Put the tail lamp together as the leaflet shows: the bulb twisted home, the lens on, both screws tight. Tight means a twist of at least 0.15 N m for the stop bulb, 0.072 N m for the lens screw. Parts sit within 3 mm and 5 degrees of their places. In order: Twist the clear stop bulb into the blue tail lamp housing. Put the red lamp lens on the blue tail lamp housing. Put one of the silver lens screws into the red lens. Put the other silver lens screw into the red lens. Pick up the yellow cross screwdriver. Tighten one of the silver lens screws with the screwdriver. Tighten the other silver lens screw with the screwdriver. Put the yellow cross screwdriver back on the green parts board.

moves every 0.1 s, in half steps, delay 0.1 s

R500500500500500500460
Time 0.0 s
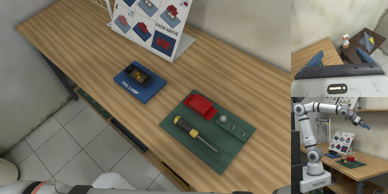C556 R573597267575558531536503407110e435561252

R498508510500496502460
R497520526497492504460
R495538546491482506460
R491552564482470507460
R487562573471454504460
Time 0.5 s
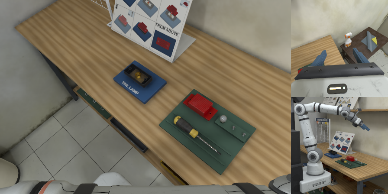C556 R571603275569563535546498411079e437561249

R486564577459442500467
R484566576452432496500
R482566576448426493500
R481566574449420492500
R481564574449418490500
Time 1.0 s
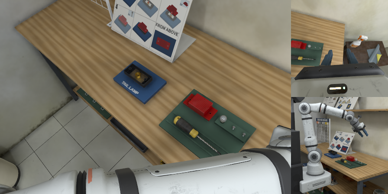C556 R567620294550576541585467459046e448558247

R479566573453416490500
R479564573455414491500
R477564571457412489500
R475564570459410490500
R474564568461410490500
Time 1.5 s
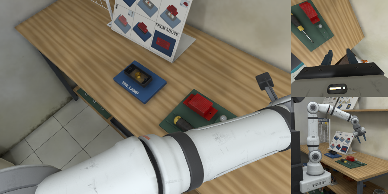C556 R561637312527589537581458541046e464557251

R474564568464410488500
R472564568466408489500
R470562567467406491500
R470564565469406492500
R471564563471406494500
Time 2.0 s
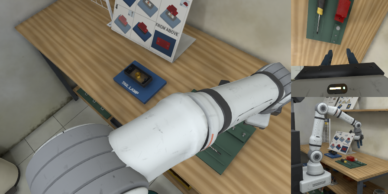C556 R554653329511596524519474595046e479559262

R471564561473406494500
R473564562474406497500
R477572550474408499500
R481578535475414503500
R488574518481434504500
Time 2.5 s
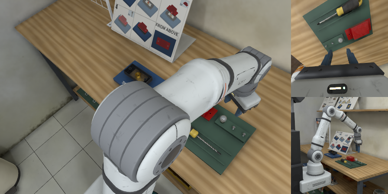C556 R547673343500600503438498579046e491566279

R494558507489462502500
R498534502496484499500
R498514500498496500500
hold
hold
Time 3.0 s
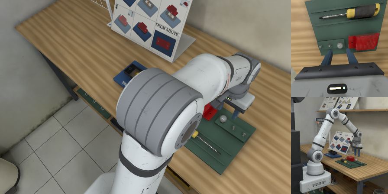C556 R546679343500600500430500571046e494569285

R496516497
R493532496
R491548496
R493552496
R495546497
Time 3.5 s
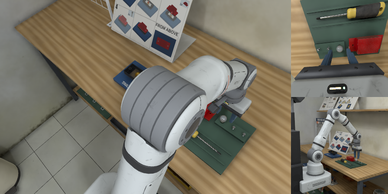C556 R545687342500600500430500571046e496570287

R496534499
R500518500
hold
hold
hold
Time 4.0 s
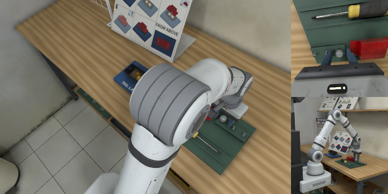C556 R545692342500600500430500571046e498572289

R498500500500500500494
hold
R500500500500500500494
R500498500500500500494
R500500500500500500494
R500500500500500500494
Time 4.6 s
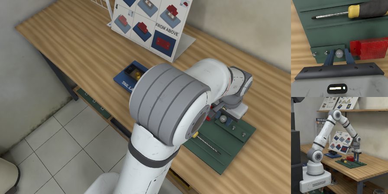C556 R544692342500600500430500571031e498572289

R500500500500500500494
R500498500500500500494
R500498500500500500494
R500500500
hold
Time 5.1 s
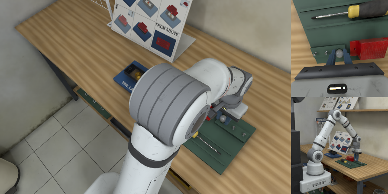C556 R544692342500600500430500571023e498572289

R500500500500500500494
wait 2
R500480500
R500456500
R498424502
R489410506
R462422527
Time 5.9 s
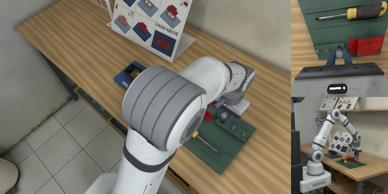C556 R544682343500600500430500571024e493568284

R435448548500502500504
R413478564
R408494569500500500504
R406502571
R406504573502500502500
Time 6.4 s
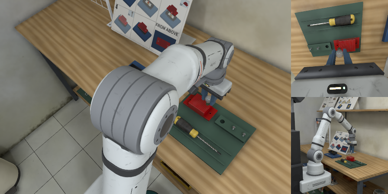C556 R526673356501600499430501572023e484567287

R404502572
R406502571
R406502571
R406504571
R406502571502502500500
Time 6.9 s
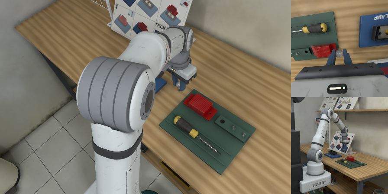C556 R500673375500600500430500572023e477569296

R406502571
R406502571
R406502571
R408502569
R415500564
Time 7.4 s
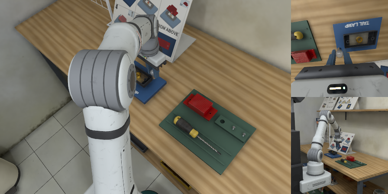C556 R478674390500600500431500573023e469575308

R435502550
R456500534
R478500516
hold
hold
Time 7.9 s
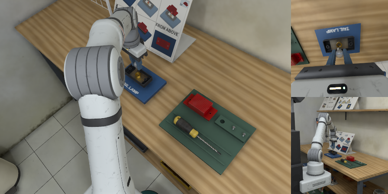C556 R465674400500600500431500572023e465579313

hold
R500500500
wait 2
R498502498
R499506496
R497508495
R497510495
R495510495
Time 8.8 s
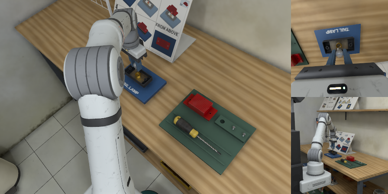C556 R465676399500600500431500572023e464579313

R497510493
R497510493
R499510496
R498512498
R500512500
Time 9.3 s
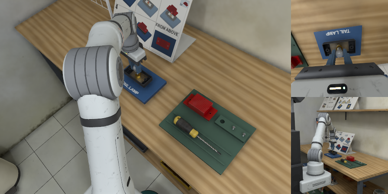C556 R464678398500600500431500572023e464579313

R500512500
R500512500
R500512500
R500512500
R498514500
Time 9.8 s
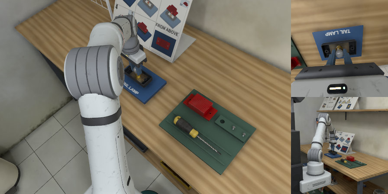C556 R465682398500600500431500572023e464580314

R498512500
R498510500500502500500
R498500498500500500500
hold
hold
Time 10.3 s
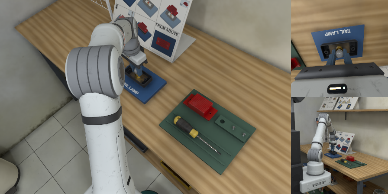C556 R465683398500600500431499573023e464580314

hold
hold
hold
R499500496498542500500
R498502498500586500500
R498502498500614500500
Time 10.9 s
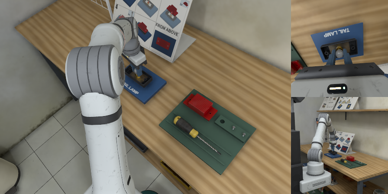C556 R465683398500600500453500588023e464580315

R498502500500620500500
R498502500500620500500
R498502502500618500500
R498502502502606500500
R500500502502590500500
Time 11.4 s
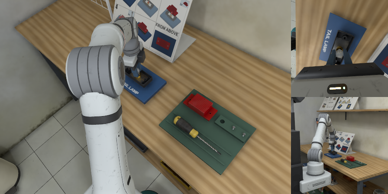C556 R465683398500600500548500588023e464581315

R500500502502572500500
R499500504500556500500
R499500504500532500500
hold
R502500502502504500500
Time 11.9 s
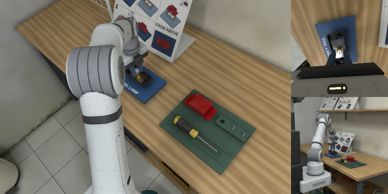C556 R465683398500600499578501563023e464581315

hold
hold
R502500502500500500521
hold
hold
hold
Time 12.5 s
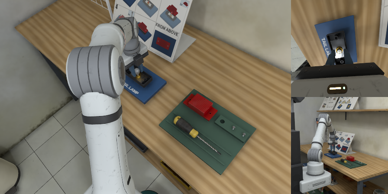C556 R465683398499600500578501563036e464581315

hold
hold
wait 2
R498482500
R500462498
R505440495502500498500
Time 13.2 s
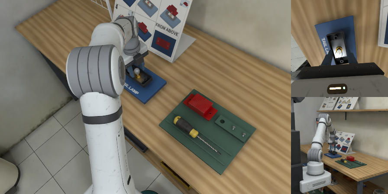C556 R465680398499600500578501563044e464580314

R517434489504502501500
R541446472502500509500
R567468452501498516500
R584486440503494525500
R584496440506490532538
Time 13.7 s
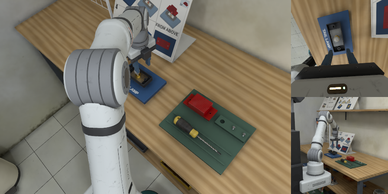C556 R477669390490599502577507564044e471573304

R582502439509488537500
R581506441513490537500
R581504443519492535500
R583504444526494532500
R585506446531498527500
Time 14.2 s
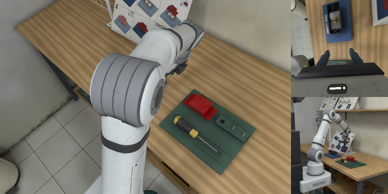C556 R498669376460591514567519572075e485570295

R585510446536502526500
R584516448537504520500
R582524449539506518500
R576536458538508514500
R564544464534508511500
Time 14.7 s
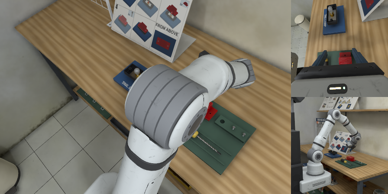C556 R519674364446573543568507573082e500572287

R548538473525506507500
R532528482518506504500
R516514491
hold
hold
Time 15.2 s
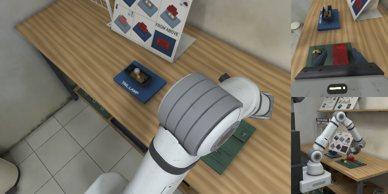C556 R527681360446564554571500571082e508575286

hold
R495512505500500500494
R492526511
R492540511500500500494
R494544509500500500494
R497542504
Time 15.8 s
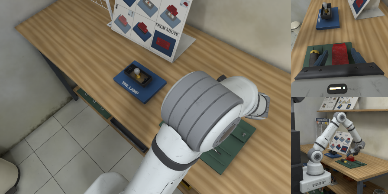C556 R525686361446564554571500571072e511578290

R498534502
R500518500
hold
hold
R500500500500500500494
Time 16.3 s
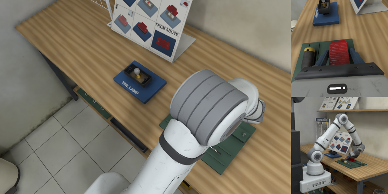C556 R525692362446564554571500571070e513581292

hold
R500500500500500500494
R500500498500500500494
R500500498500500500494
R500500500500500500494
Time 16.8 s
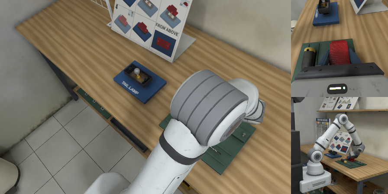C556 R525692362446564554571500571056e513581292

R500500500500500500494
hold
R500500500500500500494
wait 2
R498482502
R493462505
R477440512503498496500
R461428521505498495500
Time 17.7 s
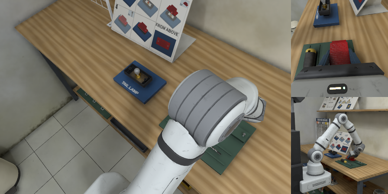C556 R524687362446564554571500571056e509577290

R449420530506500493500
R440420535506502493500
R428434540
R419452545502500498500
R412474551500498502500
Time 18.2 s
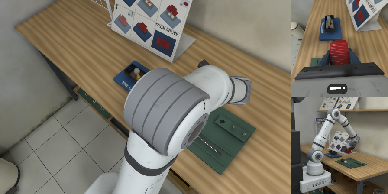C556 R509670371449565557571494571056e492568285

R408486553499498504500
R404496552497498505500
R406498550497500505500
R411500547497500505500
R419498545497498505500
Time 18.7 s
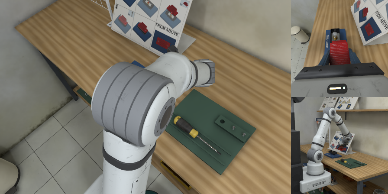C556 R486667383447565555570498571056e483567289

R438500534
R458498524
R480498510
hold
R500500500
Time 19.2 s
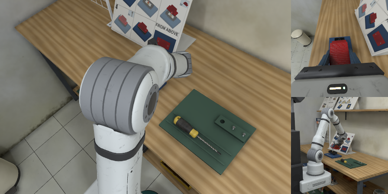C556 R474667390445564553569500572056e480568292

hold
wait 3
R487500512
R474500527
R458504545
R453510552
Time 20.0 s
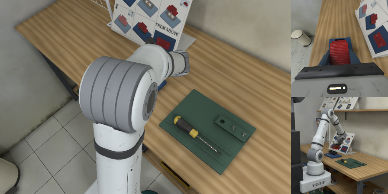C556 R469667394445564553569500572056e479569295

R461530541
R479544524
R492546509
R498534502
R500524500
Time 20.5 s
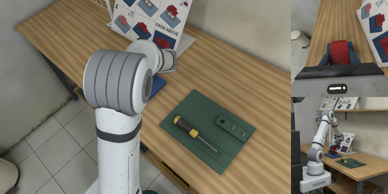C556 R464676400445564553569500572056e478574304

R500518498
R500514498
R500512500
hold
R500510500
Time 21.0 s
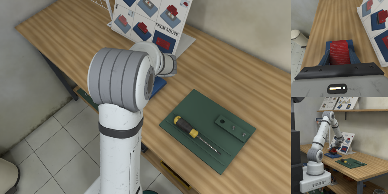C556 R464679400445564554569499572056e479575305

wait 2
R500504500
R500500500
R498498500
R496500497
R496504497
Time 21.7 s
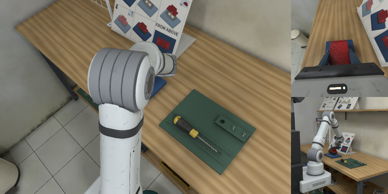C556 R464679400445564553569500572056e478575305

R498508500
R500508500
hold
hold
R500500500
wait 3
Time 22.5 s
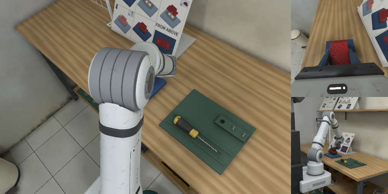C556 R463680400445564553569500572056e479575305

R500500500500500500516
hold
hold
hold
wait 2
R500482500
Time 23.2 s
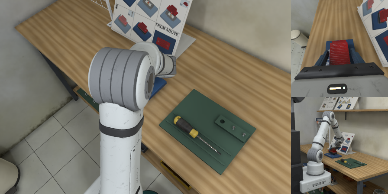C556 R463680400445564553569500572072e479575305

R502464498
R507444493
R520438484500502498500
R548452467498506498500
R574476446495510495500
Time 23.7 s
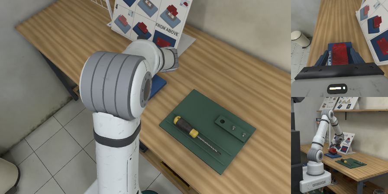C556 R468668397446565554570499571072e478570297

R591496435492508490500
R592502431489504483500
R592506429486502481500
R594510429482500478500
R596514430480500478500
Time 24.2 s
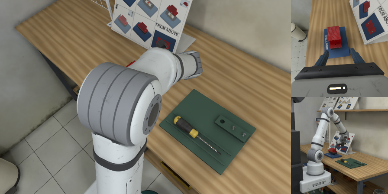C556 R493669379459578548573496568072e482566286

R596516430481498476460
R596516428479500475460
R596516428478500477460
R596518430476500477460
R594518427476500477467
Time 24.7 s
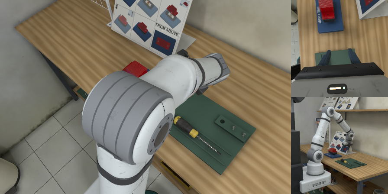C556 R515672363473590535572494569048e486565281

R594518427474500476500
R596518428474500476500
R596520428474498476500
R594526429474498478500
R587532432471498480500
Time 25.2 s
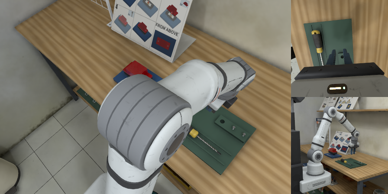C556 R538677345491598515570495571024e491566280

R578538440473498484500
R558536457480498488500
R539526471487498493500
R519514486
hold
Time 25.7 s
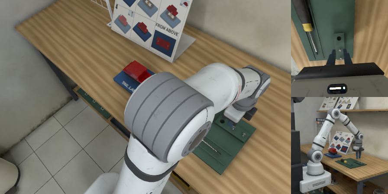C556 R551684335499600500569500572024e498569283

hold
hold
hold
R500512498500500500496
R502522498
R502530498
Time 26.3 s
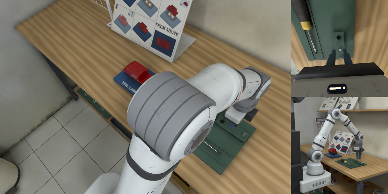C556 R552687335500600500569500572020e499570284

R502528500
R500526500500502498500
R500520500
R500512500
hold
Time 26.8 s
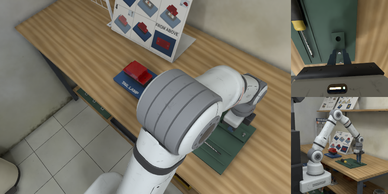C556 R552692335500600500570500572020e501572286

hold
R500498500500500500494
hold
R500498500500500500494
R500500500500500500494
R500500500500500500495
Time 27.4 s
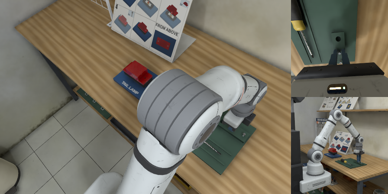C556 R552692335500600500570500572014e501572286

hold
R500500498500500500495
R500500498500500500497
hold
hold
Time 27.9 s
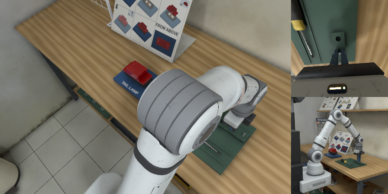C556 R552692335500600500570500572008e501572286

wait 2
R500480500
R498458502
R486434509
R471426521
R449430541
R431438555
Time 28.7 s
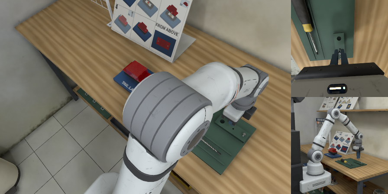C556 R547678339501600500570499572008e493567282

R419444565
R417446567
R415456566
R413466568
R410480571
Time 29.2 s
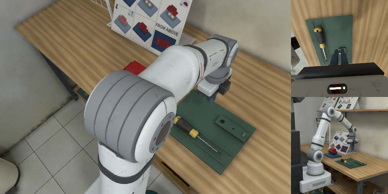C556 R528666353501600500570500572008e483565283

R409490573
R409496573
R407500573
R407500573
R407500575
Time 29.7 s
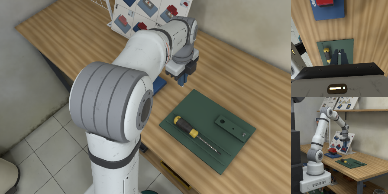C556 R504664371500600499570500572008e476567292

R409500575
R407500573
R407500573
R407500575
R407500575
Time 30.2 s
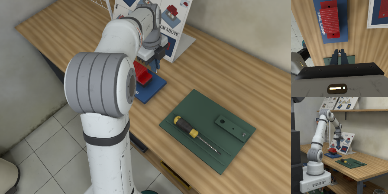C556 R481664389500600499570500572008e469573304

R407500573
R407500573
R413502568
R437518550
R466536526
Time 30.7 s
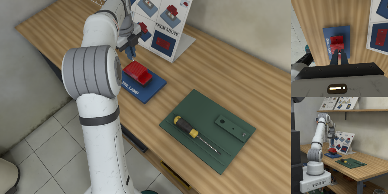C556 R458665407500600499569500572008e461583317

R493542503
R504538493
R506522491
hold
R502500500
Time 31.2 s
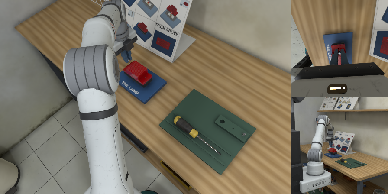C556 R456673407500600499570500572008e461584319

hold
R500500500
hold
hold
hold
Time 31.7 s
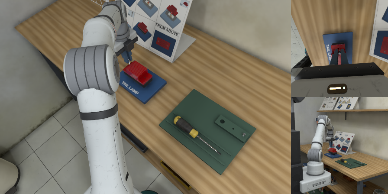C556 R456673407500600500570500572008e461584319

hold
R498502500
R498506500
R496510497
R496510497
R496510497
R496510497
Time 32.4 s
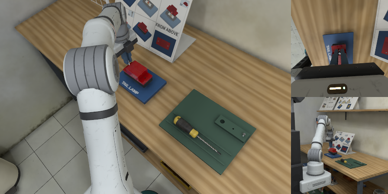C556 R456675407500600500570500572008e460585319

R498508498
R500506498
R500506498
R503506496
R500506498
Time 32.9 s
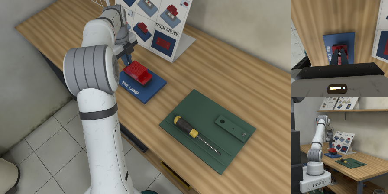C556 R456677406500600499570500572008e460585319

R500508500
R500510500
R500512500
R500512500
R500512500
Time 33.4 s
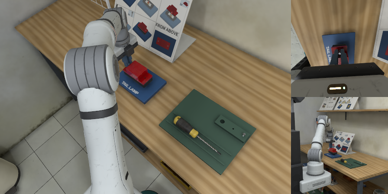C556 R456680406500600500570500572008e460585320

R500512500
R500510498
hold
R500500500
hold
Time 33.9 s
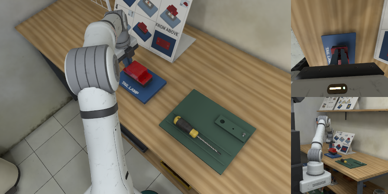C556 R456682407500600500570500572008e460586321

hold
hold
hold
hold
R500500500500500500512
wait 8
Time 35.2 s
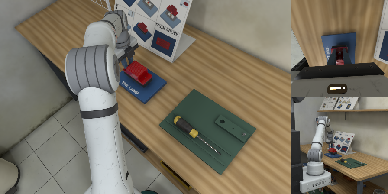C556 R456682407500600500570500572020e460586321

hold
R498478502
R495456503
R495432505
R502428498500492500500
R531442476500468500500
R564464448500444500500
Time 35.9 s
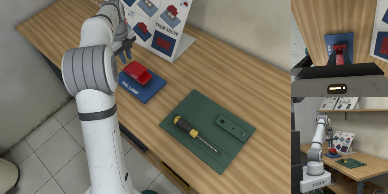C556 R457668406500600500563500577020e461582316

R588482430500428500500
R593492425500422500500
R593498425498420500500
R593498423498418500500
R595502424498418500500
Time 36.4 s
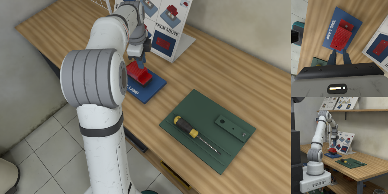C556 R480665388500600500502500600020e470571302

R595506424498418500504
R593512425498420500500
R593514427498420500500
R593516425498420500500
R593516425498418500500
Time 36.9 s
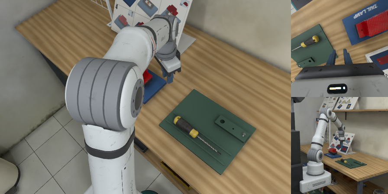C556 R504668370499600500438500578024e477567291

R593516425498418500500
R593516425500420498500
R593516425500420498500
R593514425498420500500
R593516425498418500500
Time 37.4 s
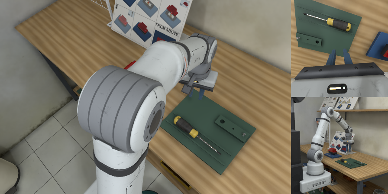C556 R527672351500600500402499520024e484565283

R594518427498418500500
R593518427498418498500
R593522427498420500500
R586530430498422500500
R580538437500428500500
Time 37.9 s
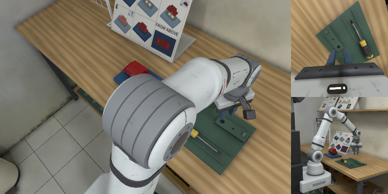C556 R549677335499600500409499459024e494567280

R561534453500442498500
R541526468500460498500
R522512484498478498500
hold
hold
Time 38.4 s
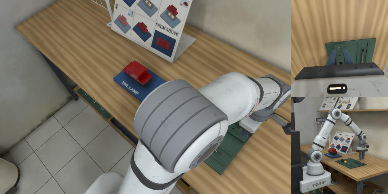C556 R560683326500600500431500428024e501569279

hold
hold
R499514504500500500496
R499528506
R499536506
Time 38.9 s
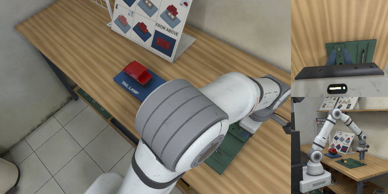C556 R560686327500600500431500428021e502570281

R499534504
R500530502
R500524500
R500512500
hold
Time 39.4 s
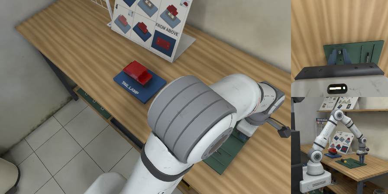C556 R560692327500600500431500428020e505572283

R500500500
R500500500500500500494
hold
R500500500500500500494
R500500500500500500495
R500500500500500500496
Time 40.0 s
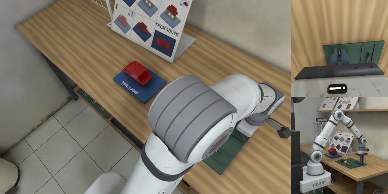C556 R560693327500600500431500428009e505572283

R500498500500500500497
hold
hold
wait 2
R500482500
R498462500
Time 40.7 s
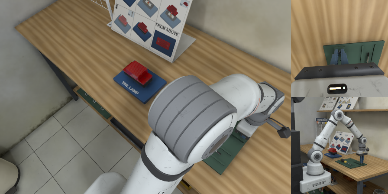C556 R560692327500600500431500428008e504572283

R491438506
R479428514
R457426532
R437432546
R425438556
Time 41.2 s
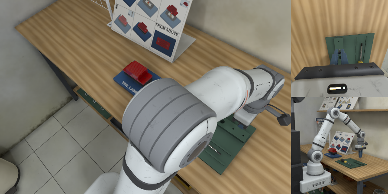C556 R552675333500600500431500428008e494566279

R421444557
R419456559
R416468562
R413482566
R411490567
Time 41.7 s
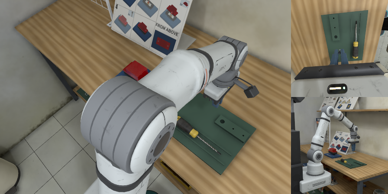C556 R531665348501600499431500428008e483564279

R409496567
R409500567
R411502567
R411500567502498500500
R411498567
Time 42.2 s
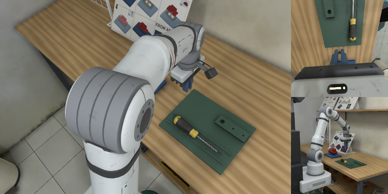C556 R508664364501600499431500428008e477565286

R409500565
R411500567
R411500567
R411500567
R416506562
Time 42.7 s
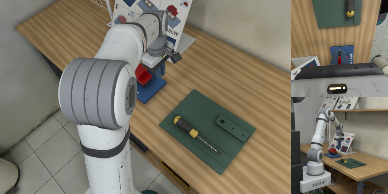C556 R486664381501600500431500427008e471568296

R435520550
R456536536
R475542521
R485538513
R493522507
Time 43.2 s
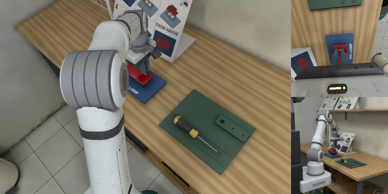C556 R474672389500600500431500427008e468573305

hold
hold
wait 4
R500502500
R500506500
R500508498
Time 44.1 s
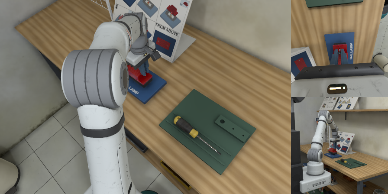C556 R474673389500600500431500427008e468574305

R500508498
R500508498
R500510500
R498510500
R498508502
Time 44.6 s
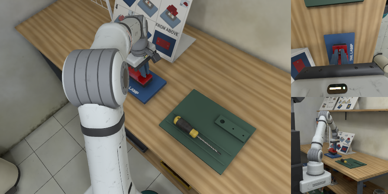C556 R474676389500600500431500427008e468574306

R498506502
R497504504
R498506502
R500506500
R500508500
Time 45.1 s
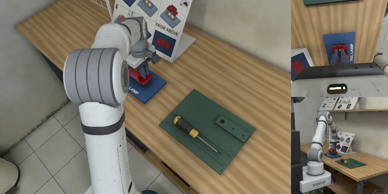C556 R474678390500600500431500427008e468575307

R500510500
R500512500
R500512498
R500512498
R500512500
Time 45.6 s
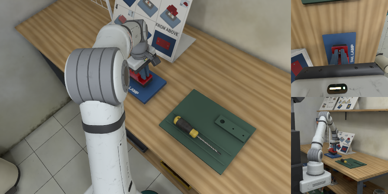C556 R474681389500600500431500427008e468576308

R500508500
R500504500
R500500500
hold
hold
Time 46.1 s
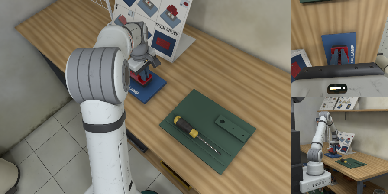C556 R474682390500600500431500427008e468576309

hold
hold
hold
R500500500500500500512
hold
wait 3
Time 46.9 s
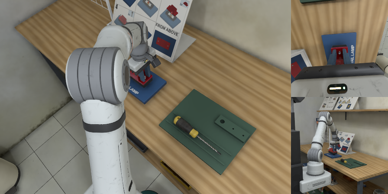C556 R474682390500600500431500427020e468576309

hold
R502482498
R505462497
R508442491
R512436482497500495536
R529446457485500485500
R549466428473500472500
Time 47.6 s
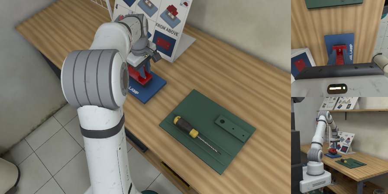C556 R476670387502600498431500427020e468572302

R562490407464500464500
R566504399461500459500
R566514399459500459500
R565520401459500459500
R565524401459500459500
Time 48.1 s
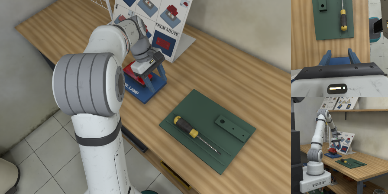C556 R491669364532590470431500427056e467571301

R562528405460500457500
R556538417461498459500
R544548434463498462500
R530546455472500470500
R517536475480500480500
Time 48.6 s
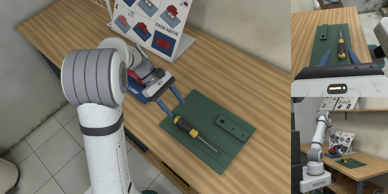C556 R505679344558560446432500427056e467578311

R507518487490500490500
hold
hold
R500500500
hold
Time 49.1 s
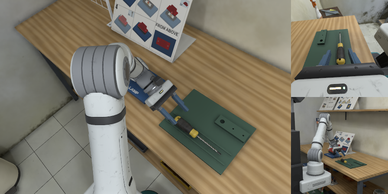C556 R506682342562553442432500427056e467580314

hold
R500500500
R502508498500502500496
R506522493500504500500
R508538489500504500500
R506548489500504500496
R506548493
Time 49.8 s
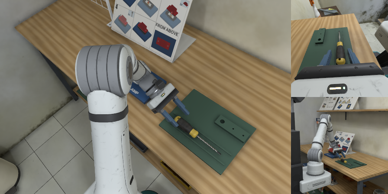C556 R508689340561553441430500428048e468583318

R503540496
R500526498
hold
hold
R500502500502502500496
hold
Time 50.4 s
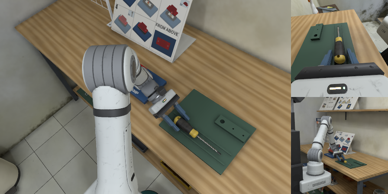C556 R508694340560553440429500429048e469587321

hold
R500502500500500500496
R500502500500500500496
R500502500500500500496
R500502500502500500496
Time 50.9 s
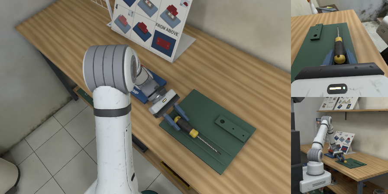C556 R508694340560552439429500429039e469587321

R500502500502500500496
R502502500502500500496
R502502500500500500496
hold
hold
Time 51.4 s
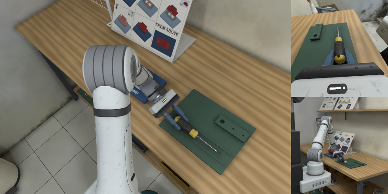C556 R508694340560552439429500430033e469587321

R500502500502498500496
hold
hold
R502484500502500502500
R502464498505500505500
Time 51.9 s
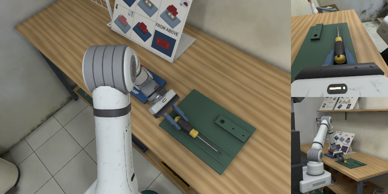C556 R508693340560554440430500429033e469586321

R506438493517502516500
R507422487531500529500
R511410488541500539500
R511408486544500544500
R508414489546500546500
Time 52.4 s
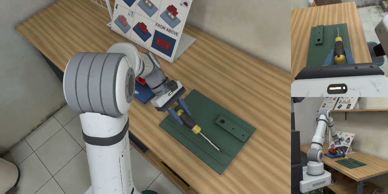C556 R510675338542580458429500429033e472567293

R508422491548500547500
R506432493548500547500
R503442495547500548500
R503454495547500548500
R504464493546500546500
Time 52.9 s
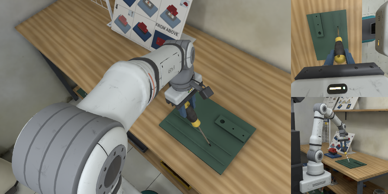C556 R512657336499600501429500429033e470558264

R506478493544500544500
R505488495541500541500
R505496497532500531500
R502498498522500521500
R500498498512500511500
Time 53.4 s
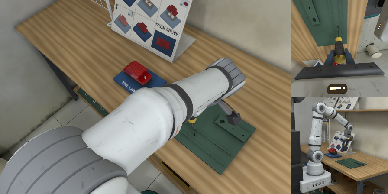C556 R513655335473593527429500429033e471558259

hold
hold
hold
R500502500
R500504500
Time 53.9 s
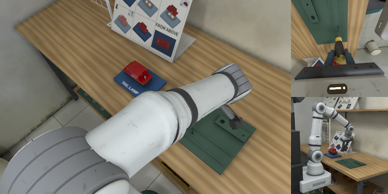C556 R513655335472591529429500429033e471558259

R500506500
R500506500
R500500500
hold
hold
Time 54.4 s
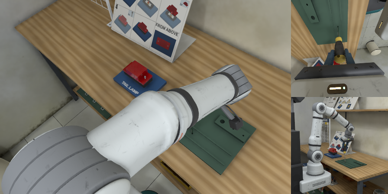C556 R513655335472591529429500429033e471558259

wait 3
R500502500
R500506498496500497500
R503506496489500492500
R506506493483500484500
R507506493476500477500
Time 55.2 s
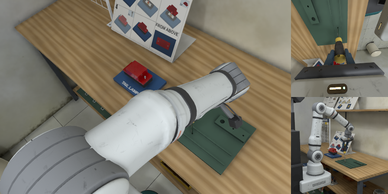C556 R513655334476594524429500429033e471558259

R510506492473500472500
R510504492471500472500
R510504492473500474500
R507502495480500480506
R505502497486500487500
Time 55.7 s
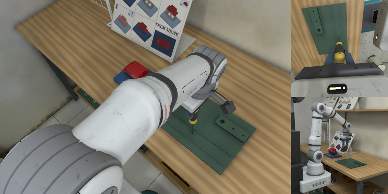C556 R515656333498600503429500429032e470558260

R503502496
R503502496496500497500
R500502498498500498506
hold
R500502500498500500500
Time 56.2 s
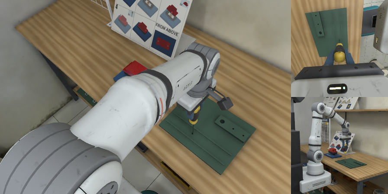C556 R516656332500600501429501429031e469558260

hold
hold
hold
R500484498498500500490
R497464504498496500500
R485444522500480500500
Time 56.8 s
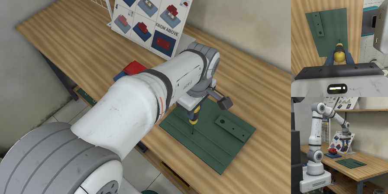C556 R516654332500600500430500429031e469558260

R469434543500460500500
R457430561500442500500
R453434570500434500500
R448444575500426502500
R445454581500422502500
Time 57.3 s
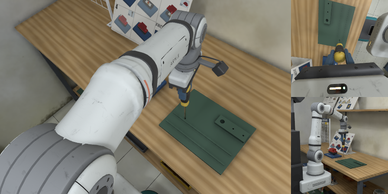C556 R507638345500600500465500406031e469558263

R440468586500418502500
R437482587500416500500
R437492589502412500500
R436498591502412502500
R438500591500412502500
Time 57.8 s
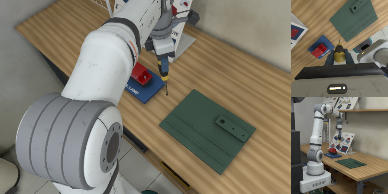C556 R491632366500600500537500407031e469561278

R439504590500414500500
R440510584502420500500
R446514575502428502500
R459516559500444502500
R473512541500462500500
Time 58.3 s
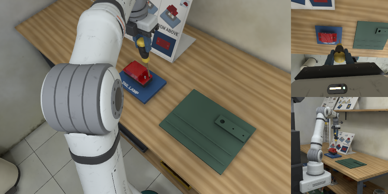C556 R476634387500600500588500452031e467568295

R486506520502482500500
R495500505502494500500
hold
hold
hold
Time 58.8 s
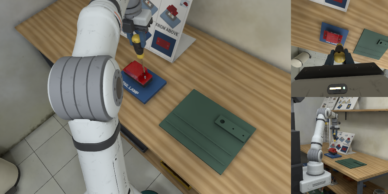C556 R473636390500600500593500463031e467569297

R500504498
R499510496
R499516496
R500518498500508500500
R502512500500548500500
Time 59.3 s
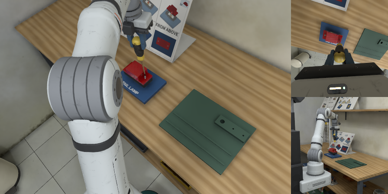C556 R473639390500600500592500461031e467569297

R502504500500592500500
R502502500500618498500
R502502500500624498500
R500502500501626496500
R502500498500626498500
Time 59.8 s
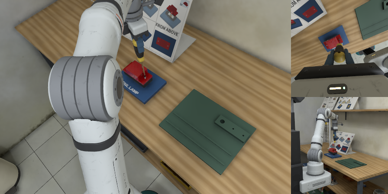C556 R473639390499600500523500403031e467569297

R502500498500624498500
R502500498500624498500
R502500500498626498500
R500500498498626498500
R500500500498626498500
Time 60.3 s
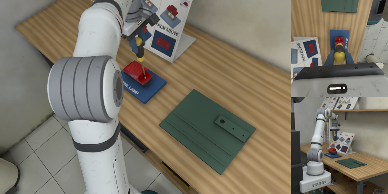C556 R473639390499600500425499434031e467569297

R500500498498626498500
R500500498498626498500
R503500496500624500500
R503500496500624500500
R500500500498626500500
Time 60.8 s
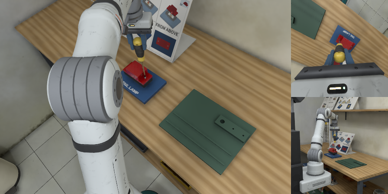C556 R473639390499600501406499535031e467568296

R496500499498626498500
R496500499498626498500
R500500498500624500500
R502500500500626502500
R502500500500626502500
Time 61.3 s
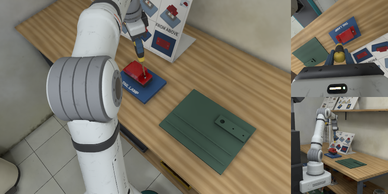C556 R473639390500600500487500599031e467569297

R500500500500626500500
R498500500500624498500
R496500497502624498500
R500500498502626500500
R500500498502618500500
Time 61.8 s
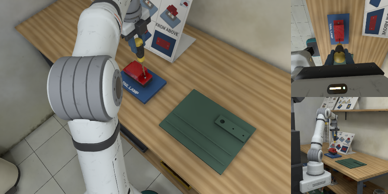C556 R473639389500600500587500549031e467569297

R504500503500578502500
hold
R502500500
R498500500500500498500
hold
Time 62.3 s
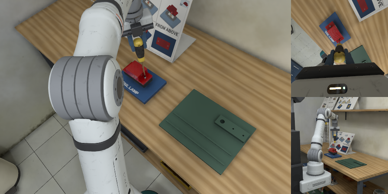C556 R473639390499600500596501528031e467569297

hold
hold
R502492500500502500500
R502486500500496500500
R502488500500454500500
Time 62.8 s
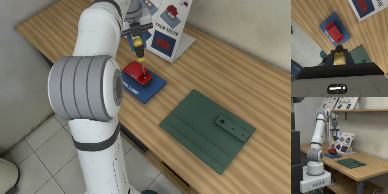C556 R473638390500600499596500528031e467569297

R498494498500406500500
R498498498500376500500
R498498498500370500500
R500498498500370500500
R500500500498370500500
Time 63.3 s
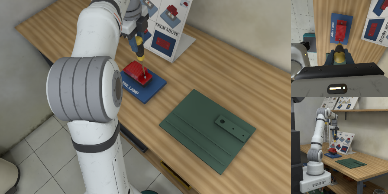C556 R473638390500600500521500598031e467568296

R500500500498370500500
R502500502498370502500
R502498500498372502500
R500498500498370500500
R500500498500370500500
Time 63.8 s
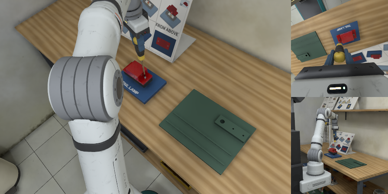C556 R473638390500600500428500570031e467569297

R498500498500370500500
R501500496500370500500
R500498502498370500500
R500498502498370500500
R500498502498370500500
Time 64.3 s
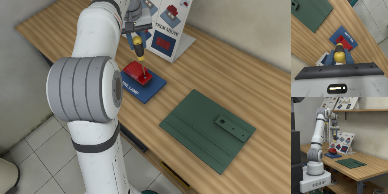C556 R473638390500600500406500466031e467569297

R500500498500370500500
R500498498500370500500
R502500498500370500500
R500498502498370500500
R498498502498370500500
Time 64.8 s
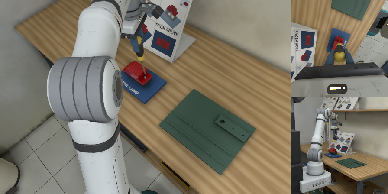C556 R473638390500600500490500400031e467569297

R497500504498378500500
R500510498500420500500
R500514500500474500500
R501512496502544500500
R500508502500596500500
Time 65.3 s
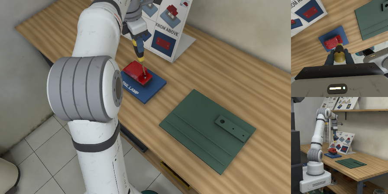C556 R473639390500600500536500407031e467569297

R504508499502624502500
R500508502500630500500
R502508498502632500500
R498508502500632498500
R502508502500632500500
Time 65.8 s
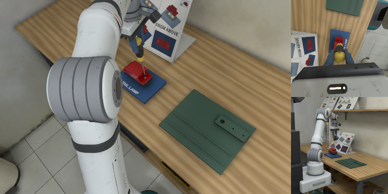C556 R473639389500600500434500424031e467569297

R502508502500632500500
R504508503500632500500
R502508500500632498500
R502508500500632498500
R502508498500632498500
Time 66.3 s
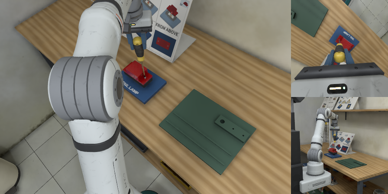C556 R473639390499600500403499526031e467569297

R502508498500632498500
R502508502498632498500
R500508500498632498500
R500508500498632498500
R501508496500632498500
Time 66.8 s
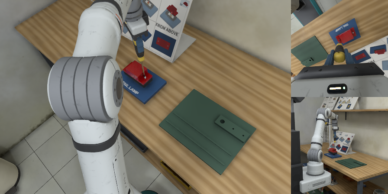C556 R473639390499600501481499598031e467569297

R500508500498632498500
R502508500498632500500
R502508500498632500500
R502508500498634500500
R502508500498624500500
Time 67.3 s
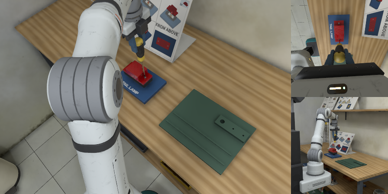C556 R473639390499600501580500560031e467569297

R500508500498582500500
R498508500498536498500
hold
hold
hold
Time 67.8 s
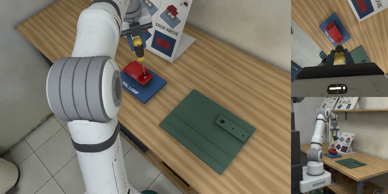C556 R473639390500600500596500528031e467569297

R505498497500504502500
R500490500498498500500
R500488500498454500500
R498492498500406500500
R499498496500378500500
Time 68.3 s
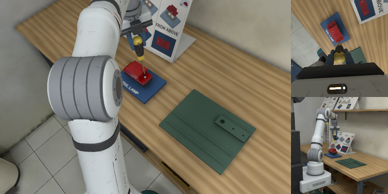C556 R473638390500600500584500555031e467569297

R501498496500370500500
R498498502498370500500
R500498500498370500500
R500500500498370500500
R502500500498370502500
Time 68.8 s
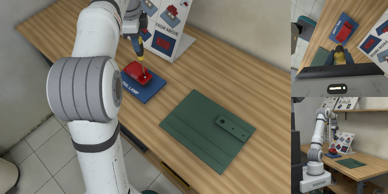C556 R473637389500600500488500599031e467568296

R504500503498370502500
R500500502498370500500
R498500498500370500500
R499498496500370500500
R503498496500370500500
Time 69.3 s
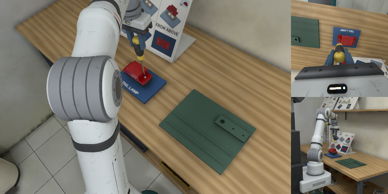C556 R473637389500600500405500532031e467568296

R502498502498370500500
R500498502498370500500
R500500502498370500500
R500500498500370500500
R500500498500370500500
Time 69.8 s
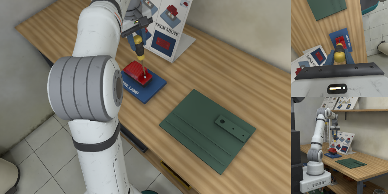C556 R473637390500600500439500421031e467569297

R500500498500370500500
R500500502498370500500
R498498502498370500500
R497500504498378500500
R500506498500420500500
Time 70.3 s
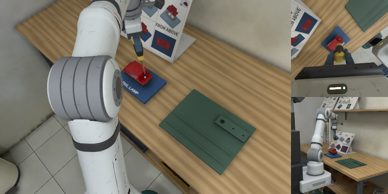C556 R473637390500600500533500405031e467569297

R500512500500474500500
R501510496502542500500
R500504498502594500500
R500502498502624500500
R500502502500630500500
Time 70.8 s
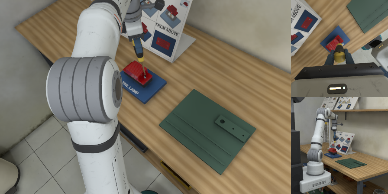C556 R473639389500600501495501400031e467568296

R500502502500630500500
R502502502500630500500
R502502498502630500500
R502502498502630500500
R498502498502630498500
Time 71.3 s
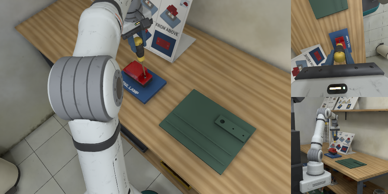C556 R473639389500600501404500472031e467568297

R500502500500630500500
R500502500500630500500
R500500500500630500500
R500500498500630500500
R498500498500630500500
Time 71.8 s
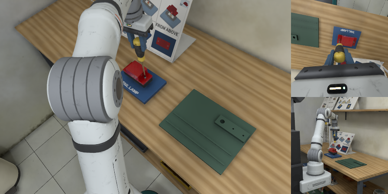C556 R473639390500600500425500566031e467569297

R498500500500630500500
R498500500500628500500
R498500502500628500500
R500500498502630500500
R500500498502630500500
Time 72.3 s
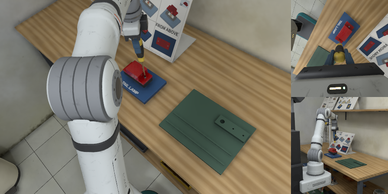C556 R473639390500600500526500596031e467569297

R500500498502630500500
R500500502500630500500
R500500502500622500500
R502498502500580500500
hold
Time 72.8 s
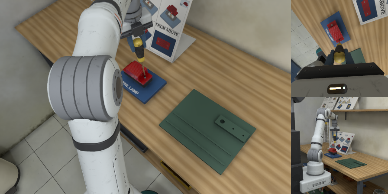C556 R473639390500600500596500528031e467569297

hold
hold
R500492498502502498500
R500486498502496498500
R498486500500454498500
R500494500498404500500
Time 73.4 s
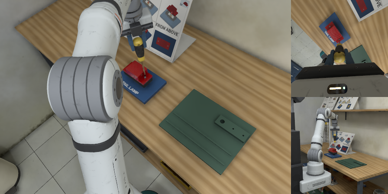C556 R473638390500600500593500537031e467568296

R500500500498376500500
R502500500498372502500
R500498500498372502500
R500498502498370502500
R499500496500370500500
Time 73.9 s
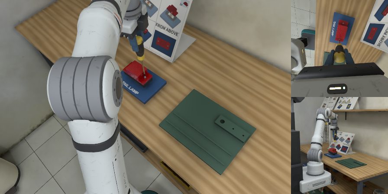C556 R473638390500600500510501599031e467569297

R499500496500370500500
R501500496500370500500
R500498502498370500500
R500498502498370500500
R500498502498370500500
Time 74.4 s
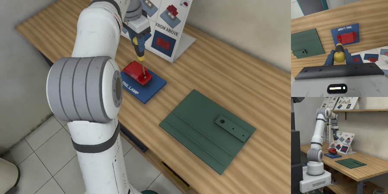C556 R473638390500600500421500561031e467569297

R500500500498370500500
R500500500498370500500
R501500496500370500500
R504498499500370502500
R504498503498370502500
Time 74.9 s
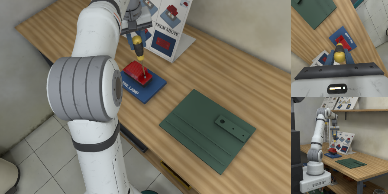C556 R473638389500600500410500456031e467568296

R499498504498370500500
R498500500500370500500
R498498498500370500500
R500498498500370500500
R500502500500378500500
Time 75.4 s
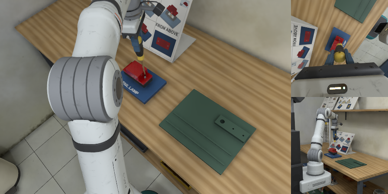C556 R473637390500600500501500400031e467569297

R500510498500420500500
R500516500500474500500
R500514502500542500500
R500508502500596500500
R500508500502624500500
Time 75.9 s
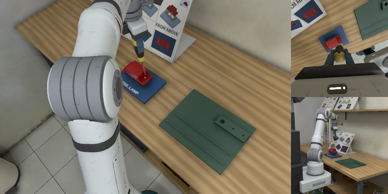C556 R473639390500600500528500404031e467569297

R500508500502632500500
R502508500502632500500
R502508500502632500500
R504508503500632500500
R500508502500632498500
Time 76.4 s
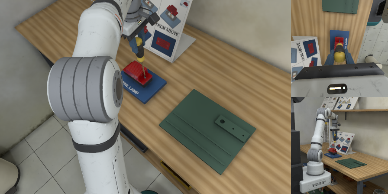C556 R473639389499600500426499432031e467569297

R502508502500632498500
R500508502501632496500
R502508500500632498500
R502508500500632498500
R502508500500632498500
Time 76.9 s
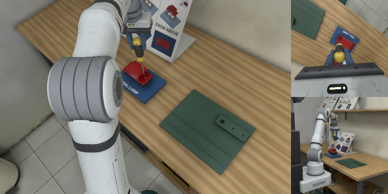C556 R473639390499600500407499537031e467569297

R502508498500632498500
R502508500498632498500
R502508500498632498500
R500508500498632498500
R500508500498632498500
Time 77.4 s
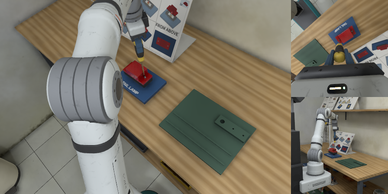C556 R473639390499600501492499600031e467569297

R504508499498632500500
R502508500498632500500
R502508500498632500500
R498508500498624498500
R500508500498582500500
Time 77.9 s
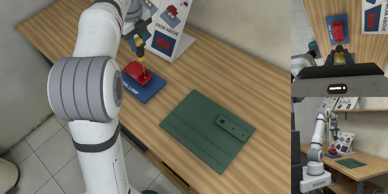C556 R473639390500600501586500551031e467569297

R500508500498536500500
hold
hold
R500508498
R503504496500502502500
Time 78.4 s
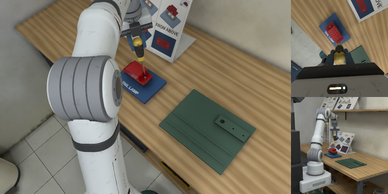C556 R473639390500600501596500528031e467569297

R503498496500504502500
R498494498498478500500
R500494500498430500500
R498496502498388500500
R500498500498372500500
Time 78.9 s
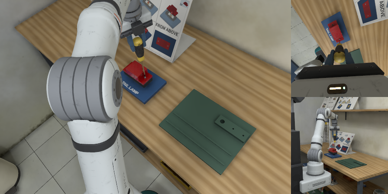C556 R473638390500600500570500572031e467569297

R498500498500370500500
R499500496500370500500
R504498499500370502500
R500498500498370500500
R500500500498370500500
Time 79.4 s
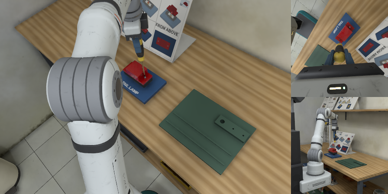C556 R473638390500600500476500597031e467569297

R498498500498370500500
R500498500498370500500
R500500502498370500500
R500500498500370500500
R500500498500370500500
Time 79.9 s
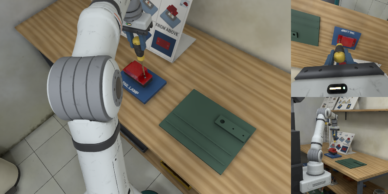C556 R473638390500600500402500521031e467569297

R502498498500370500500
R500498500498370500500
R502498500498370500500
R500500502498370500500
R500500500500370500500
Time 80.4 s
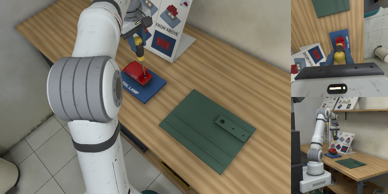C556 R473638390500600500439500421031e467569297

R500500500500370500500
R500498498500370500500
R500498502498370500500
R500504502498396500500
R500510500500444500500
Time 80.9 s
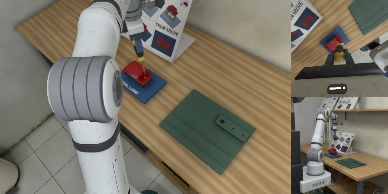C556 R473639390500600500545500410031e467569297

R500512500500510500500
R500508500500574500500
R500508500500614500500
R500508498502630500500
R500508498502632500500
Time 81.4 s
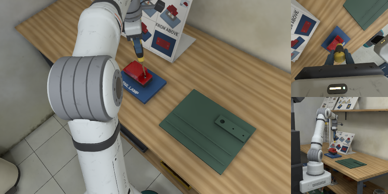C556 R473639389500600500484500401031e467569297

R502508502500632500500
R502508502500632500500
R502508502500632500500
R500508498502632498500
R500508502500632498500
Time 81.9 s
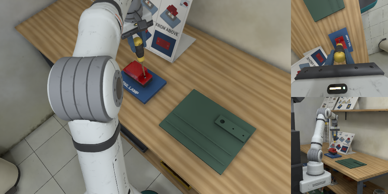C556 R473639389499600500402499482031e467569297

R500508500500632498500
R500508502500632498500
R502508500500632498500
R502508500500632498500
R502508500500632498500
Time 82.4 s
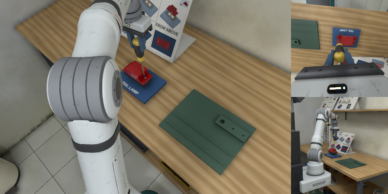C556 R473639390499600500432499573031e467569297

R502508498500632498500
R500508498500632498500
R504508499500632500500
R504508501498632500500
R502508500498634500500
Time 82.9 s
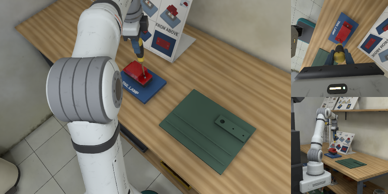C556 R473639390499600501536499593031e467568297

R498508500498634498500
R498508500498632498500
R502508500498604500500
R500508500498558500500
hold
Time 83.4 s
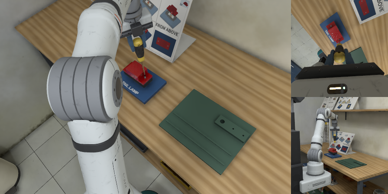C556 R473639390500600501596500529031e467569297

hold
hold
R504500501498504502500
R504494499498496502500
R500492498498454500500
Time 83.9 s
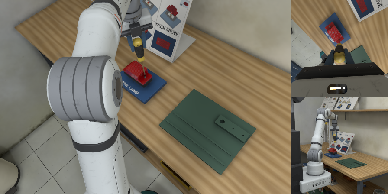C556 R473639390500600500596500528031e467569297

R498494498500406500500
R498498498500378500500
R500500498500372500500
R498498500498370500500
R498498500498370500500
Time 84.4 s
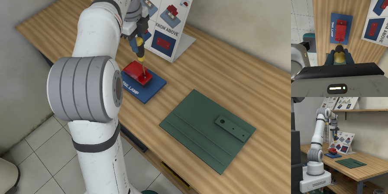C556 R473638389500600500532500595031e467568296

R502500500498370502500
R504500501498370502500
R501498496500370500500
R500500498500370500500
R500498498500370500500
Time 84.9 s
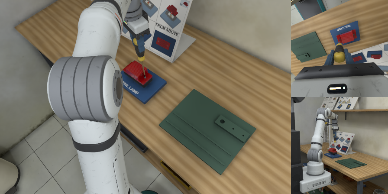C556 R473638389500600500429500570031e467568296

R502498500498370500500
R500500502498370500500
R500500502498370500500
R500500500500370500500
R500498498500370500500
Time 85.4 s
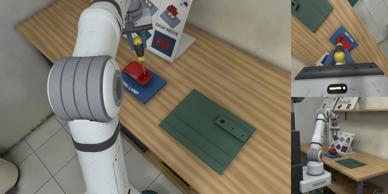C556 R473639390500600500410500456031e467569297

R500498498500370500500
R500498502498370500500
R499500504498370500500
R500500502498370500500
R500500498500370500500
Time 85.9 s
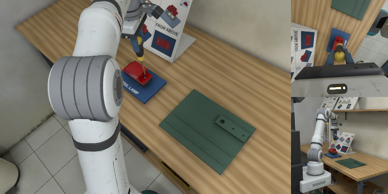C556 R473638390500600500490500401031e467569297

R498500498500378500500
R498504500500420500500
R498508500500474500500
R500506500500542500500
R502502500500594500500
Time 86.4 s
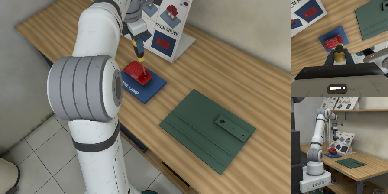C556 R473639390500600500536500407031e467569297

R502502500500624500500
R502502500500630500500
R502502498500630500500
R498500498500630498500
R499500496500630498500
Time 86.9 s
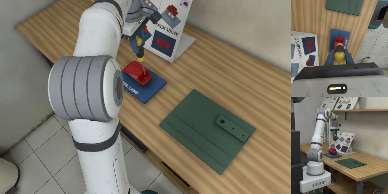C556 R473640390499600500433500425031e467569297

R499500496500628498500
R501502496500628500500
R504504501498630502500
R502504500498630502500
R500504500498630500500
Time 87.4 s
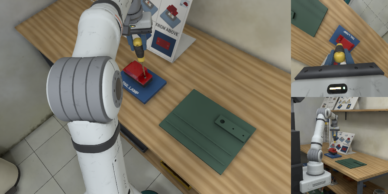C556 R473640390499600500407499538031e467569297

R497504495500630498500
R499504496500630500500
R498504498500630500500
R500504502498630502500
R498504502498630500500
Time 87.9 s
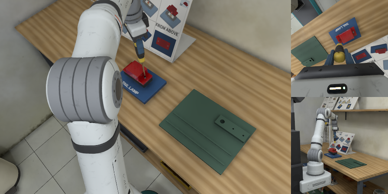C556 R473640390500600501482499598031e467568297

R502504500500628502500
R498504498502628500500
R498504498502630500500
R500504502500630500500
R504504503500622502500
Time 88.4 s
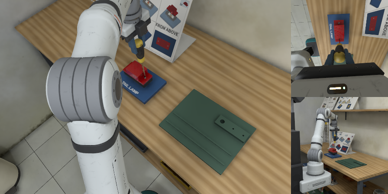C556 R473640389500600500581500559031e467568297

R500504502500580500500
R498504502500534498500
hold
hold
hold
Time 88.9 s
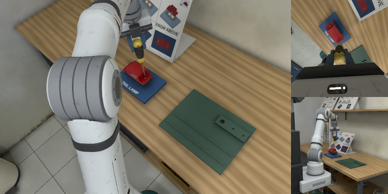C556 R473640390500600500596500527031e467569297

R502494500500502500500
R502488500500494500500
R500486500500452500500
R498492500500404500500
R498498498500376500500
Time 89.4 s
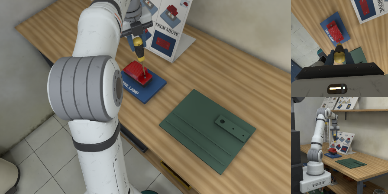C556 R473638390500600500577500563031e467569297

R504500499500370502500
R502498500498370502500
R498498500498370500500
R498500498500370500500
R501498496500370500500
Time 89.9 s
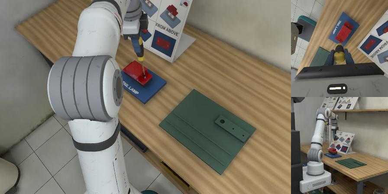C556 R473639390500600500487500599031e467568297

R502498500498370500500
R500500502498370500500
R498500500498370500500
R501498496500370500500
R500498498500370500500
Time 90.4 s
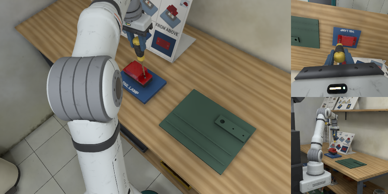C556 R473638389500600500405500532031e467568296

R500500502498370500500
R502500500498370500500
R502500502498370500500
R502498498500370500500
R500498502498370500500
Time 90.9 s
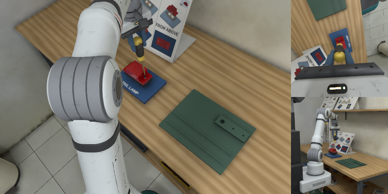C556 R473638390500600500430500428031e467569297

R498498502498370500500
R498500502498370500500
R502500500500370502500
R502500500500378502500
R500504500500420500500
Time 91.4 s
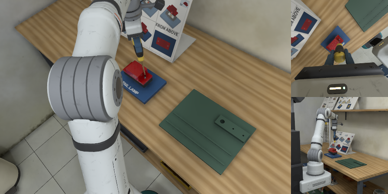C556 R473638390500600500533500406031e467569297

R500508500500474500500
R500506500500536500500
R502502500500582500500
R502502500500606500500
R497502495502612498500
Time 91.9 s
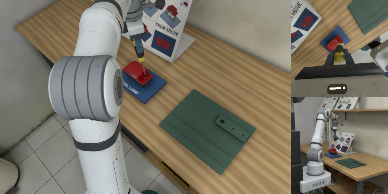C556 R473639390499600500492500400031e467569297

R499502496502612498500
R500502500500612500500
R502504500500612502500
R500504500500612500500
R498506500500612498500
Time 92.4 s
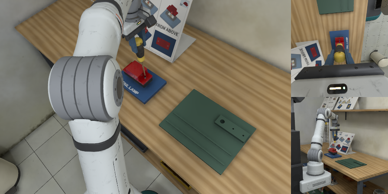C556 R473639389500600500414500450031e467569297

R502508500500612500500
R502508502500612500500
R502508498502612500500
R500508500500612498500
R500508500500608498500
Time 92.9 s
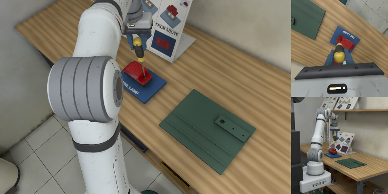C556 R473639389499600500406499534031e467569297

R500508500500592498500
R500508500500570498500
R500508498500540498500
hold
hold
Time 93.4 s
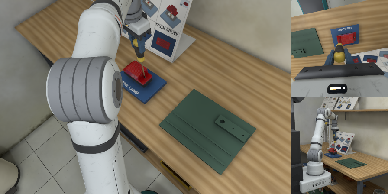C556 R473639389499600501435499576031e467568296

hold
R502500500
R504494501498492500500
R500492500498450498500
R500492502498402500500
R500496502498374500500
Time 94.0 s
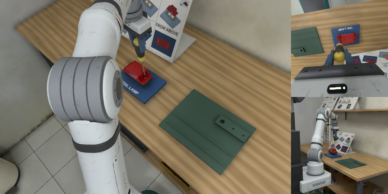C556 R473639389500600500420500561031e467568296

R502500502498370500500
R500500498500372500500
R498498498500370500500
R500498498500370500500
R502500502498370500500
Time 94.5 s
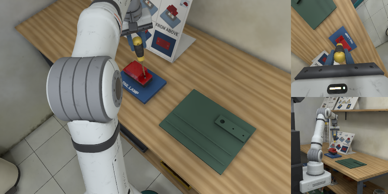C556 R473638389500600500411500455031e467568296

R500500502498370500500
R500498502498370500500
R500498500500370500500
R500498500500370500500
R500500498500370500500
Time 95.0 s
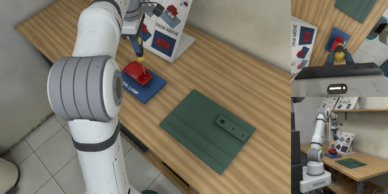C556 R473638390500600500513500401031e467569297

R498500502498378500500
R498500502498420500500
R500500500500466500500
hold
R501498496
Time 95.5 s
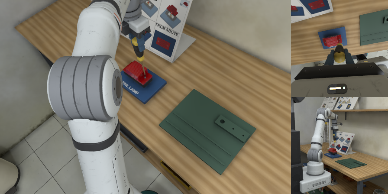C556 R473639390500600500566500424031e467569297

hold
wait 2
R498500500
R496500501
R496504501
R498506500500506500500
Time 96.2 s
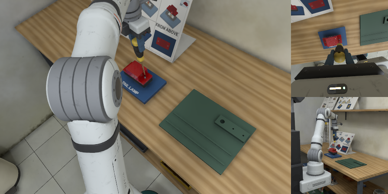C556 R472639390500600500565500424031e466569297

R500506500500546500500
R502502500500588500500
R502500500500614500500
R502500500500620500500
R501500496502620500500
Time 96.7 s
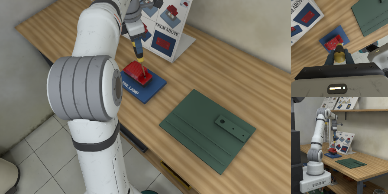C556 R473640390500600500511500401031e467569297

R501500496502620500500
R500500498500620500500
R502502498498620502500
R498504500498620500500
R498504498498620500500
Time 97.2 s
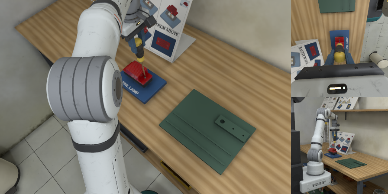C556 R473640390500600501420500440031e467568297

R498504498498620500500
R500504498498616502500
R498504498498598502500
R498504498498574502500
R498504498498540502500
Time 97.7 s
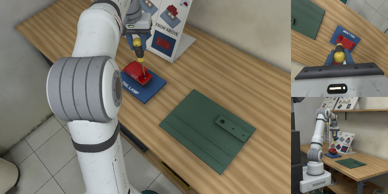C556 R473640390501600501404500529031e466569297

R498504498498516502500
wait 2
R498504498
hold
R498502498
R496502497498524502500
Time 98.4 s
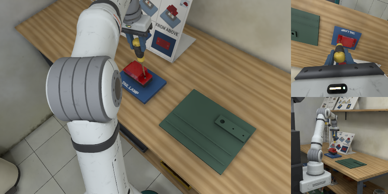C556 R473640390501600501409501541031e466568297

R496502497498568502500
R497502495500592502500
R501502496499584504500
R500502500497556504500
R498502498497526504500
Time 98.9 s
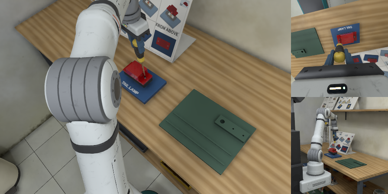C556 R473640389501600501444500583031e466568296

R498502498
hold
hold
R496502499498546502500
R496502499498588502500
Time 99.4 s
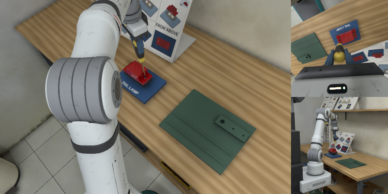C556 R473640389501600501451500587031e466568296

R496502501498596502500
R500502502497572504500
R500502498499540504500
R496502497500516502500
hold
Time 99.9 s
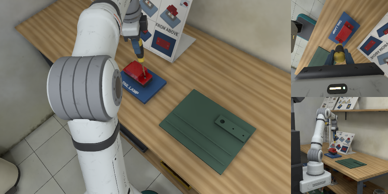C556 R473640389501600500510499599031e466568297

hold
hold
R500502500499546504500
R500502500499588504500
R498502502500596502500
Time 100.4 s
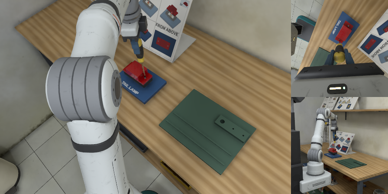C556 R472640390501600500529500596031e466569297

R498502500500572502500
R498502500500542502500
hold
hold
hold
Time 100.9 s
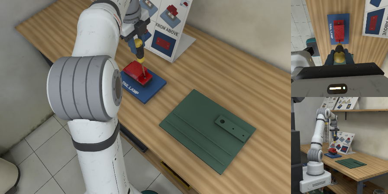C556 R472640390501600500567500574031e466569297

hold
R498502500500508502500
R498502500500546502500
R500502502500586502500
R500502498502592502500
R500502498502572502500
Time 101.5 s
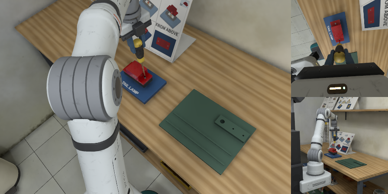C556 R472640390500600499589500545031e466569297

R498502500500540500500
hold
R500502502498504502500
hold
hold
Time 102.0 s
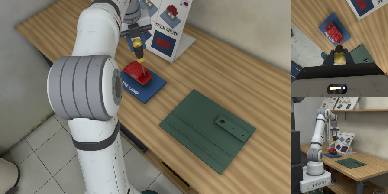C556 R473640390500600499598500521031e467569298

R496494499500502500500
R496488499500494500500
R498486498500452502500
R502492498500406502500
R504498501500378502500
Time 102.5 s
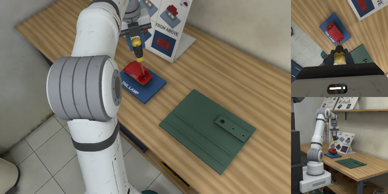C556 R472639390500600499592500540031e467569297

R498500500500372500500
R498498498500370500500
R499498496500370500500
R501498496500370500500
R500500500498378500500
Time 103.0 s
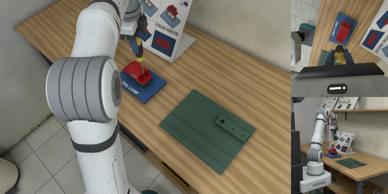C556 R472639389500600500505500600031e466568296

R500504500498420500500
R500508502498472500500
R500508500500528500500
R500506498502566500500
R500506498502586500500
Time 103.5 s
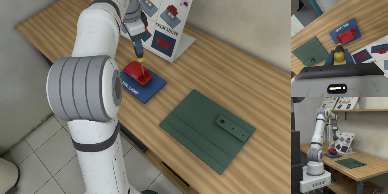C556 R472639389500600500473500596031e466568297

R500508502500590500500
R499508504498582500500
R500508502498566500500
R500508498500540500500
hold
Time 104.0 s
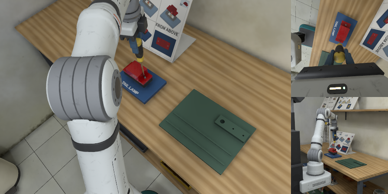C556 R472640390500600500537500593031e466569297

hold
hold
R504500501
R506494501498494500500
R506492501498452500500
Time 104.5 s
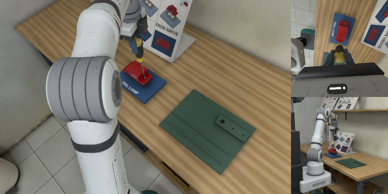C556 R473639390500600500539500592031e467569297

R503494496500406500500
R500498498500378500500
R500498498500374500500
R500498502498372500500
R500498502498372500500
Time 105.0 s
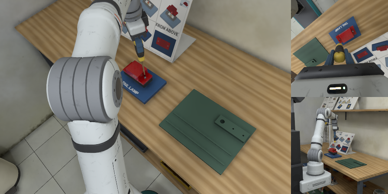C556 R473639390500600500448500585031e467568296

R500500502498372500500
R498500502498372500500
R498500502498372500500
R500498498500372500500
R504500499500372502500
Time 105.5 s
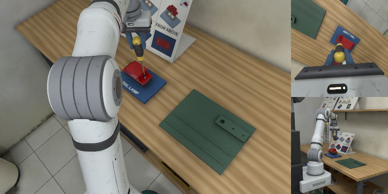C556 R473639390500600500402500480031e467569297

R504498503498372502500
R500500502498372500500
R498500500500372500500
R496498497500372500500
R498498500500372500500
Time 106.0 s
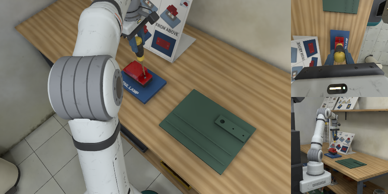C556 R473638390500600500473500404031e467569297

R498500500500372500500
R500500498500380500500
R500498498500422500500
R500500500500466500500
hold
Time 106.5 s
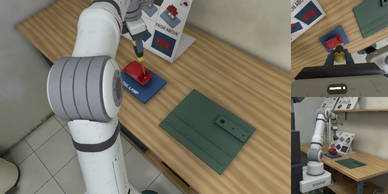C556 R473639390500600500540500408031e467569297

hold
hold
hold
R500502500
R500508500500508500500
R500508500500546500500
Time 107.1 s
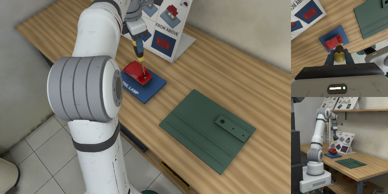C556 R473639390500600500539500408031e467569297

R500506500500588500500
R502504500500614500500
R498504500500620498500
R502504500500622500500
R502504500500618500500
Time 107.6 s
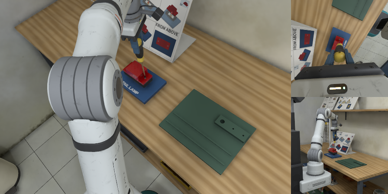C556 R473640390500600500452500412031e467569297

R502504500500598500500
R498502498500572498500
R498502498500540498500
R500502498500516500500
hold
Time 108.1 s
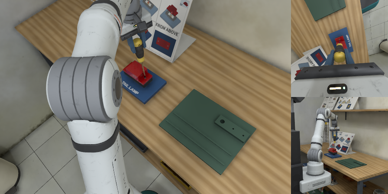C556 R473640390500600501413500450031e467569297

hold
hold
R500502502498546500500
R500502498500588500500
R500502500500594500500
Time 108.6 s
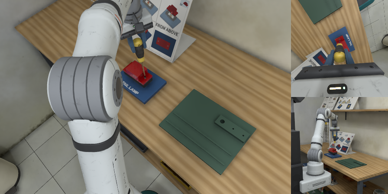C556 R473640390500600500403500477031e467569297

R500502500500572500500
R500502502498540500500
R500502498500516500500
hold
hold
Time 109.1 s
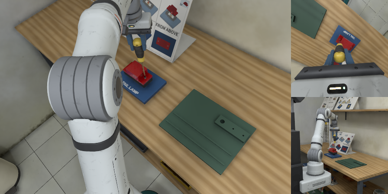C556 R473640390500600501401500511031e467569297

hold
R500502502498546500500
R500502500500588500500
R500502500500596500500
R500502500500572500500
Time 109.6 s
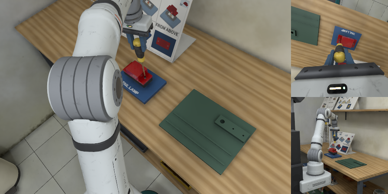C556 R473640390500600500415500552031e467569297

R500502500500540500500
hold
R500502498500502500500
hold
R500502500
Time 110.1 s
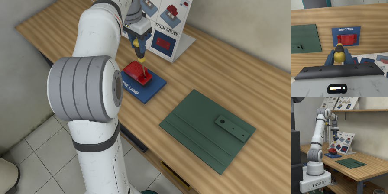C556 R473640390500600500426500567031e467569297

R500502498500524500500
R500502500500568500500
R500502500500592500500
R500502502498584500500
R500502500500556500500
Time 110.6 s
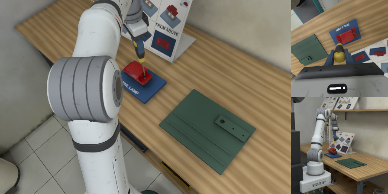C556 R473640390500600500467500594031e467569297

R500502500500528500500
hold
R500502500
hold
R500502500500498500500
R500500498500482500500
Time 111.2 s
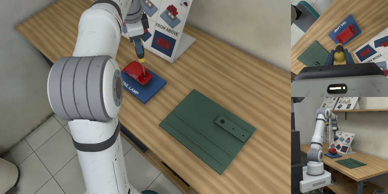C556 R473640390500600500479500598031e467569297

R500492498500462500500
R500466502498438500500
R500440502498418500500
R492442509498402500500
R485462511500392500500
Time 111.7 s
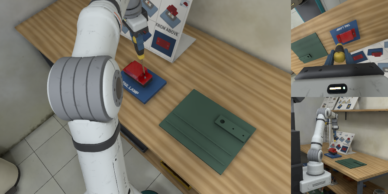C556 R473633390500600500437500577031e467569297

R480484518500388500500
R477496524498386500500
R477500524498386500500
R477500522500386500500
R481500521500388502500
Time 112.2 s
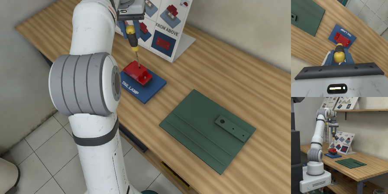C556 R468630395500600499400500491031e465571302

R481498521500388502500
R480500520500386500500
R478500520500386500500
R478496518500386500500
R480498520500386500500
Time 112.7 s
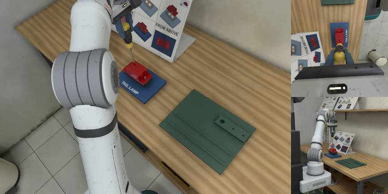C556 R462630400500600500460500408031e463575307

R480500520500386500500
R478500520500386500500
R480502518500386500500
R482506517500388500500
R487516512500392500500
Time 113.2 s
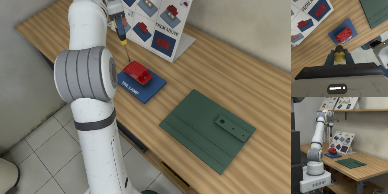C556 R457630405500600500546500411031e461578312

R493526507500398500500
R496526501500420500500
R498518498500444500500
R498508498500470500500
hold
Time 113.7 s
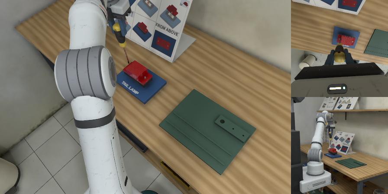C556 R456635406500600500592500462031e461578312

hold
hold
hold
R502508502
R502514502
R500518502
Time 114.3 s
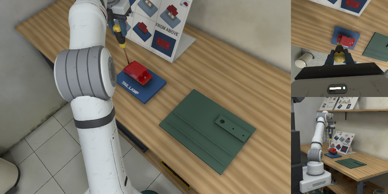C556 R456637406500600500593500463031e461579312

R500512500500506500500
R500506500500546500500
R500502502500590500500
R500500502500618500500
R500500502500622500500
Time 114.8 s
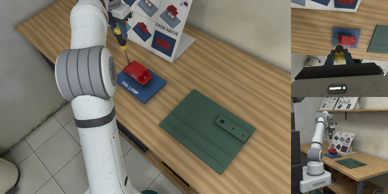C556 R456639406500600500563500423031e461579313

R502498502500622500500
R502500498502622500500
R498500498502622498500
R498502498502622498500
R502504500500622500500
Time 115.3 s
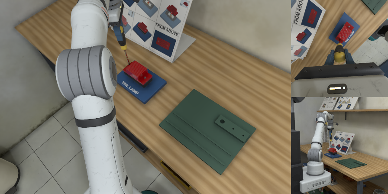C556 R456639406500600500474500403031e461579313

R502504502500624500500
R504502499502624500500
R500502498502622498500
R500502498502622498500
R502502500500624500500
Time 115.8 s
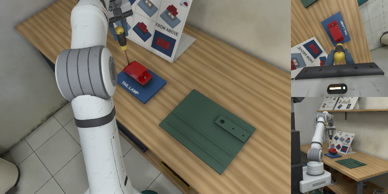C556 R456639406500600500403500475031e461579312

R502502500500624500500
R502500500500622500500
R498502502500622498500
R498502502500622498500
R498500498502624498500
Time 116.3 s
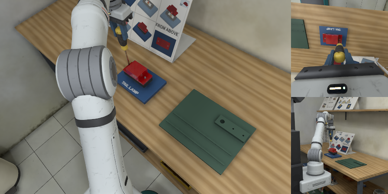C556 R456639406500600499431500573031e461579313

R502500498502624500500
R500502500502622500500
R502502502500622500500
R498500502500622498500
R498500500502624498500
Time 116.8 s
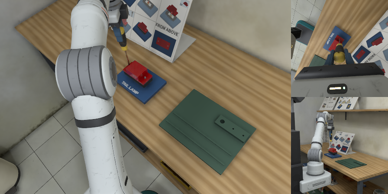C556 R456640406499600499530501595031e461579313

R498500500502624498500
R498502500502616498500
R501500504500576500500
hold
hold
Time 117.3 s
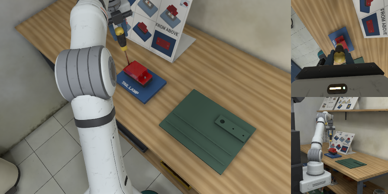C556 R456640406500600499592501539031e461579313

R498500500502500498500
hold
hold
R502494498502502500500
R502488498502496500500
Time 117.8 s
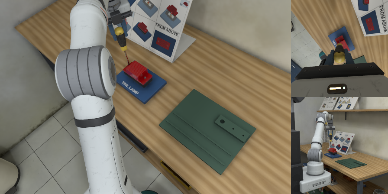C556 R456640406500600499592500539031e461579313

R502486498502454500500
R500492500500404500500
R500498502498376500500
R500500500498372500500
R500500500498372500500
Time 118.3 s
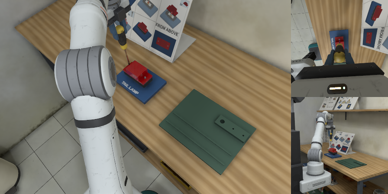C556 R456638406500600500541500591031e461579313

R498498500498370500500
R500498500498370500500
R502500500498370502500
R504500501498370502500
R500498498500370500500
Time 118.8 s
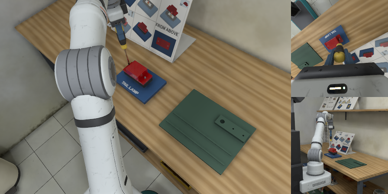C556 R456638406500600500445500584031e461579313

R500498500500370500500
R500498498500370500500
R500500502498370500500
R500500502498370500500
R498498502498370500500
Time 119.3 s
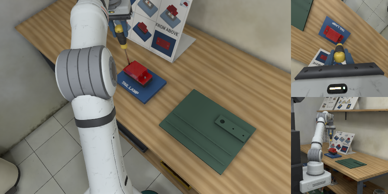C556 R456638406500600500401500487031e461579313

R500500498500370500500
R500500498500370500500
R500498498500370500500
R498498502498370500500
R498500502498370500500
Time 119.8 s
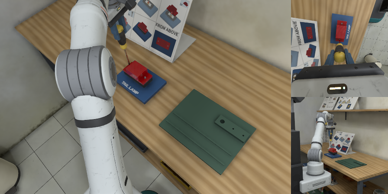C556 R456638406500600500469500405031e461579313

R498500498500370500500
R498500498500378500500
R500502498500420500500
R500508500500474500500
R500506502500544500500
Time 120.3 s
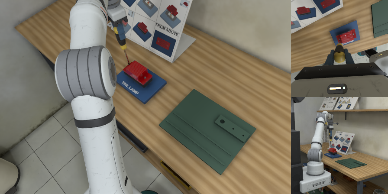C556 R456639406500600500556500417031e461579313

R502502502500596500500
R502500502500622500500
R502500498502628500500
R500498500502628498500
R500500498502630498500
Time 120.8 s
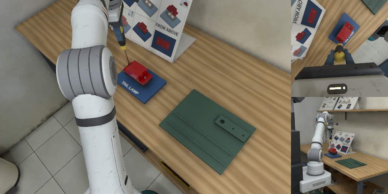C556 R456639406500600500463500407031e461579313

R502502502500630500500
R502504498502630500500
R502504498502628500500
R500504498502630498500
R500502502500630498500
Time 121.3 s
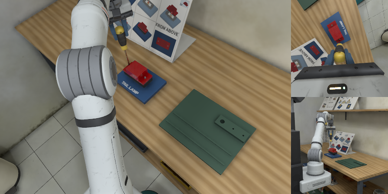C556 R456640406499600500402500481031e461579313

R502502500500630500500
R502502498502630500500
R498502498502630498500
R498502502500630498500
R498502502500628498500
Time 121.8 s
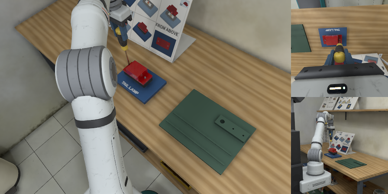C556 R456640406500600500441500581031e461579313

R500502500502628500500
R502502500502630500500
R500502500502630500500
R498502500502630498500
R498502500502630498500
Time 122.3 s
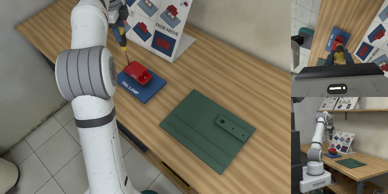C556 R456640406499600500546501589031e461579312

R501502504500622500500
R501502504500580500500
R500502502
R498502498502506498500
hold
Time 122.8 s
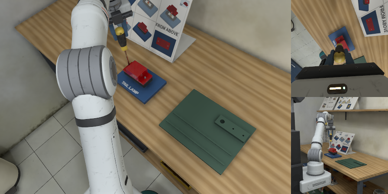C556 R456640406500600499592500539031e461579313

hold
hold
R502494502500500500500
R502488502500494500500
R502486502500452500500
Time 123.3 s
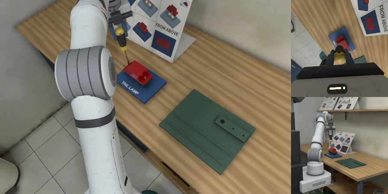C556 R456639406500600500592500539031e461579313

R500492498500406500500
R501498496500378500500
R500500500498372500500
R500498500498370500500
R498498502498370500500
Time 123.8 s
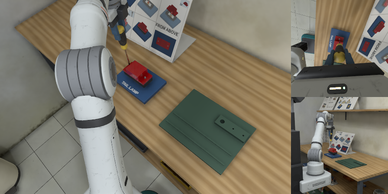C556 R456638406500600500520500598031e461579313

R500498498500370500500
R500498498500370500500
R500500500498370500500
R500500500498370500500
R500500502498370500500
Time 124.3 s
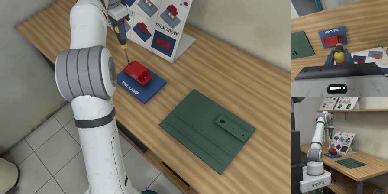C556 R456638406500600500421500561031e461579313

R500498502498370500500
R500498502498370500500
R500500502498370500500
R504500499500370502500
R502500498500370502500
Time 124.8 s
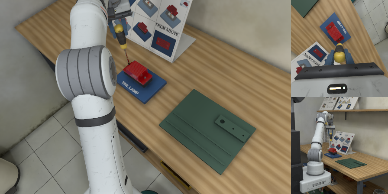C556 R456638407500600500411500455031e461579313

R498498498500370500500
R498498500500370500500
R498498502498370500500
R500500502498370500500
R498500500500370500500
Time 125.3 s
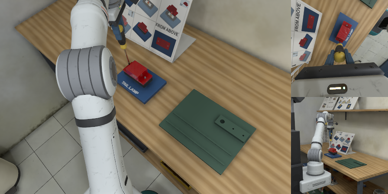C556 R456638407500600499502499400031e461579313

R498500498500378500500
R500502498500420500500
R500508500500474500500
R500508502500544500500
R500502498502594500500
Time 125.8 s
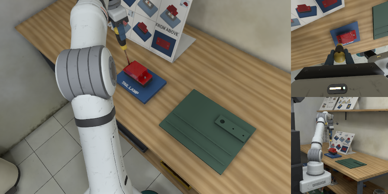C556 R456639406500600500546500411031e461579313

R502500498502622500500
R502500498502628500500
R502500502500630500500
R502500502500630500500
R500500502500630498500
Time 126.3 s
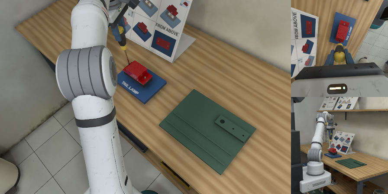C556 R456639407500600499443499418031e461579313

R500502498502630498500
R498504498502628498500
R502504498502628500500
R502504498502630500500
R502502502500630500500
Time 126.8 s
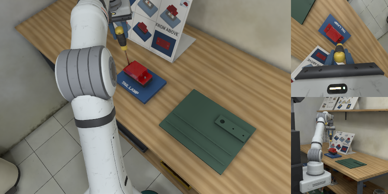C556 R456640406499600500401499515031e461579313

R498502502500630498500
R498502502500630498500
R498502498502630498500
R502502500502630500500
R502502500502630500500
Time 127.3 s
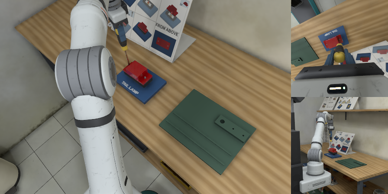C556 R456640406500600500470500596031e461579313

R498502500502630498500
R498502500502630498500
R498502500502628498500
R500502500502628500500
R502502500502622500500
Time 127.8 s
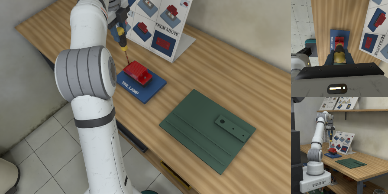C556 R456640406500600500573500569031e461579312

R501502504500580500500
R502502502500534500500
R498502502500506498500
hold
hold
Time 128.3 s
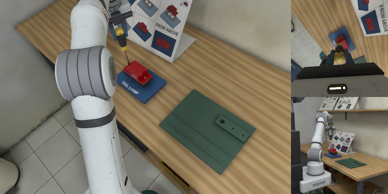C556 R456640406500600500592500538031e461579313

R502494502500502500500
R502488502500494500500
R502486502500452500500
R500492498500404500500
R499498496500376500500
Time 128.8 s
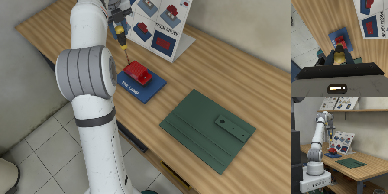C556 R456638406500600500577500564031e461579313

R501498496500372500500
R500498500498372500500
R500498500498370500500
R502500502498370502500
R502498500498370502500
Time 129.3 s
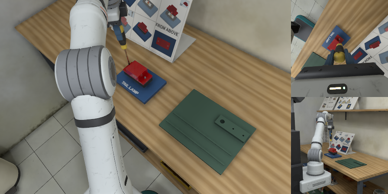C556 R456638406500600500476500597031e461579313

R500500500498370500500
R500500498500370500500
R500498498500370500500
R502498498500370500500
R500500502498370500500
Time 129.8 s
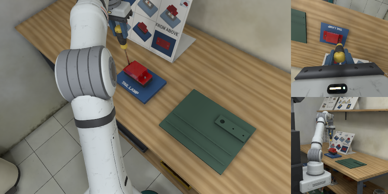C556 R456638406500600500402500520031e461579312

R498500502498370500500
R500498502498370500500
R500498500500370500500
R500498500500370500500
R500500498500370500500
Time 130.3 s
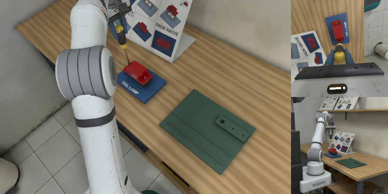C556 R456638406500600500439500421031e461579313

R498500502498370500500
R498500502498370500500
R498498502498370500500
R498500498500378500500
R498504498500420500500
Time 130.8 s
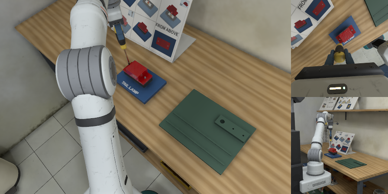C556 R456638407500600500544500410031e461579313

R500508500500474500500
R502506500500544500500
R502502498502594500500
R502500498502622500500
R502500498502628500500
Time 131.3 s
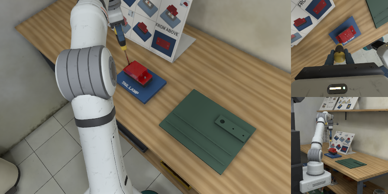C556 R456639406500600500496500400031e461579313

R502500502500630500500
R502500502500630500500
R502500502500630500500
R498502498502630498500
R498504498502628498500
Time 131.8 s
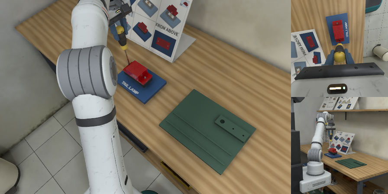C556 R456639406500600500408500461031e461579313

R498504498502628498500
R502504498502630500500
R502504498502630500500
R502502498502630500500
R502502502500630500500
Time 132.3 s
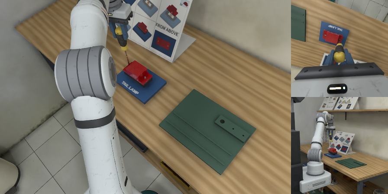C556 R456640406500600500417500556031e461578312

R500502502500630500500
R498502502500630498500
R498502500502630498500
R498502500502630498500
R502502500502630500500
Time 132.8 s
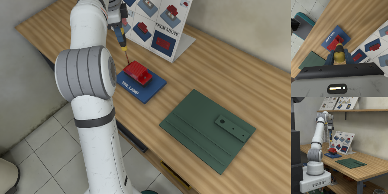C556 R456640406500600500526500597031e461579313

R500502500502630500500
R502502500502630500500
R497502504500620498500
R497502504500580498500
hold
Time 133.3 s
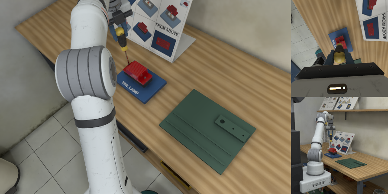C556 R456640406500600499592500539031e460579313

R502502500502506500500
hold
hold
hold
R498494498502502498500
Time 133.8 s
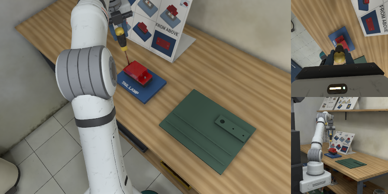C556 R456640406500600499592501538031e461579313

R498488498502494498500
R502486502500452500500
R502490502498404500500
R502498500498378500500
R499500496500372500500
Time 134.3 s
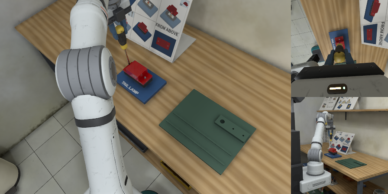C556 R456638406500600500561500580031e461579313

R503498496500370502500
R504500501498370502500
R502500502498370500500
R498500502498370500500
R498498498500370500500
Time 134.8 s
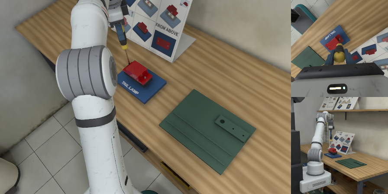C556 R456638406500600500455500589031e461579313

R500498498500370500500
R502498498500370500500
R500498502498370500500
R500500502498370500500
R500500502498370500500
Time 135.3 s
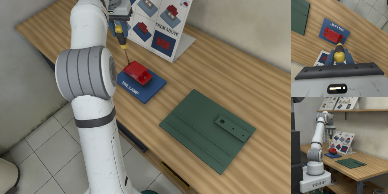C556 R456638406500600500400500498031e461579313

R500498498500370500500
R500498500500370500500
R500500500500370500500
R498500502498370500500
R498500502498370500500
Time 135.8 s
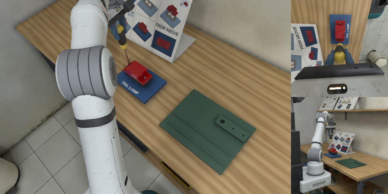C556 R456638406500600500458500409031e461579313

R498498500500370500500
R498498500500370500500
R500498498500378500500
R500504498500420500500
R500508500500474500500
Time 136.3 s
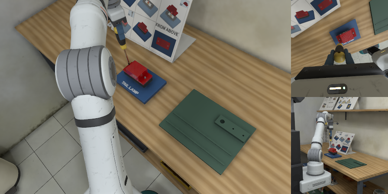C556 R456638406500600500554500416031e461579313

R500506500500544500500
R500504502500596500500
R502500502500624500500
R502500498502628500500
R500500498502628498500
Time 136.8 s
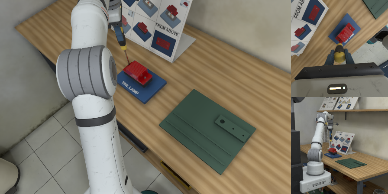C556 R456639407500600499484499401031e461579313

R500500498502628498500
R502500502500628500500
R502502502500630500500
R502504498502630500500
R500504498502630498500
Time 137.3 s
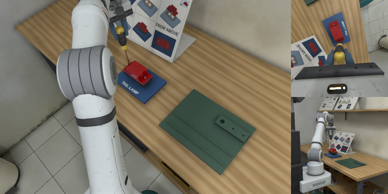C556 R456640406500600499404499471031e461579313

R500504498502630498500
R498504502500630498500
R498502498502630498500
R502502498502630500500
R500502500502628500500
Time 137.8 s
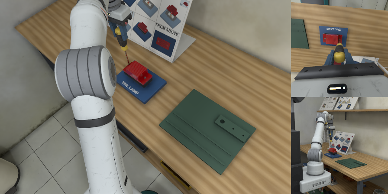C556 R456640406500600500432500573031e461579312

R500502502500628500500
R498502502500630498500
R498502500502630498500
R502502500502630500500
R502502500502630500500
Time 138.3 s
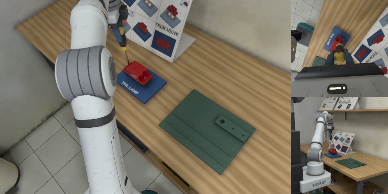C556 R456640406500600500536500593031e461579313

R502502500502630500500
R497502504500622498500
R498502502500580498500
R498502502500534498500
R500502500
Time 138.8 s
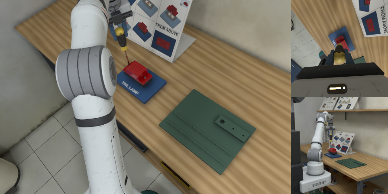C556 R456640406500600499592501538031e461579313

hold
hold
R502494498502500500500
R502488498502494500500
R502486502500452500500
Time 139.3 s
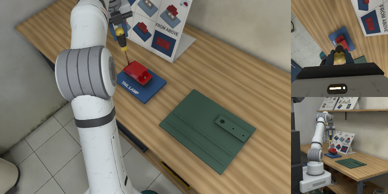C556 R456639406499600500591500541031e461579312

R498492500500406498500
R500498502498376500500
R498498498498372500500
R500498500498370500500
R500500498500370500500
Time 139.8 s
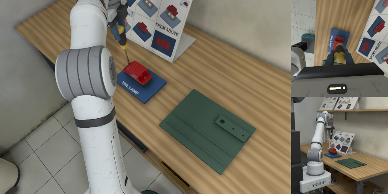C556 R456638406500600500520500598031e461579313

R504498499500370502500
R504498501498370502500
R500500502498370500500
R498500502498370500500
R500498498500370500500
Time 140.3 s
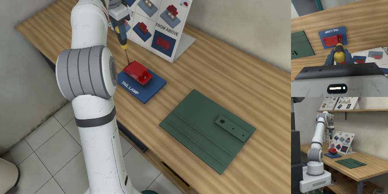C556 R456638406500600500421500561031e461579313

R502498498500370500500
R500500498500370500500
R498500502498370500500
R500500502498370500500
R499500504498370500500
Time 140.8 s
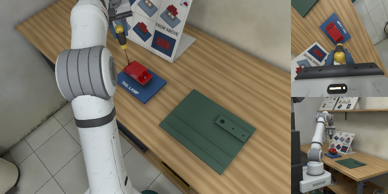C556 R456638407500600500416500445031e461579313

R500498500500370500500
R498498500500370500500
R498498498500370500500
R498500498500370500500
R498500498500370500500
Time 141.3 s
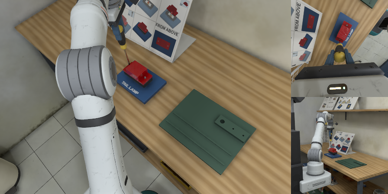C556 R456638406500600500513500401031e461579313

R498500502498378500500
R500502502498420500500
R500508500500474500500
R501506496502544500500
R501502496502596500500
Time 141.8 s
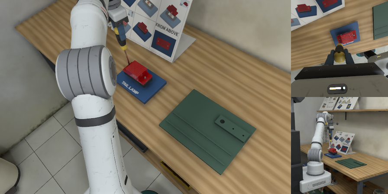C556 R456639406500600500547500412031e461579313

R502502502500624500500
R502500502500628500500
R504498503500628500500
R498500498502628498500
R498500498502630498500
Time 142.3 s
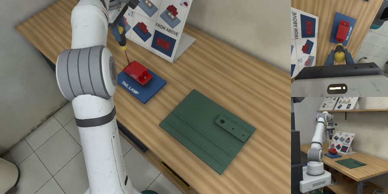C556 R456639406500600500443500418031e461579313

R502502498502630500500
R502502502500630500500
R502504502500630500500
R500502500500630498500
R500502498502628498500
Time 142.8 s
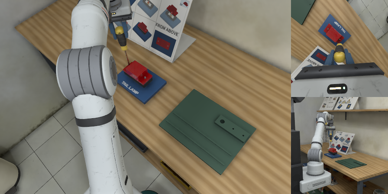C556 R456640406500600499403500526031e461579313

R502502498502628500500
R498502498502630498500
R498502498502630498500
R498502500502630498500
R500502500502630500500
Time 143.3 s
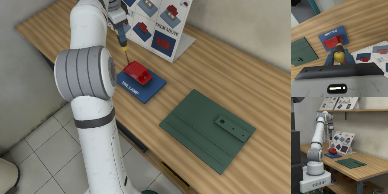C556 R456640406500600500470500595031e461579312

R499502504500630500500
R500502500502630500500
R500502500502630500500
R498502502502630498500
R501502504500620500500
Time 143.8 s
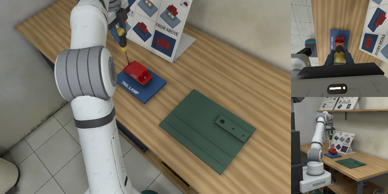C556 R456640406500600500573500568031e461579313

R502502502500580500500
R502502500502534500500
hold
hold
hold
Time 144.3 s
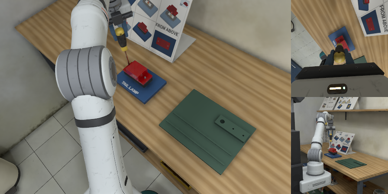C556 R456640406499600499592501538031e461579313

R498494498502502498500
R498488498502494498500
R502486502500452500500
R502490500500404500500
R500498502498378500500
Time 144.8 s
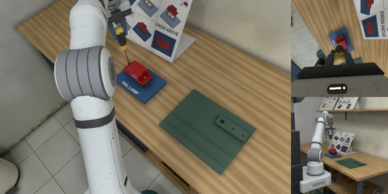C556 R456638406500600500576500564031e461579313

R498498498498372500500
R500498500498370500500
R504500501498370502500
R504500499500370502500
R500500498500370500500
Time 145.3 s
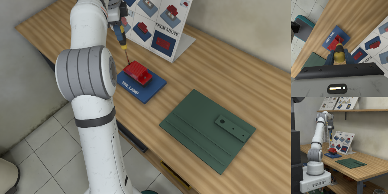C556 R456638406500600500476500597031e461579313

R500498498500370500500
R498498502498370500500
R500500502498370500500
R500500502498370500500
R500498498500370500500
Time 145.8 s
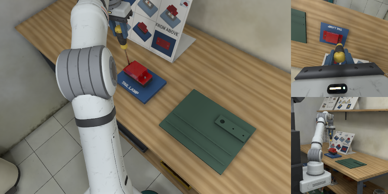C556 R456638406500600500400500509031e461579313

R500498498500370500500
R500500498500370500500
R500500502498370500500
R499500504498370500500
R497498504498370500500
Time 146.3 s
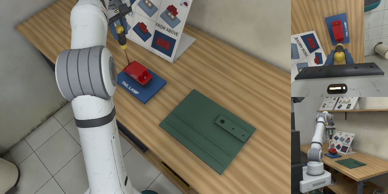C556 R456638407500600500439500421031e461579313

R498498498500370500500
R498498498500370500500
R500500498500370500500
R500500498500378500500
R498504498500420500500
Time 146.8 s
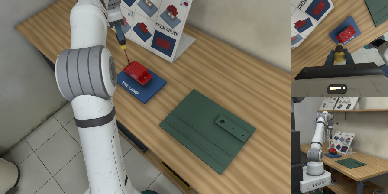C556 R456639406500600500551500414031e461579313

R498506500500474500500
R500506502500538500500
R502504502500584500500
R502500498502608500500
R502500498502612500500
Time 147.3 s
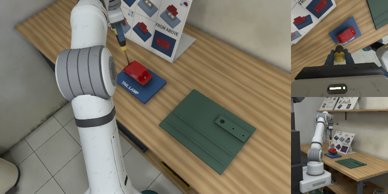C556 R456640406500600500513500401031e461579313

R502500498502614500500
R502500502500614500500
R502500502500614500500
R498502502500614498500
R498504498502614498500
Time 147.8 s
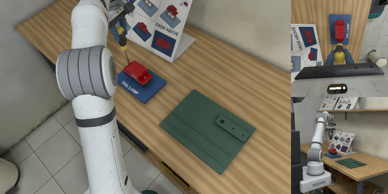C556 R456640406500600500418500442031e461579313

R498504498502614498500
R502502498502614500500
R502502502500614500500
R502502502500614500500
R500502498502616500500
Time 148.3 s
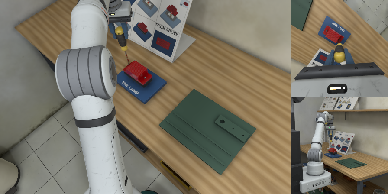C556 R456640406500600499404500527031e461579313

R502502498502616500500
R502502498502612500500
R500502502500594500500
R498502502500570498500
R498502502500540498500
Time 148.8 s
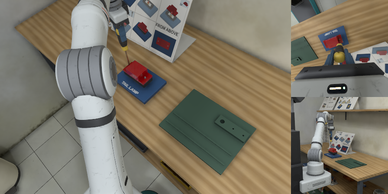C556 R456640406500600500457500590031e461579313

hold
hold
hold
R502502500502544500500
R502502500502588500500
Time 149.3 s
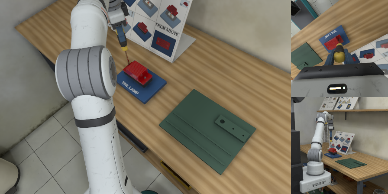C556 R456640406500600499472501596031e461579313

R502502500502596500500
R498502500502572498500
R498502502500540498500
hold
R502502502500502500500
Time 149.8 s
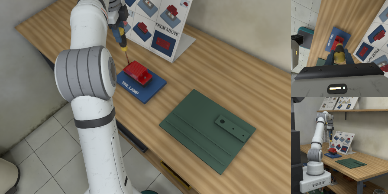C556 R456640406500600499525501597031e461579313

hold
hold
R498502500502546498500
R498502500502588498500
R498502500502596498500
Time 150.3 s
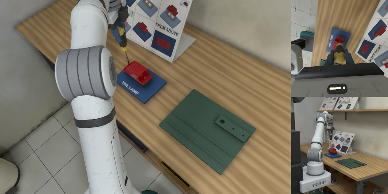C556 R456640406500600500559500581031e461579312

R501502504500572500500
R501502504500540500500
hold
hold
hold
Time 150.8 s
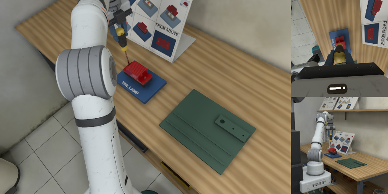C556 R456640406500600499577501564031e461579313

R498494500502502498500
R502488500502496500500
R502486498502452500500
R502492498500404500500
R500498500498376500500
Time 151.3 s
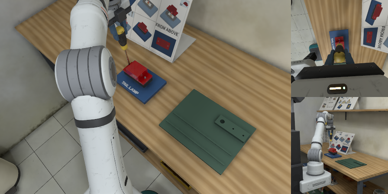C556 R456639406500600500555500584031e461578312

R498498502498372500500
R500498500498370500500
R500498500498370500500
R500500500498370500500
R502502502498378502500
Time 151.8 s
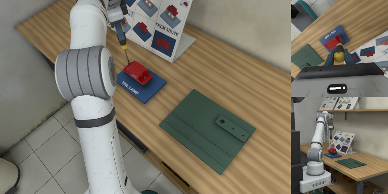C556 R456638406500600500449500586031e461579313

R504504499500420502500
R500506498500472500500
R500508498500528500500
R498506500500566500500
R500504498502586500500
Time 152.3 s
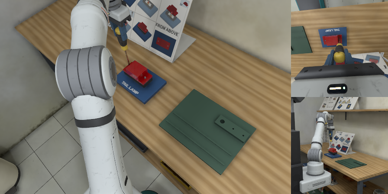C556 R456640406500600499437500578031e461579313

R498502500502588498500
R498502500502580498500
R502502502500564500500
R500502500502538500500
hold
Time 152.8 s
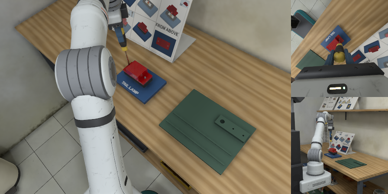C556 R456640406499600500493500600031e461579313

hold
R502502502500500500500
R502502502
hold
R498502500502524498500
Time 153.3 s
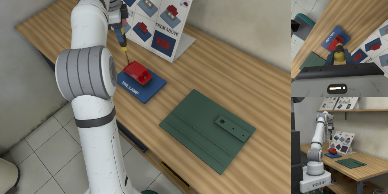C556 R456640406500600500494500600031e461579313

R498502500502568498500
R500502500502592500500
R500502500502584500500
R501502504500556500500
R502502502500526500500
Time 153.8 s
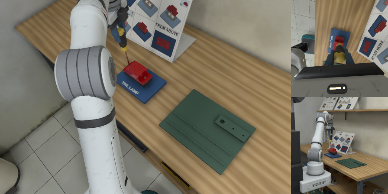C556 R456640406500600500551500586031e461579313

R502502502500508500500
hold
hold
R498502500502546498500
R498502500502588498500
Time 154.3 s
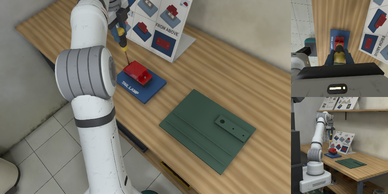C556 R456640406500600499562500579031e461579313

R502502500502596500500
R501502504500572500500
R501502504500540500500
hold
R498502500502502498500
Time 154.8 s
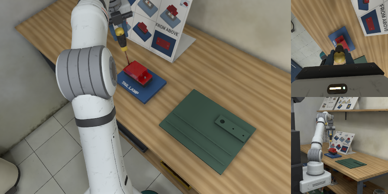C556 R456640406500600499593501537031e461579313

hold
R500502500
hold
R502498502
R502490500502502500500
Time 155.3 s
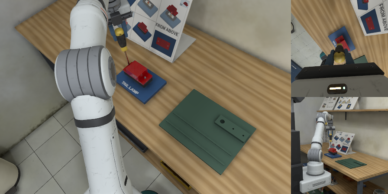C556 R456640406500600499593500536031e461579313

R502486502500476500500
R502488498502428500500
R500496498500388500500
R500498500498372500500
R500498500498370500500
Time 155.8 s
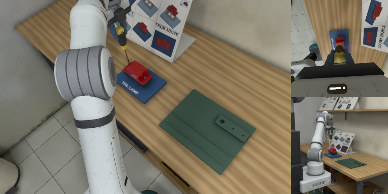C556 R456638406500600500553500585031e461579312

R500500500498370500500
R498500498498370500500
R500498500498370500500
R502502502498396502500
R504506499500444502500
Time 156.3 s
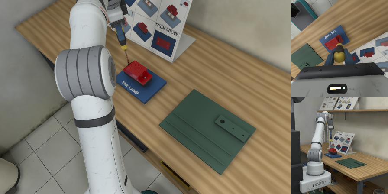C556 R456639406500600499447500585031e461579313

R500508498500502500500
R496506499500550498500
R500504502500580500500
R500504498502590500500
R502504498502584500500
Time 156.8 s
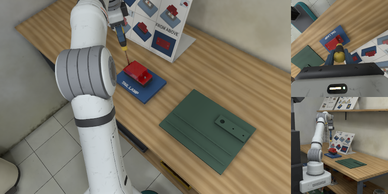C556 R456640406499600499488501599031e461579313

R498504500502572498500
R500504502500552500500
R500504502500526500500
hold
R500504502
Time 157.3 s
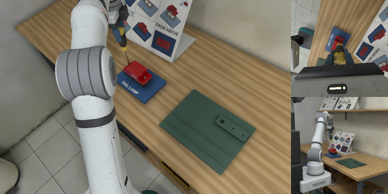C556 R456640406500600499525501597031e461579313

hold
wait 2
R502502498502508500500
R498502500502546498500
R497502504500584498500
R497502504500590498500
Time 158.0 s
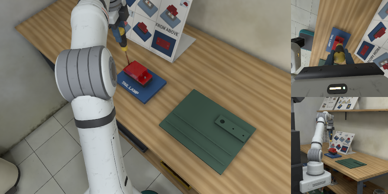C556 R456640406500600500544500590031e461579313

R500502500502572500500
R502502500502540500500
R502502500502516500500
hold
hold
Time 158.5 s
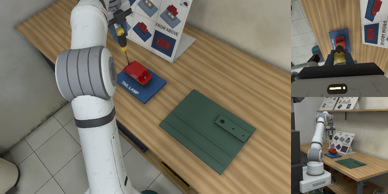C556 R456640406500600499578501563031e461579313

R500502500
R500498502
R498490502500502498500
R502486502500476500500
R500488500500428500500
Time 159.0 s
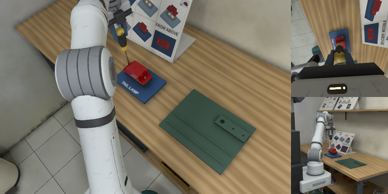C556 R456639406500600500575500566031e461579313

R503496496500388500500
R500500500498372500500
R500498500498370500500
R500498502498370500500
R501500496500370500500
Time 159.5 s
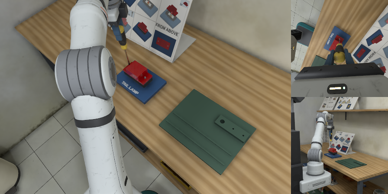C556 R456638406500600500480500598031e461579313

R501500496500370500500
R500502500498396500500
R499504504498444500500
R500508500500502500500
R500508500500550500500
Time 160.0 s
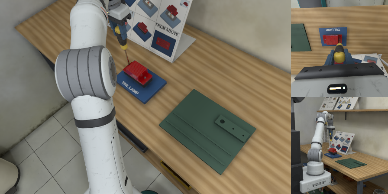C556 R456639406500600500422500563031e461579313

R501504496502580500500
R500504502500590500500
R500502500502584500500
R500500500502572500500
R500500500502552500500
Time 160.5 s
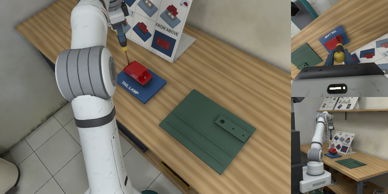C556 R456640406500600500477500597031e461579313

hold
hold
hold
R498500500502546498500
R498502500502590498500
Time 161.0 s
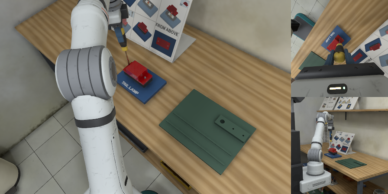C556 R456640406500600500503500600031e461579313

R500502500502596500500
R500502500502572500500
R499502504500540500500
R499502504
hold
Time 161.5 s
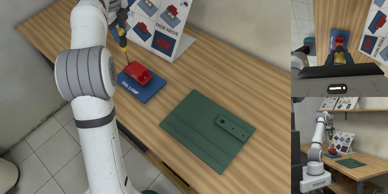C556 R456640406500600499553501585031e461579313

R502502500502500500500
hold
R502502500502526500500
R498502500502570498500
R498502502502592498500
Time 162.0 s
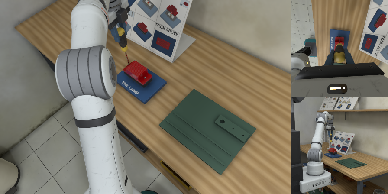C556 R456640406499600499563501578031e461579313

R498502500502584498500
R502502500502556500500
R502502500502528500500
hold
hold
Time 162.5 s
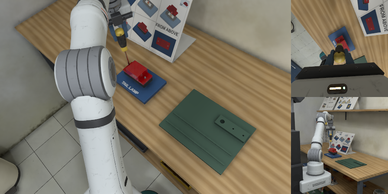C556 R456640406500600500593500536031e461579312

hold
R500494502
R502488502500494500500
R502486502500452500500
R500492500500406500500
R500498498500376500500
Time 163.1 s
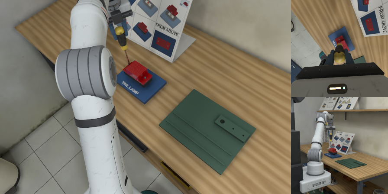C556 R456639406500600500584500554031e461579313

R498500500498372500500
R500498500498370500500
R500498500498370500500
R501500496500370500500
R501500496500378500500
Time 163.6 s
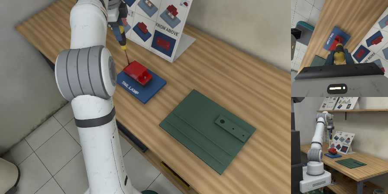C556 R456639406500600500489500599031e461579312

R500504502498420500500
R499506504498472500500
R500508500500530500500
R501506496502568500500
R502504498502586500500
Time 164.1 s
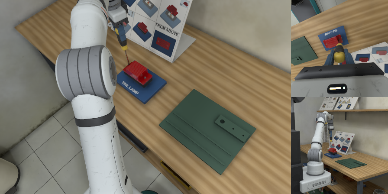C556 R456640406500600500458500591031e461579312

R500502502500588500500
R500502502500578500500
R498502500502564498500
R500502500502538500500
R502502500
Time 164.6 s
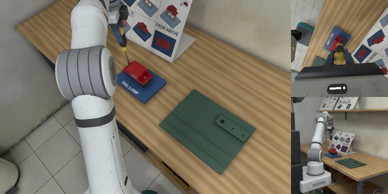C556 R456640406500600500522500597031e461579313

R500502502500502500500
hold
hold
R500502500502546500500
R500502500502588500500
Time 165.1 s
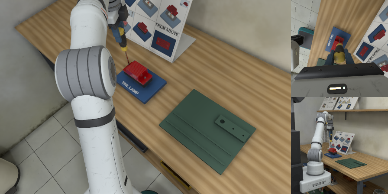C556 R456640406500600499527501596031e461579313

R500502500502596500500
R501502504500572500500
R502502502500540500500
R500502502
R498502500502502498500
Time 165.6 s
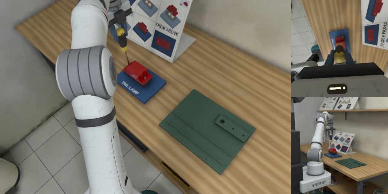C556 R456640406499600499577501564031e461579313

hold
hold
R500494500502502500500
R502488498502494500500
R500486502500452500500
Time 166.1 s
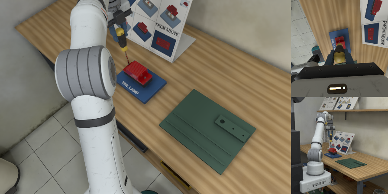C556 R456640406500600500578500563031e461579312

R502492500500404500500
R500500502498378500500
R500500498498372500500
R500498500498370500500
R502498502498370502500
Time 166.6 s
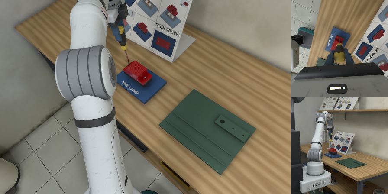C556 R456639406500600500503500600031e461579313

R504500503498370502500
R501500496500370500500
R500500498500370500500
R500496498500370500500
R499498504498370500500
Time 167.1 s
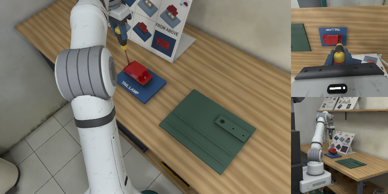C556 R456639406500600500406500535031e461579313

R500500502498370500500
R498500502498370500500
R500500502498370500500
R500500498500370500500
R498498498500370500500
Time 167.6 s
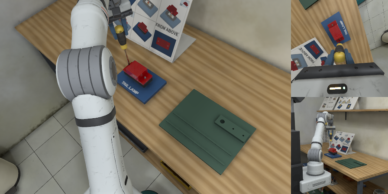C556 R456639407500600499420500440031e461579313

R498498498500370500500
R498500502498370500500
R498500502498370500500
R500498498500370500500
R498498498500370500500
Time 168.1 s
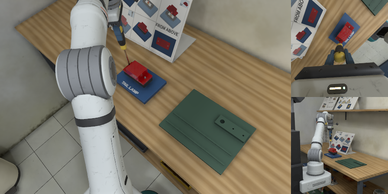C556 R456639407500600500520500402031e460579313

R501500496500378500500
R500506498500420500500
R500512498500474500500
R500510500500542500500
R500506502500594500500
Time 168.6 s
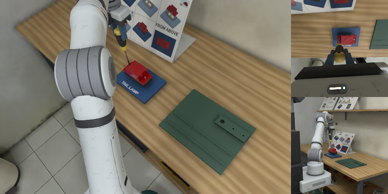C556 R456640406500600500575500434031e461579313

R501502504500622500500
R502502500502628500500
R502502500502628500500
R500502500502628498500
R502502502500628500500
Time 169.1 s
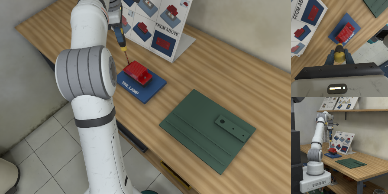C556 R456640406499600500482500402031e461579313

R502502502500628500500
R502502498502628500500
R500502498502628498500
R500502502500628498500
R502502502500628500500
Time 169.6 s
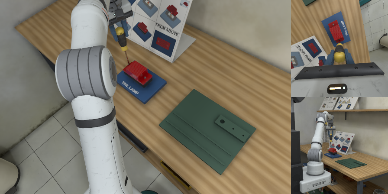C556 R456640406500600500404500472031e461579313

R502502498502628500500
R500502498502628498500
R498502498502628498500
R500502502500622500500
R500502498502602500500
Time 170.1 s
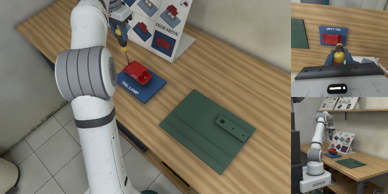C556 R456640406500600500439500580031e461579313

R500502502500574500500
R502502502500540500500
R502502502500516500500
hold
R500502500
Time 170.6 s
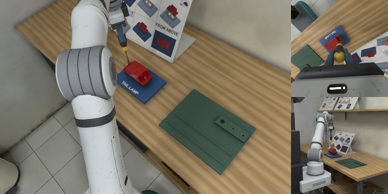C556 R456640406499600499471500596031e461579313

hold
R498502498502526498500
R498502498502572498500
R500502502500610500500
R499502504500626500500
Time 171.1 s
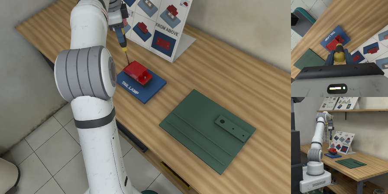C556 R456640406500600500502500600031e461579312

R500502500502630500500
R498502500502630498500
R502502500502616500500
R499502504500590500500
R498502500502558498500
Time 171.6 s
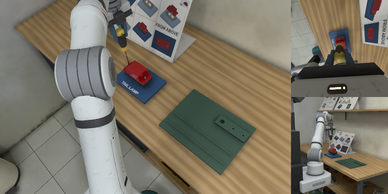C556 R456640406499600500588501548031e461579313

R498502502500528498500
hold
hold
hold
R502502498502488500500
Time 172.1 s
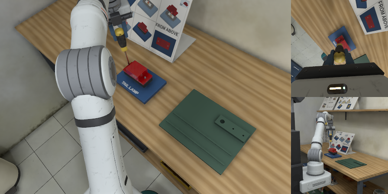C556 R456640406500600499595500532031e461579313

R502500502500476500500
R502490502500474500500
R502472500500482500500
R506442493502486500500
R512426482502484500500
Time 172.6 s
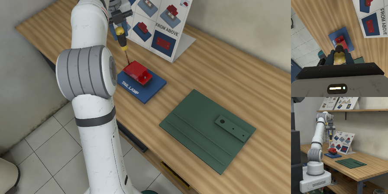C556 R456637406500600500589501545031e461579312

R537444457504462503500
R563476433503438505500
R581496414503424507500
R583500415503422507500
R585502415502420509500
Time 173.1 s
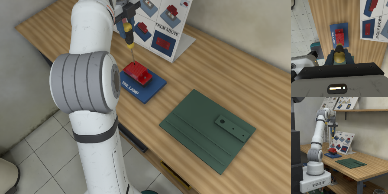C556 R469628392496600502561501579031e467568296

R585500415502420509500
R579502422500418510500
R575508432498418512500
R574514446492418517500
R573516454490418518500
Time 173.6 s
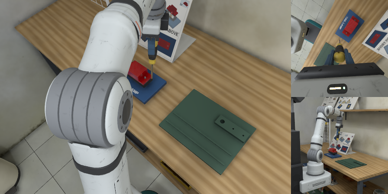C556 R490630374486599497496502600031e474564286

R569520461488418520500
R569520463488418520500
R573522464485420522500
R569522461486420520500
R557528459482420517500
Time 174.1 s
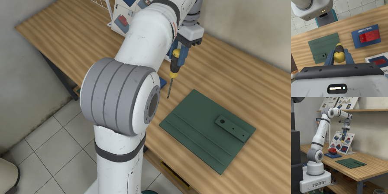C556 R508635364478594474432504573031e484570295

R545534458477420514500
R526546454470420508500
R510554449467422501500
R495560446464422497500
R490564447462424494500
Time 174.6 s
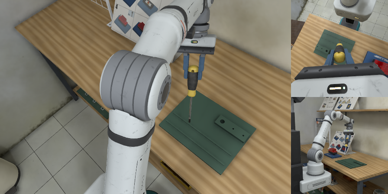C556 R516646352499583445401507512031e482573301

R490564449462424494500
R488564451462424494500
R485566454463426492500
R486570458465430493500
R492572468472444496500
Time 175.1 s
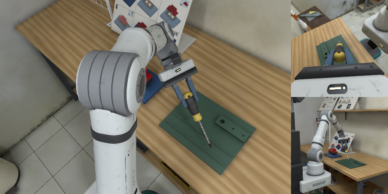C556 R513663340545561435415506448031e472573303

R493574474482460498500
R489574492490480498500
R486568507
R484560517
R484562517
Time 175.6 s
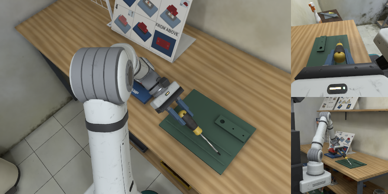C556 R511680337562551440430500428032e469579313

R487560514
R489556512
R494544507505500505500
R497532504
R500518502
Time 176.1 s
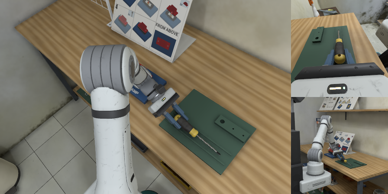C556 R508693339561551440430500428031e468586321

hold
hold
hold
R500498498500500500500
hold
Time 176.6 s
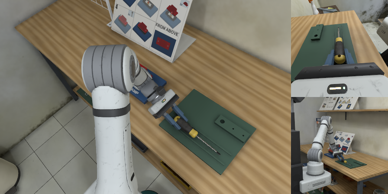C556 R508694340562551440430500428031e468587321

hold
R500498500
hold
hold
R500500500500500500519
hold
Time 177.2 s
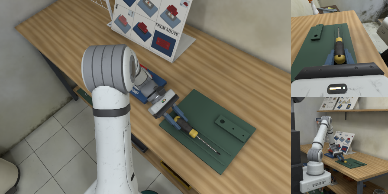C556 R508694340561552440430500428033e468586321

hold
hold
hold
hold
R500492500
R500478500502500502500
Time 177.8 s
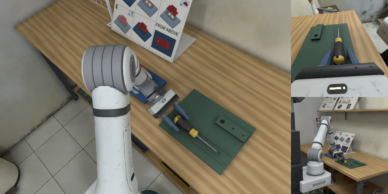C556 R508693340561552440430500428050e468586321

R498456502504500503500
R495432505504500503500
R485418513505500505500
R474412525509500508500
R467416532510500510500
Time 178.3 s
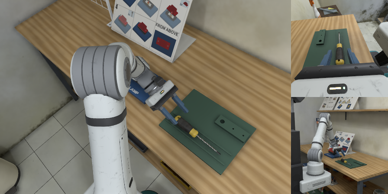C556 R505677342559557443430500428050e467577310

R467422534510500510500
R472436529507500507500
R480454520505502505500
R487474512
R495488505502500502500
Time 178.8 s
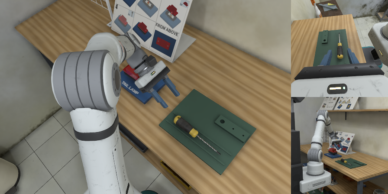C556 R499663349555564446430500429050e465572303

hold
R500500500
hold
hold
hold
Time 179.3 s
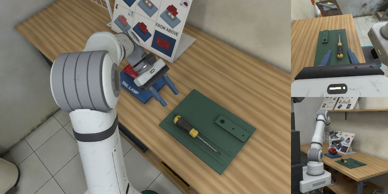C556 R498663349555564446430500428050e465572303

hold
hold
hold
hold
hold
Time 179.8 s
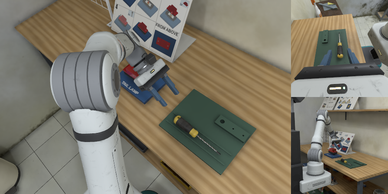C556 R498663349555564446430500428050e465572303

done
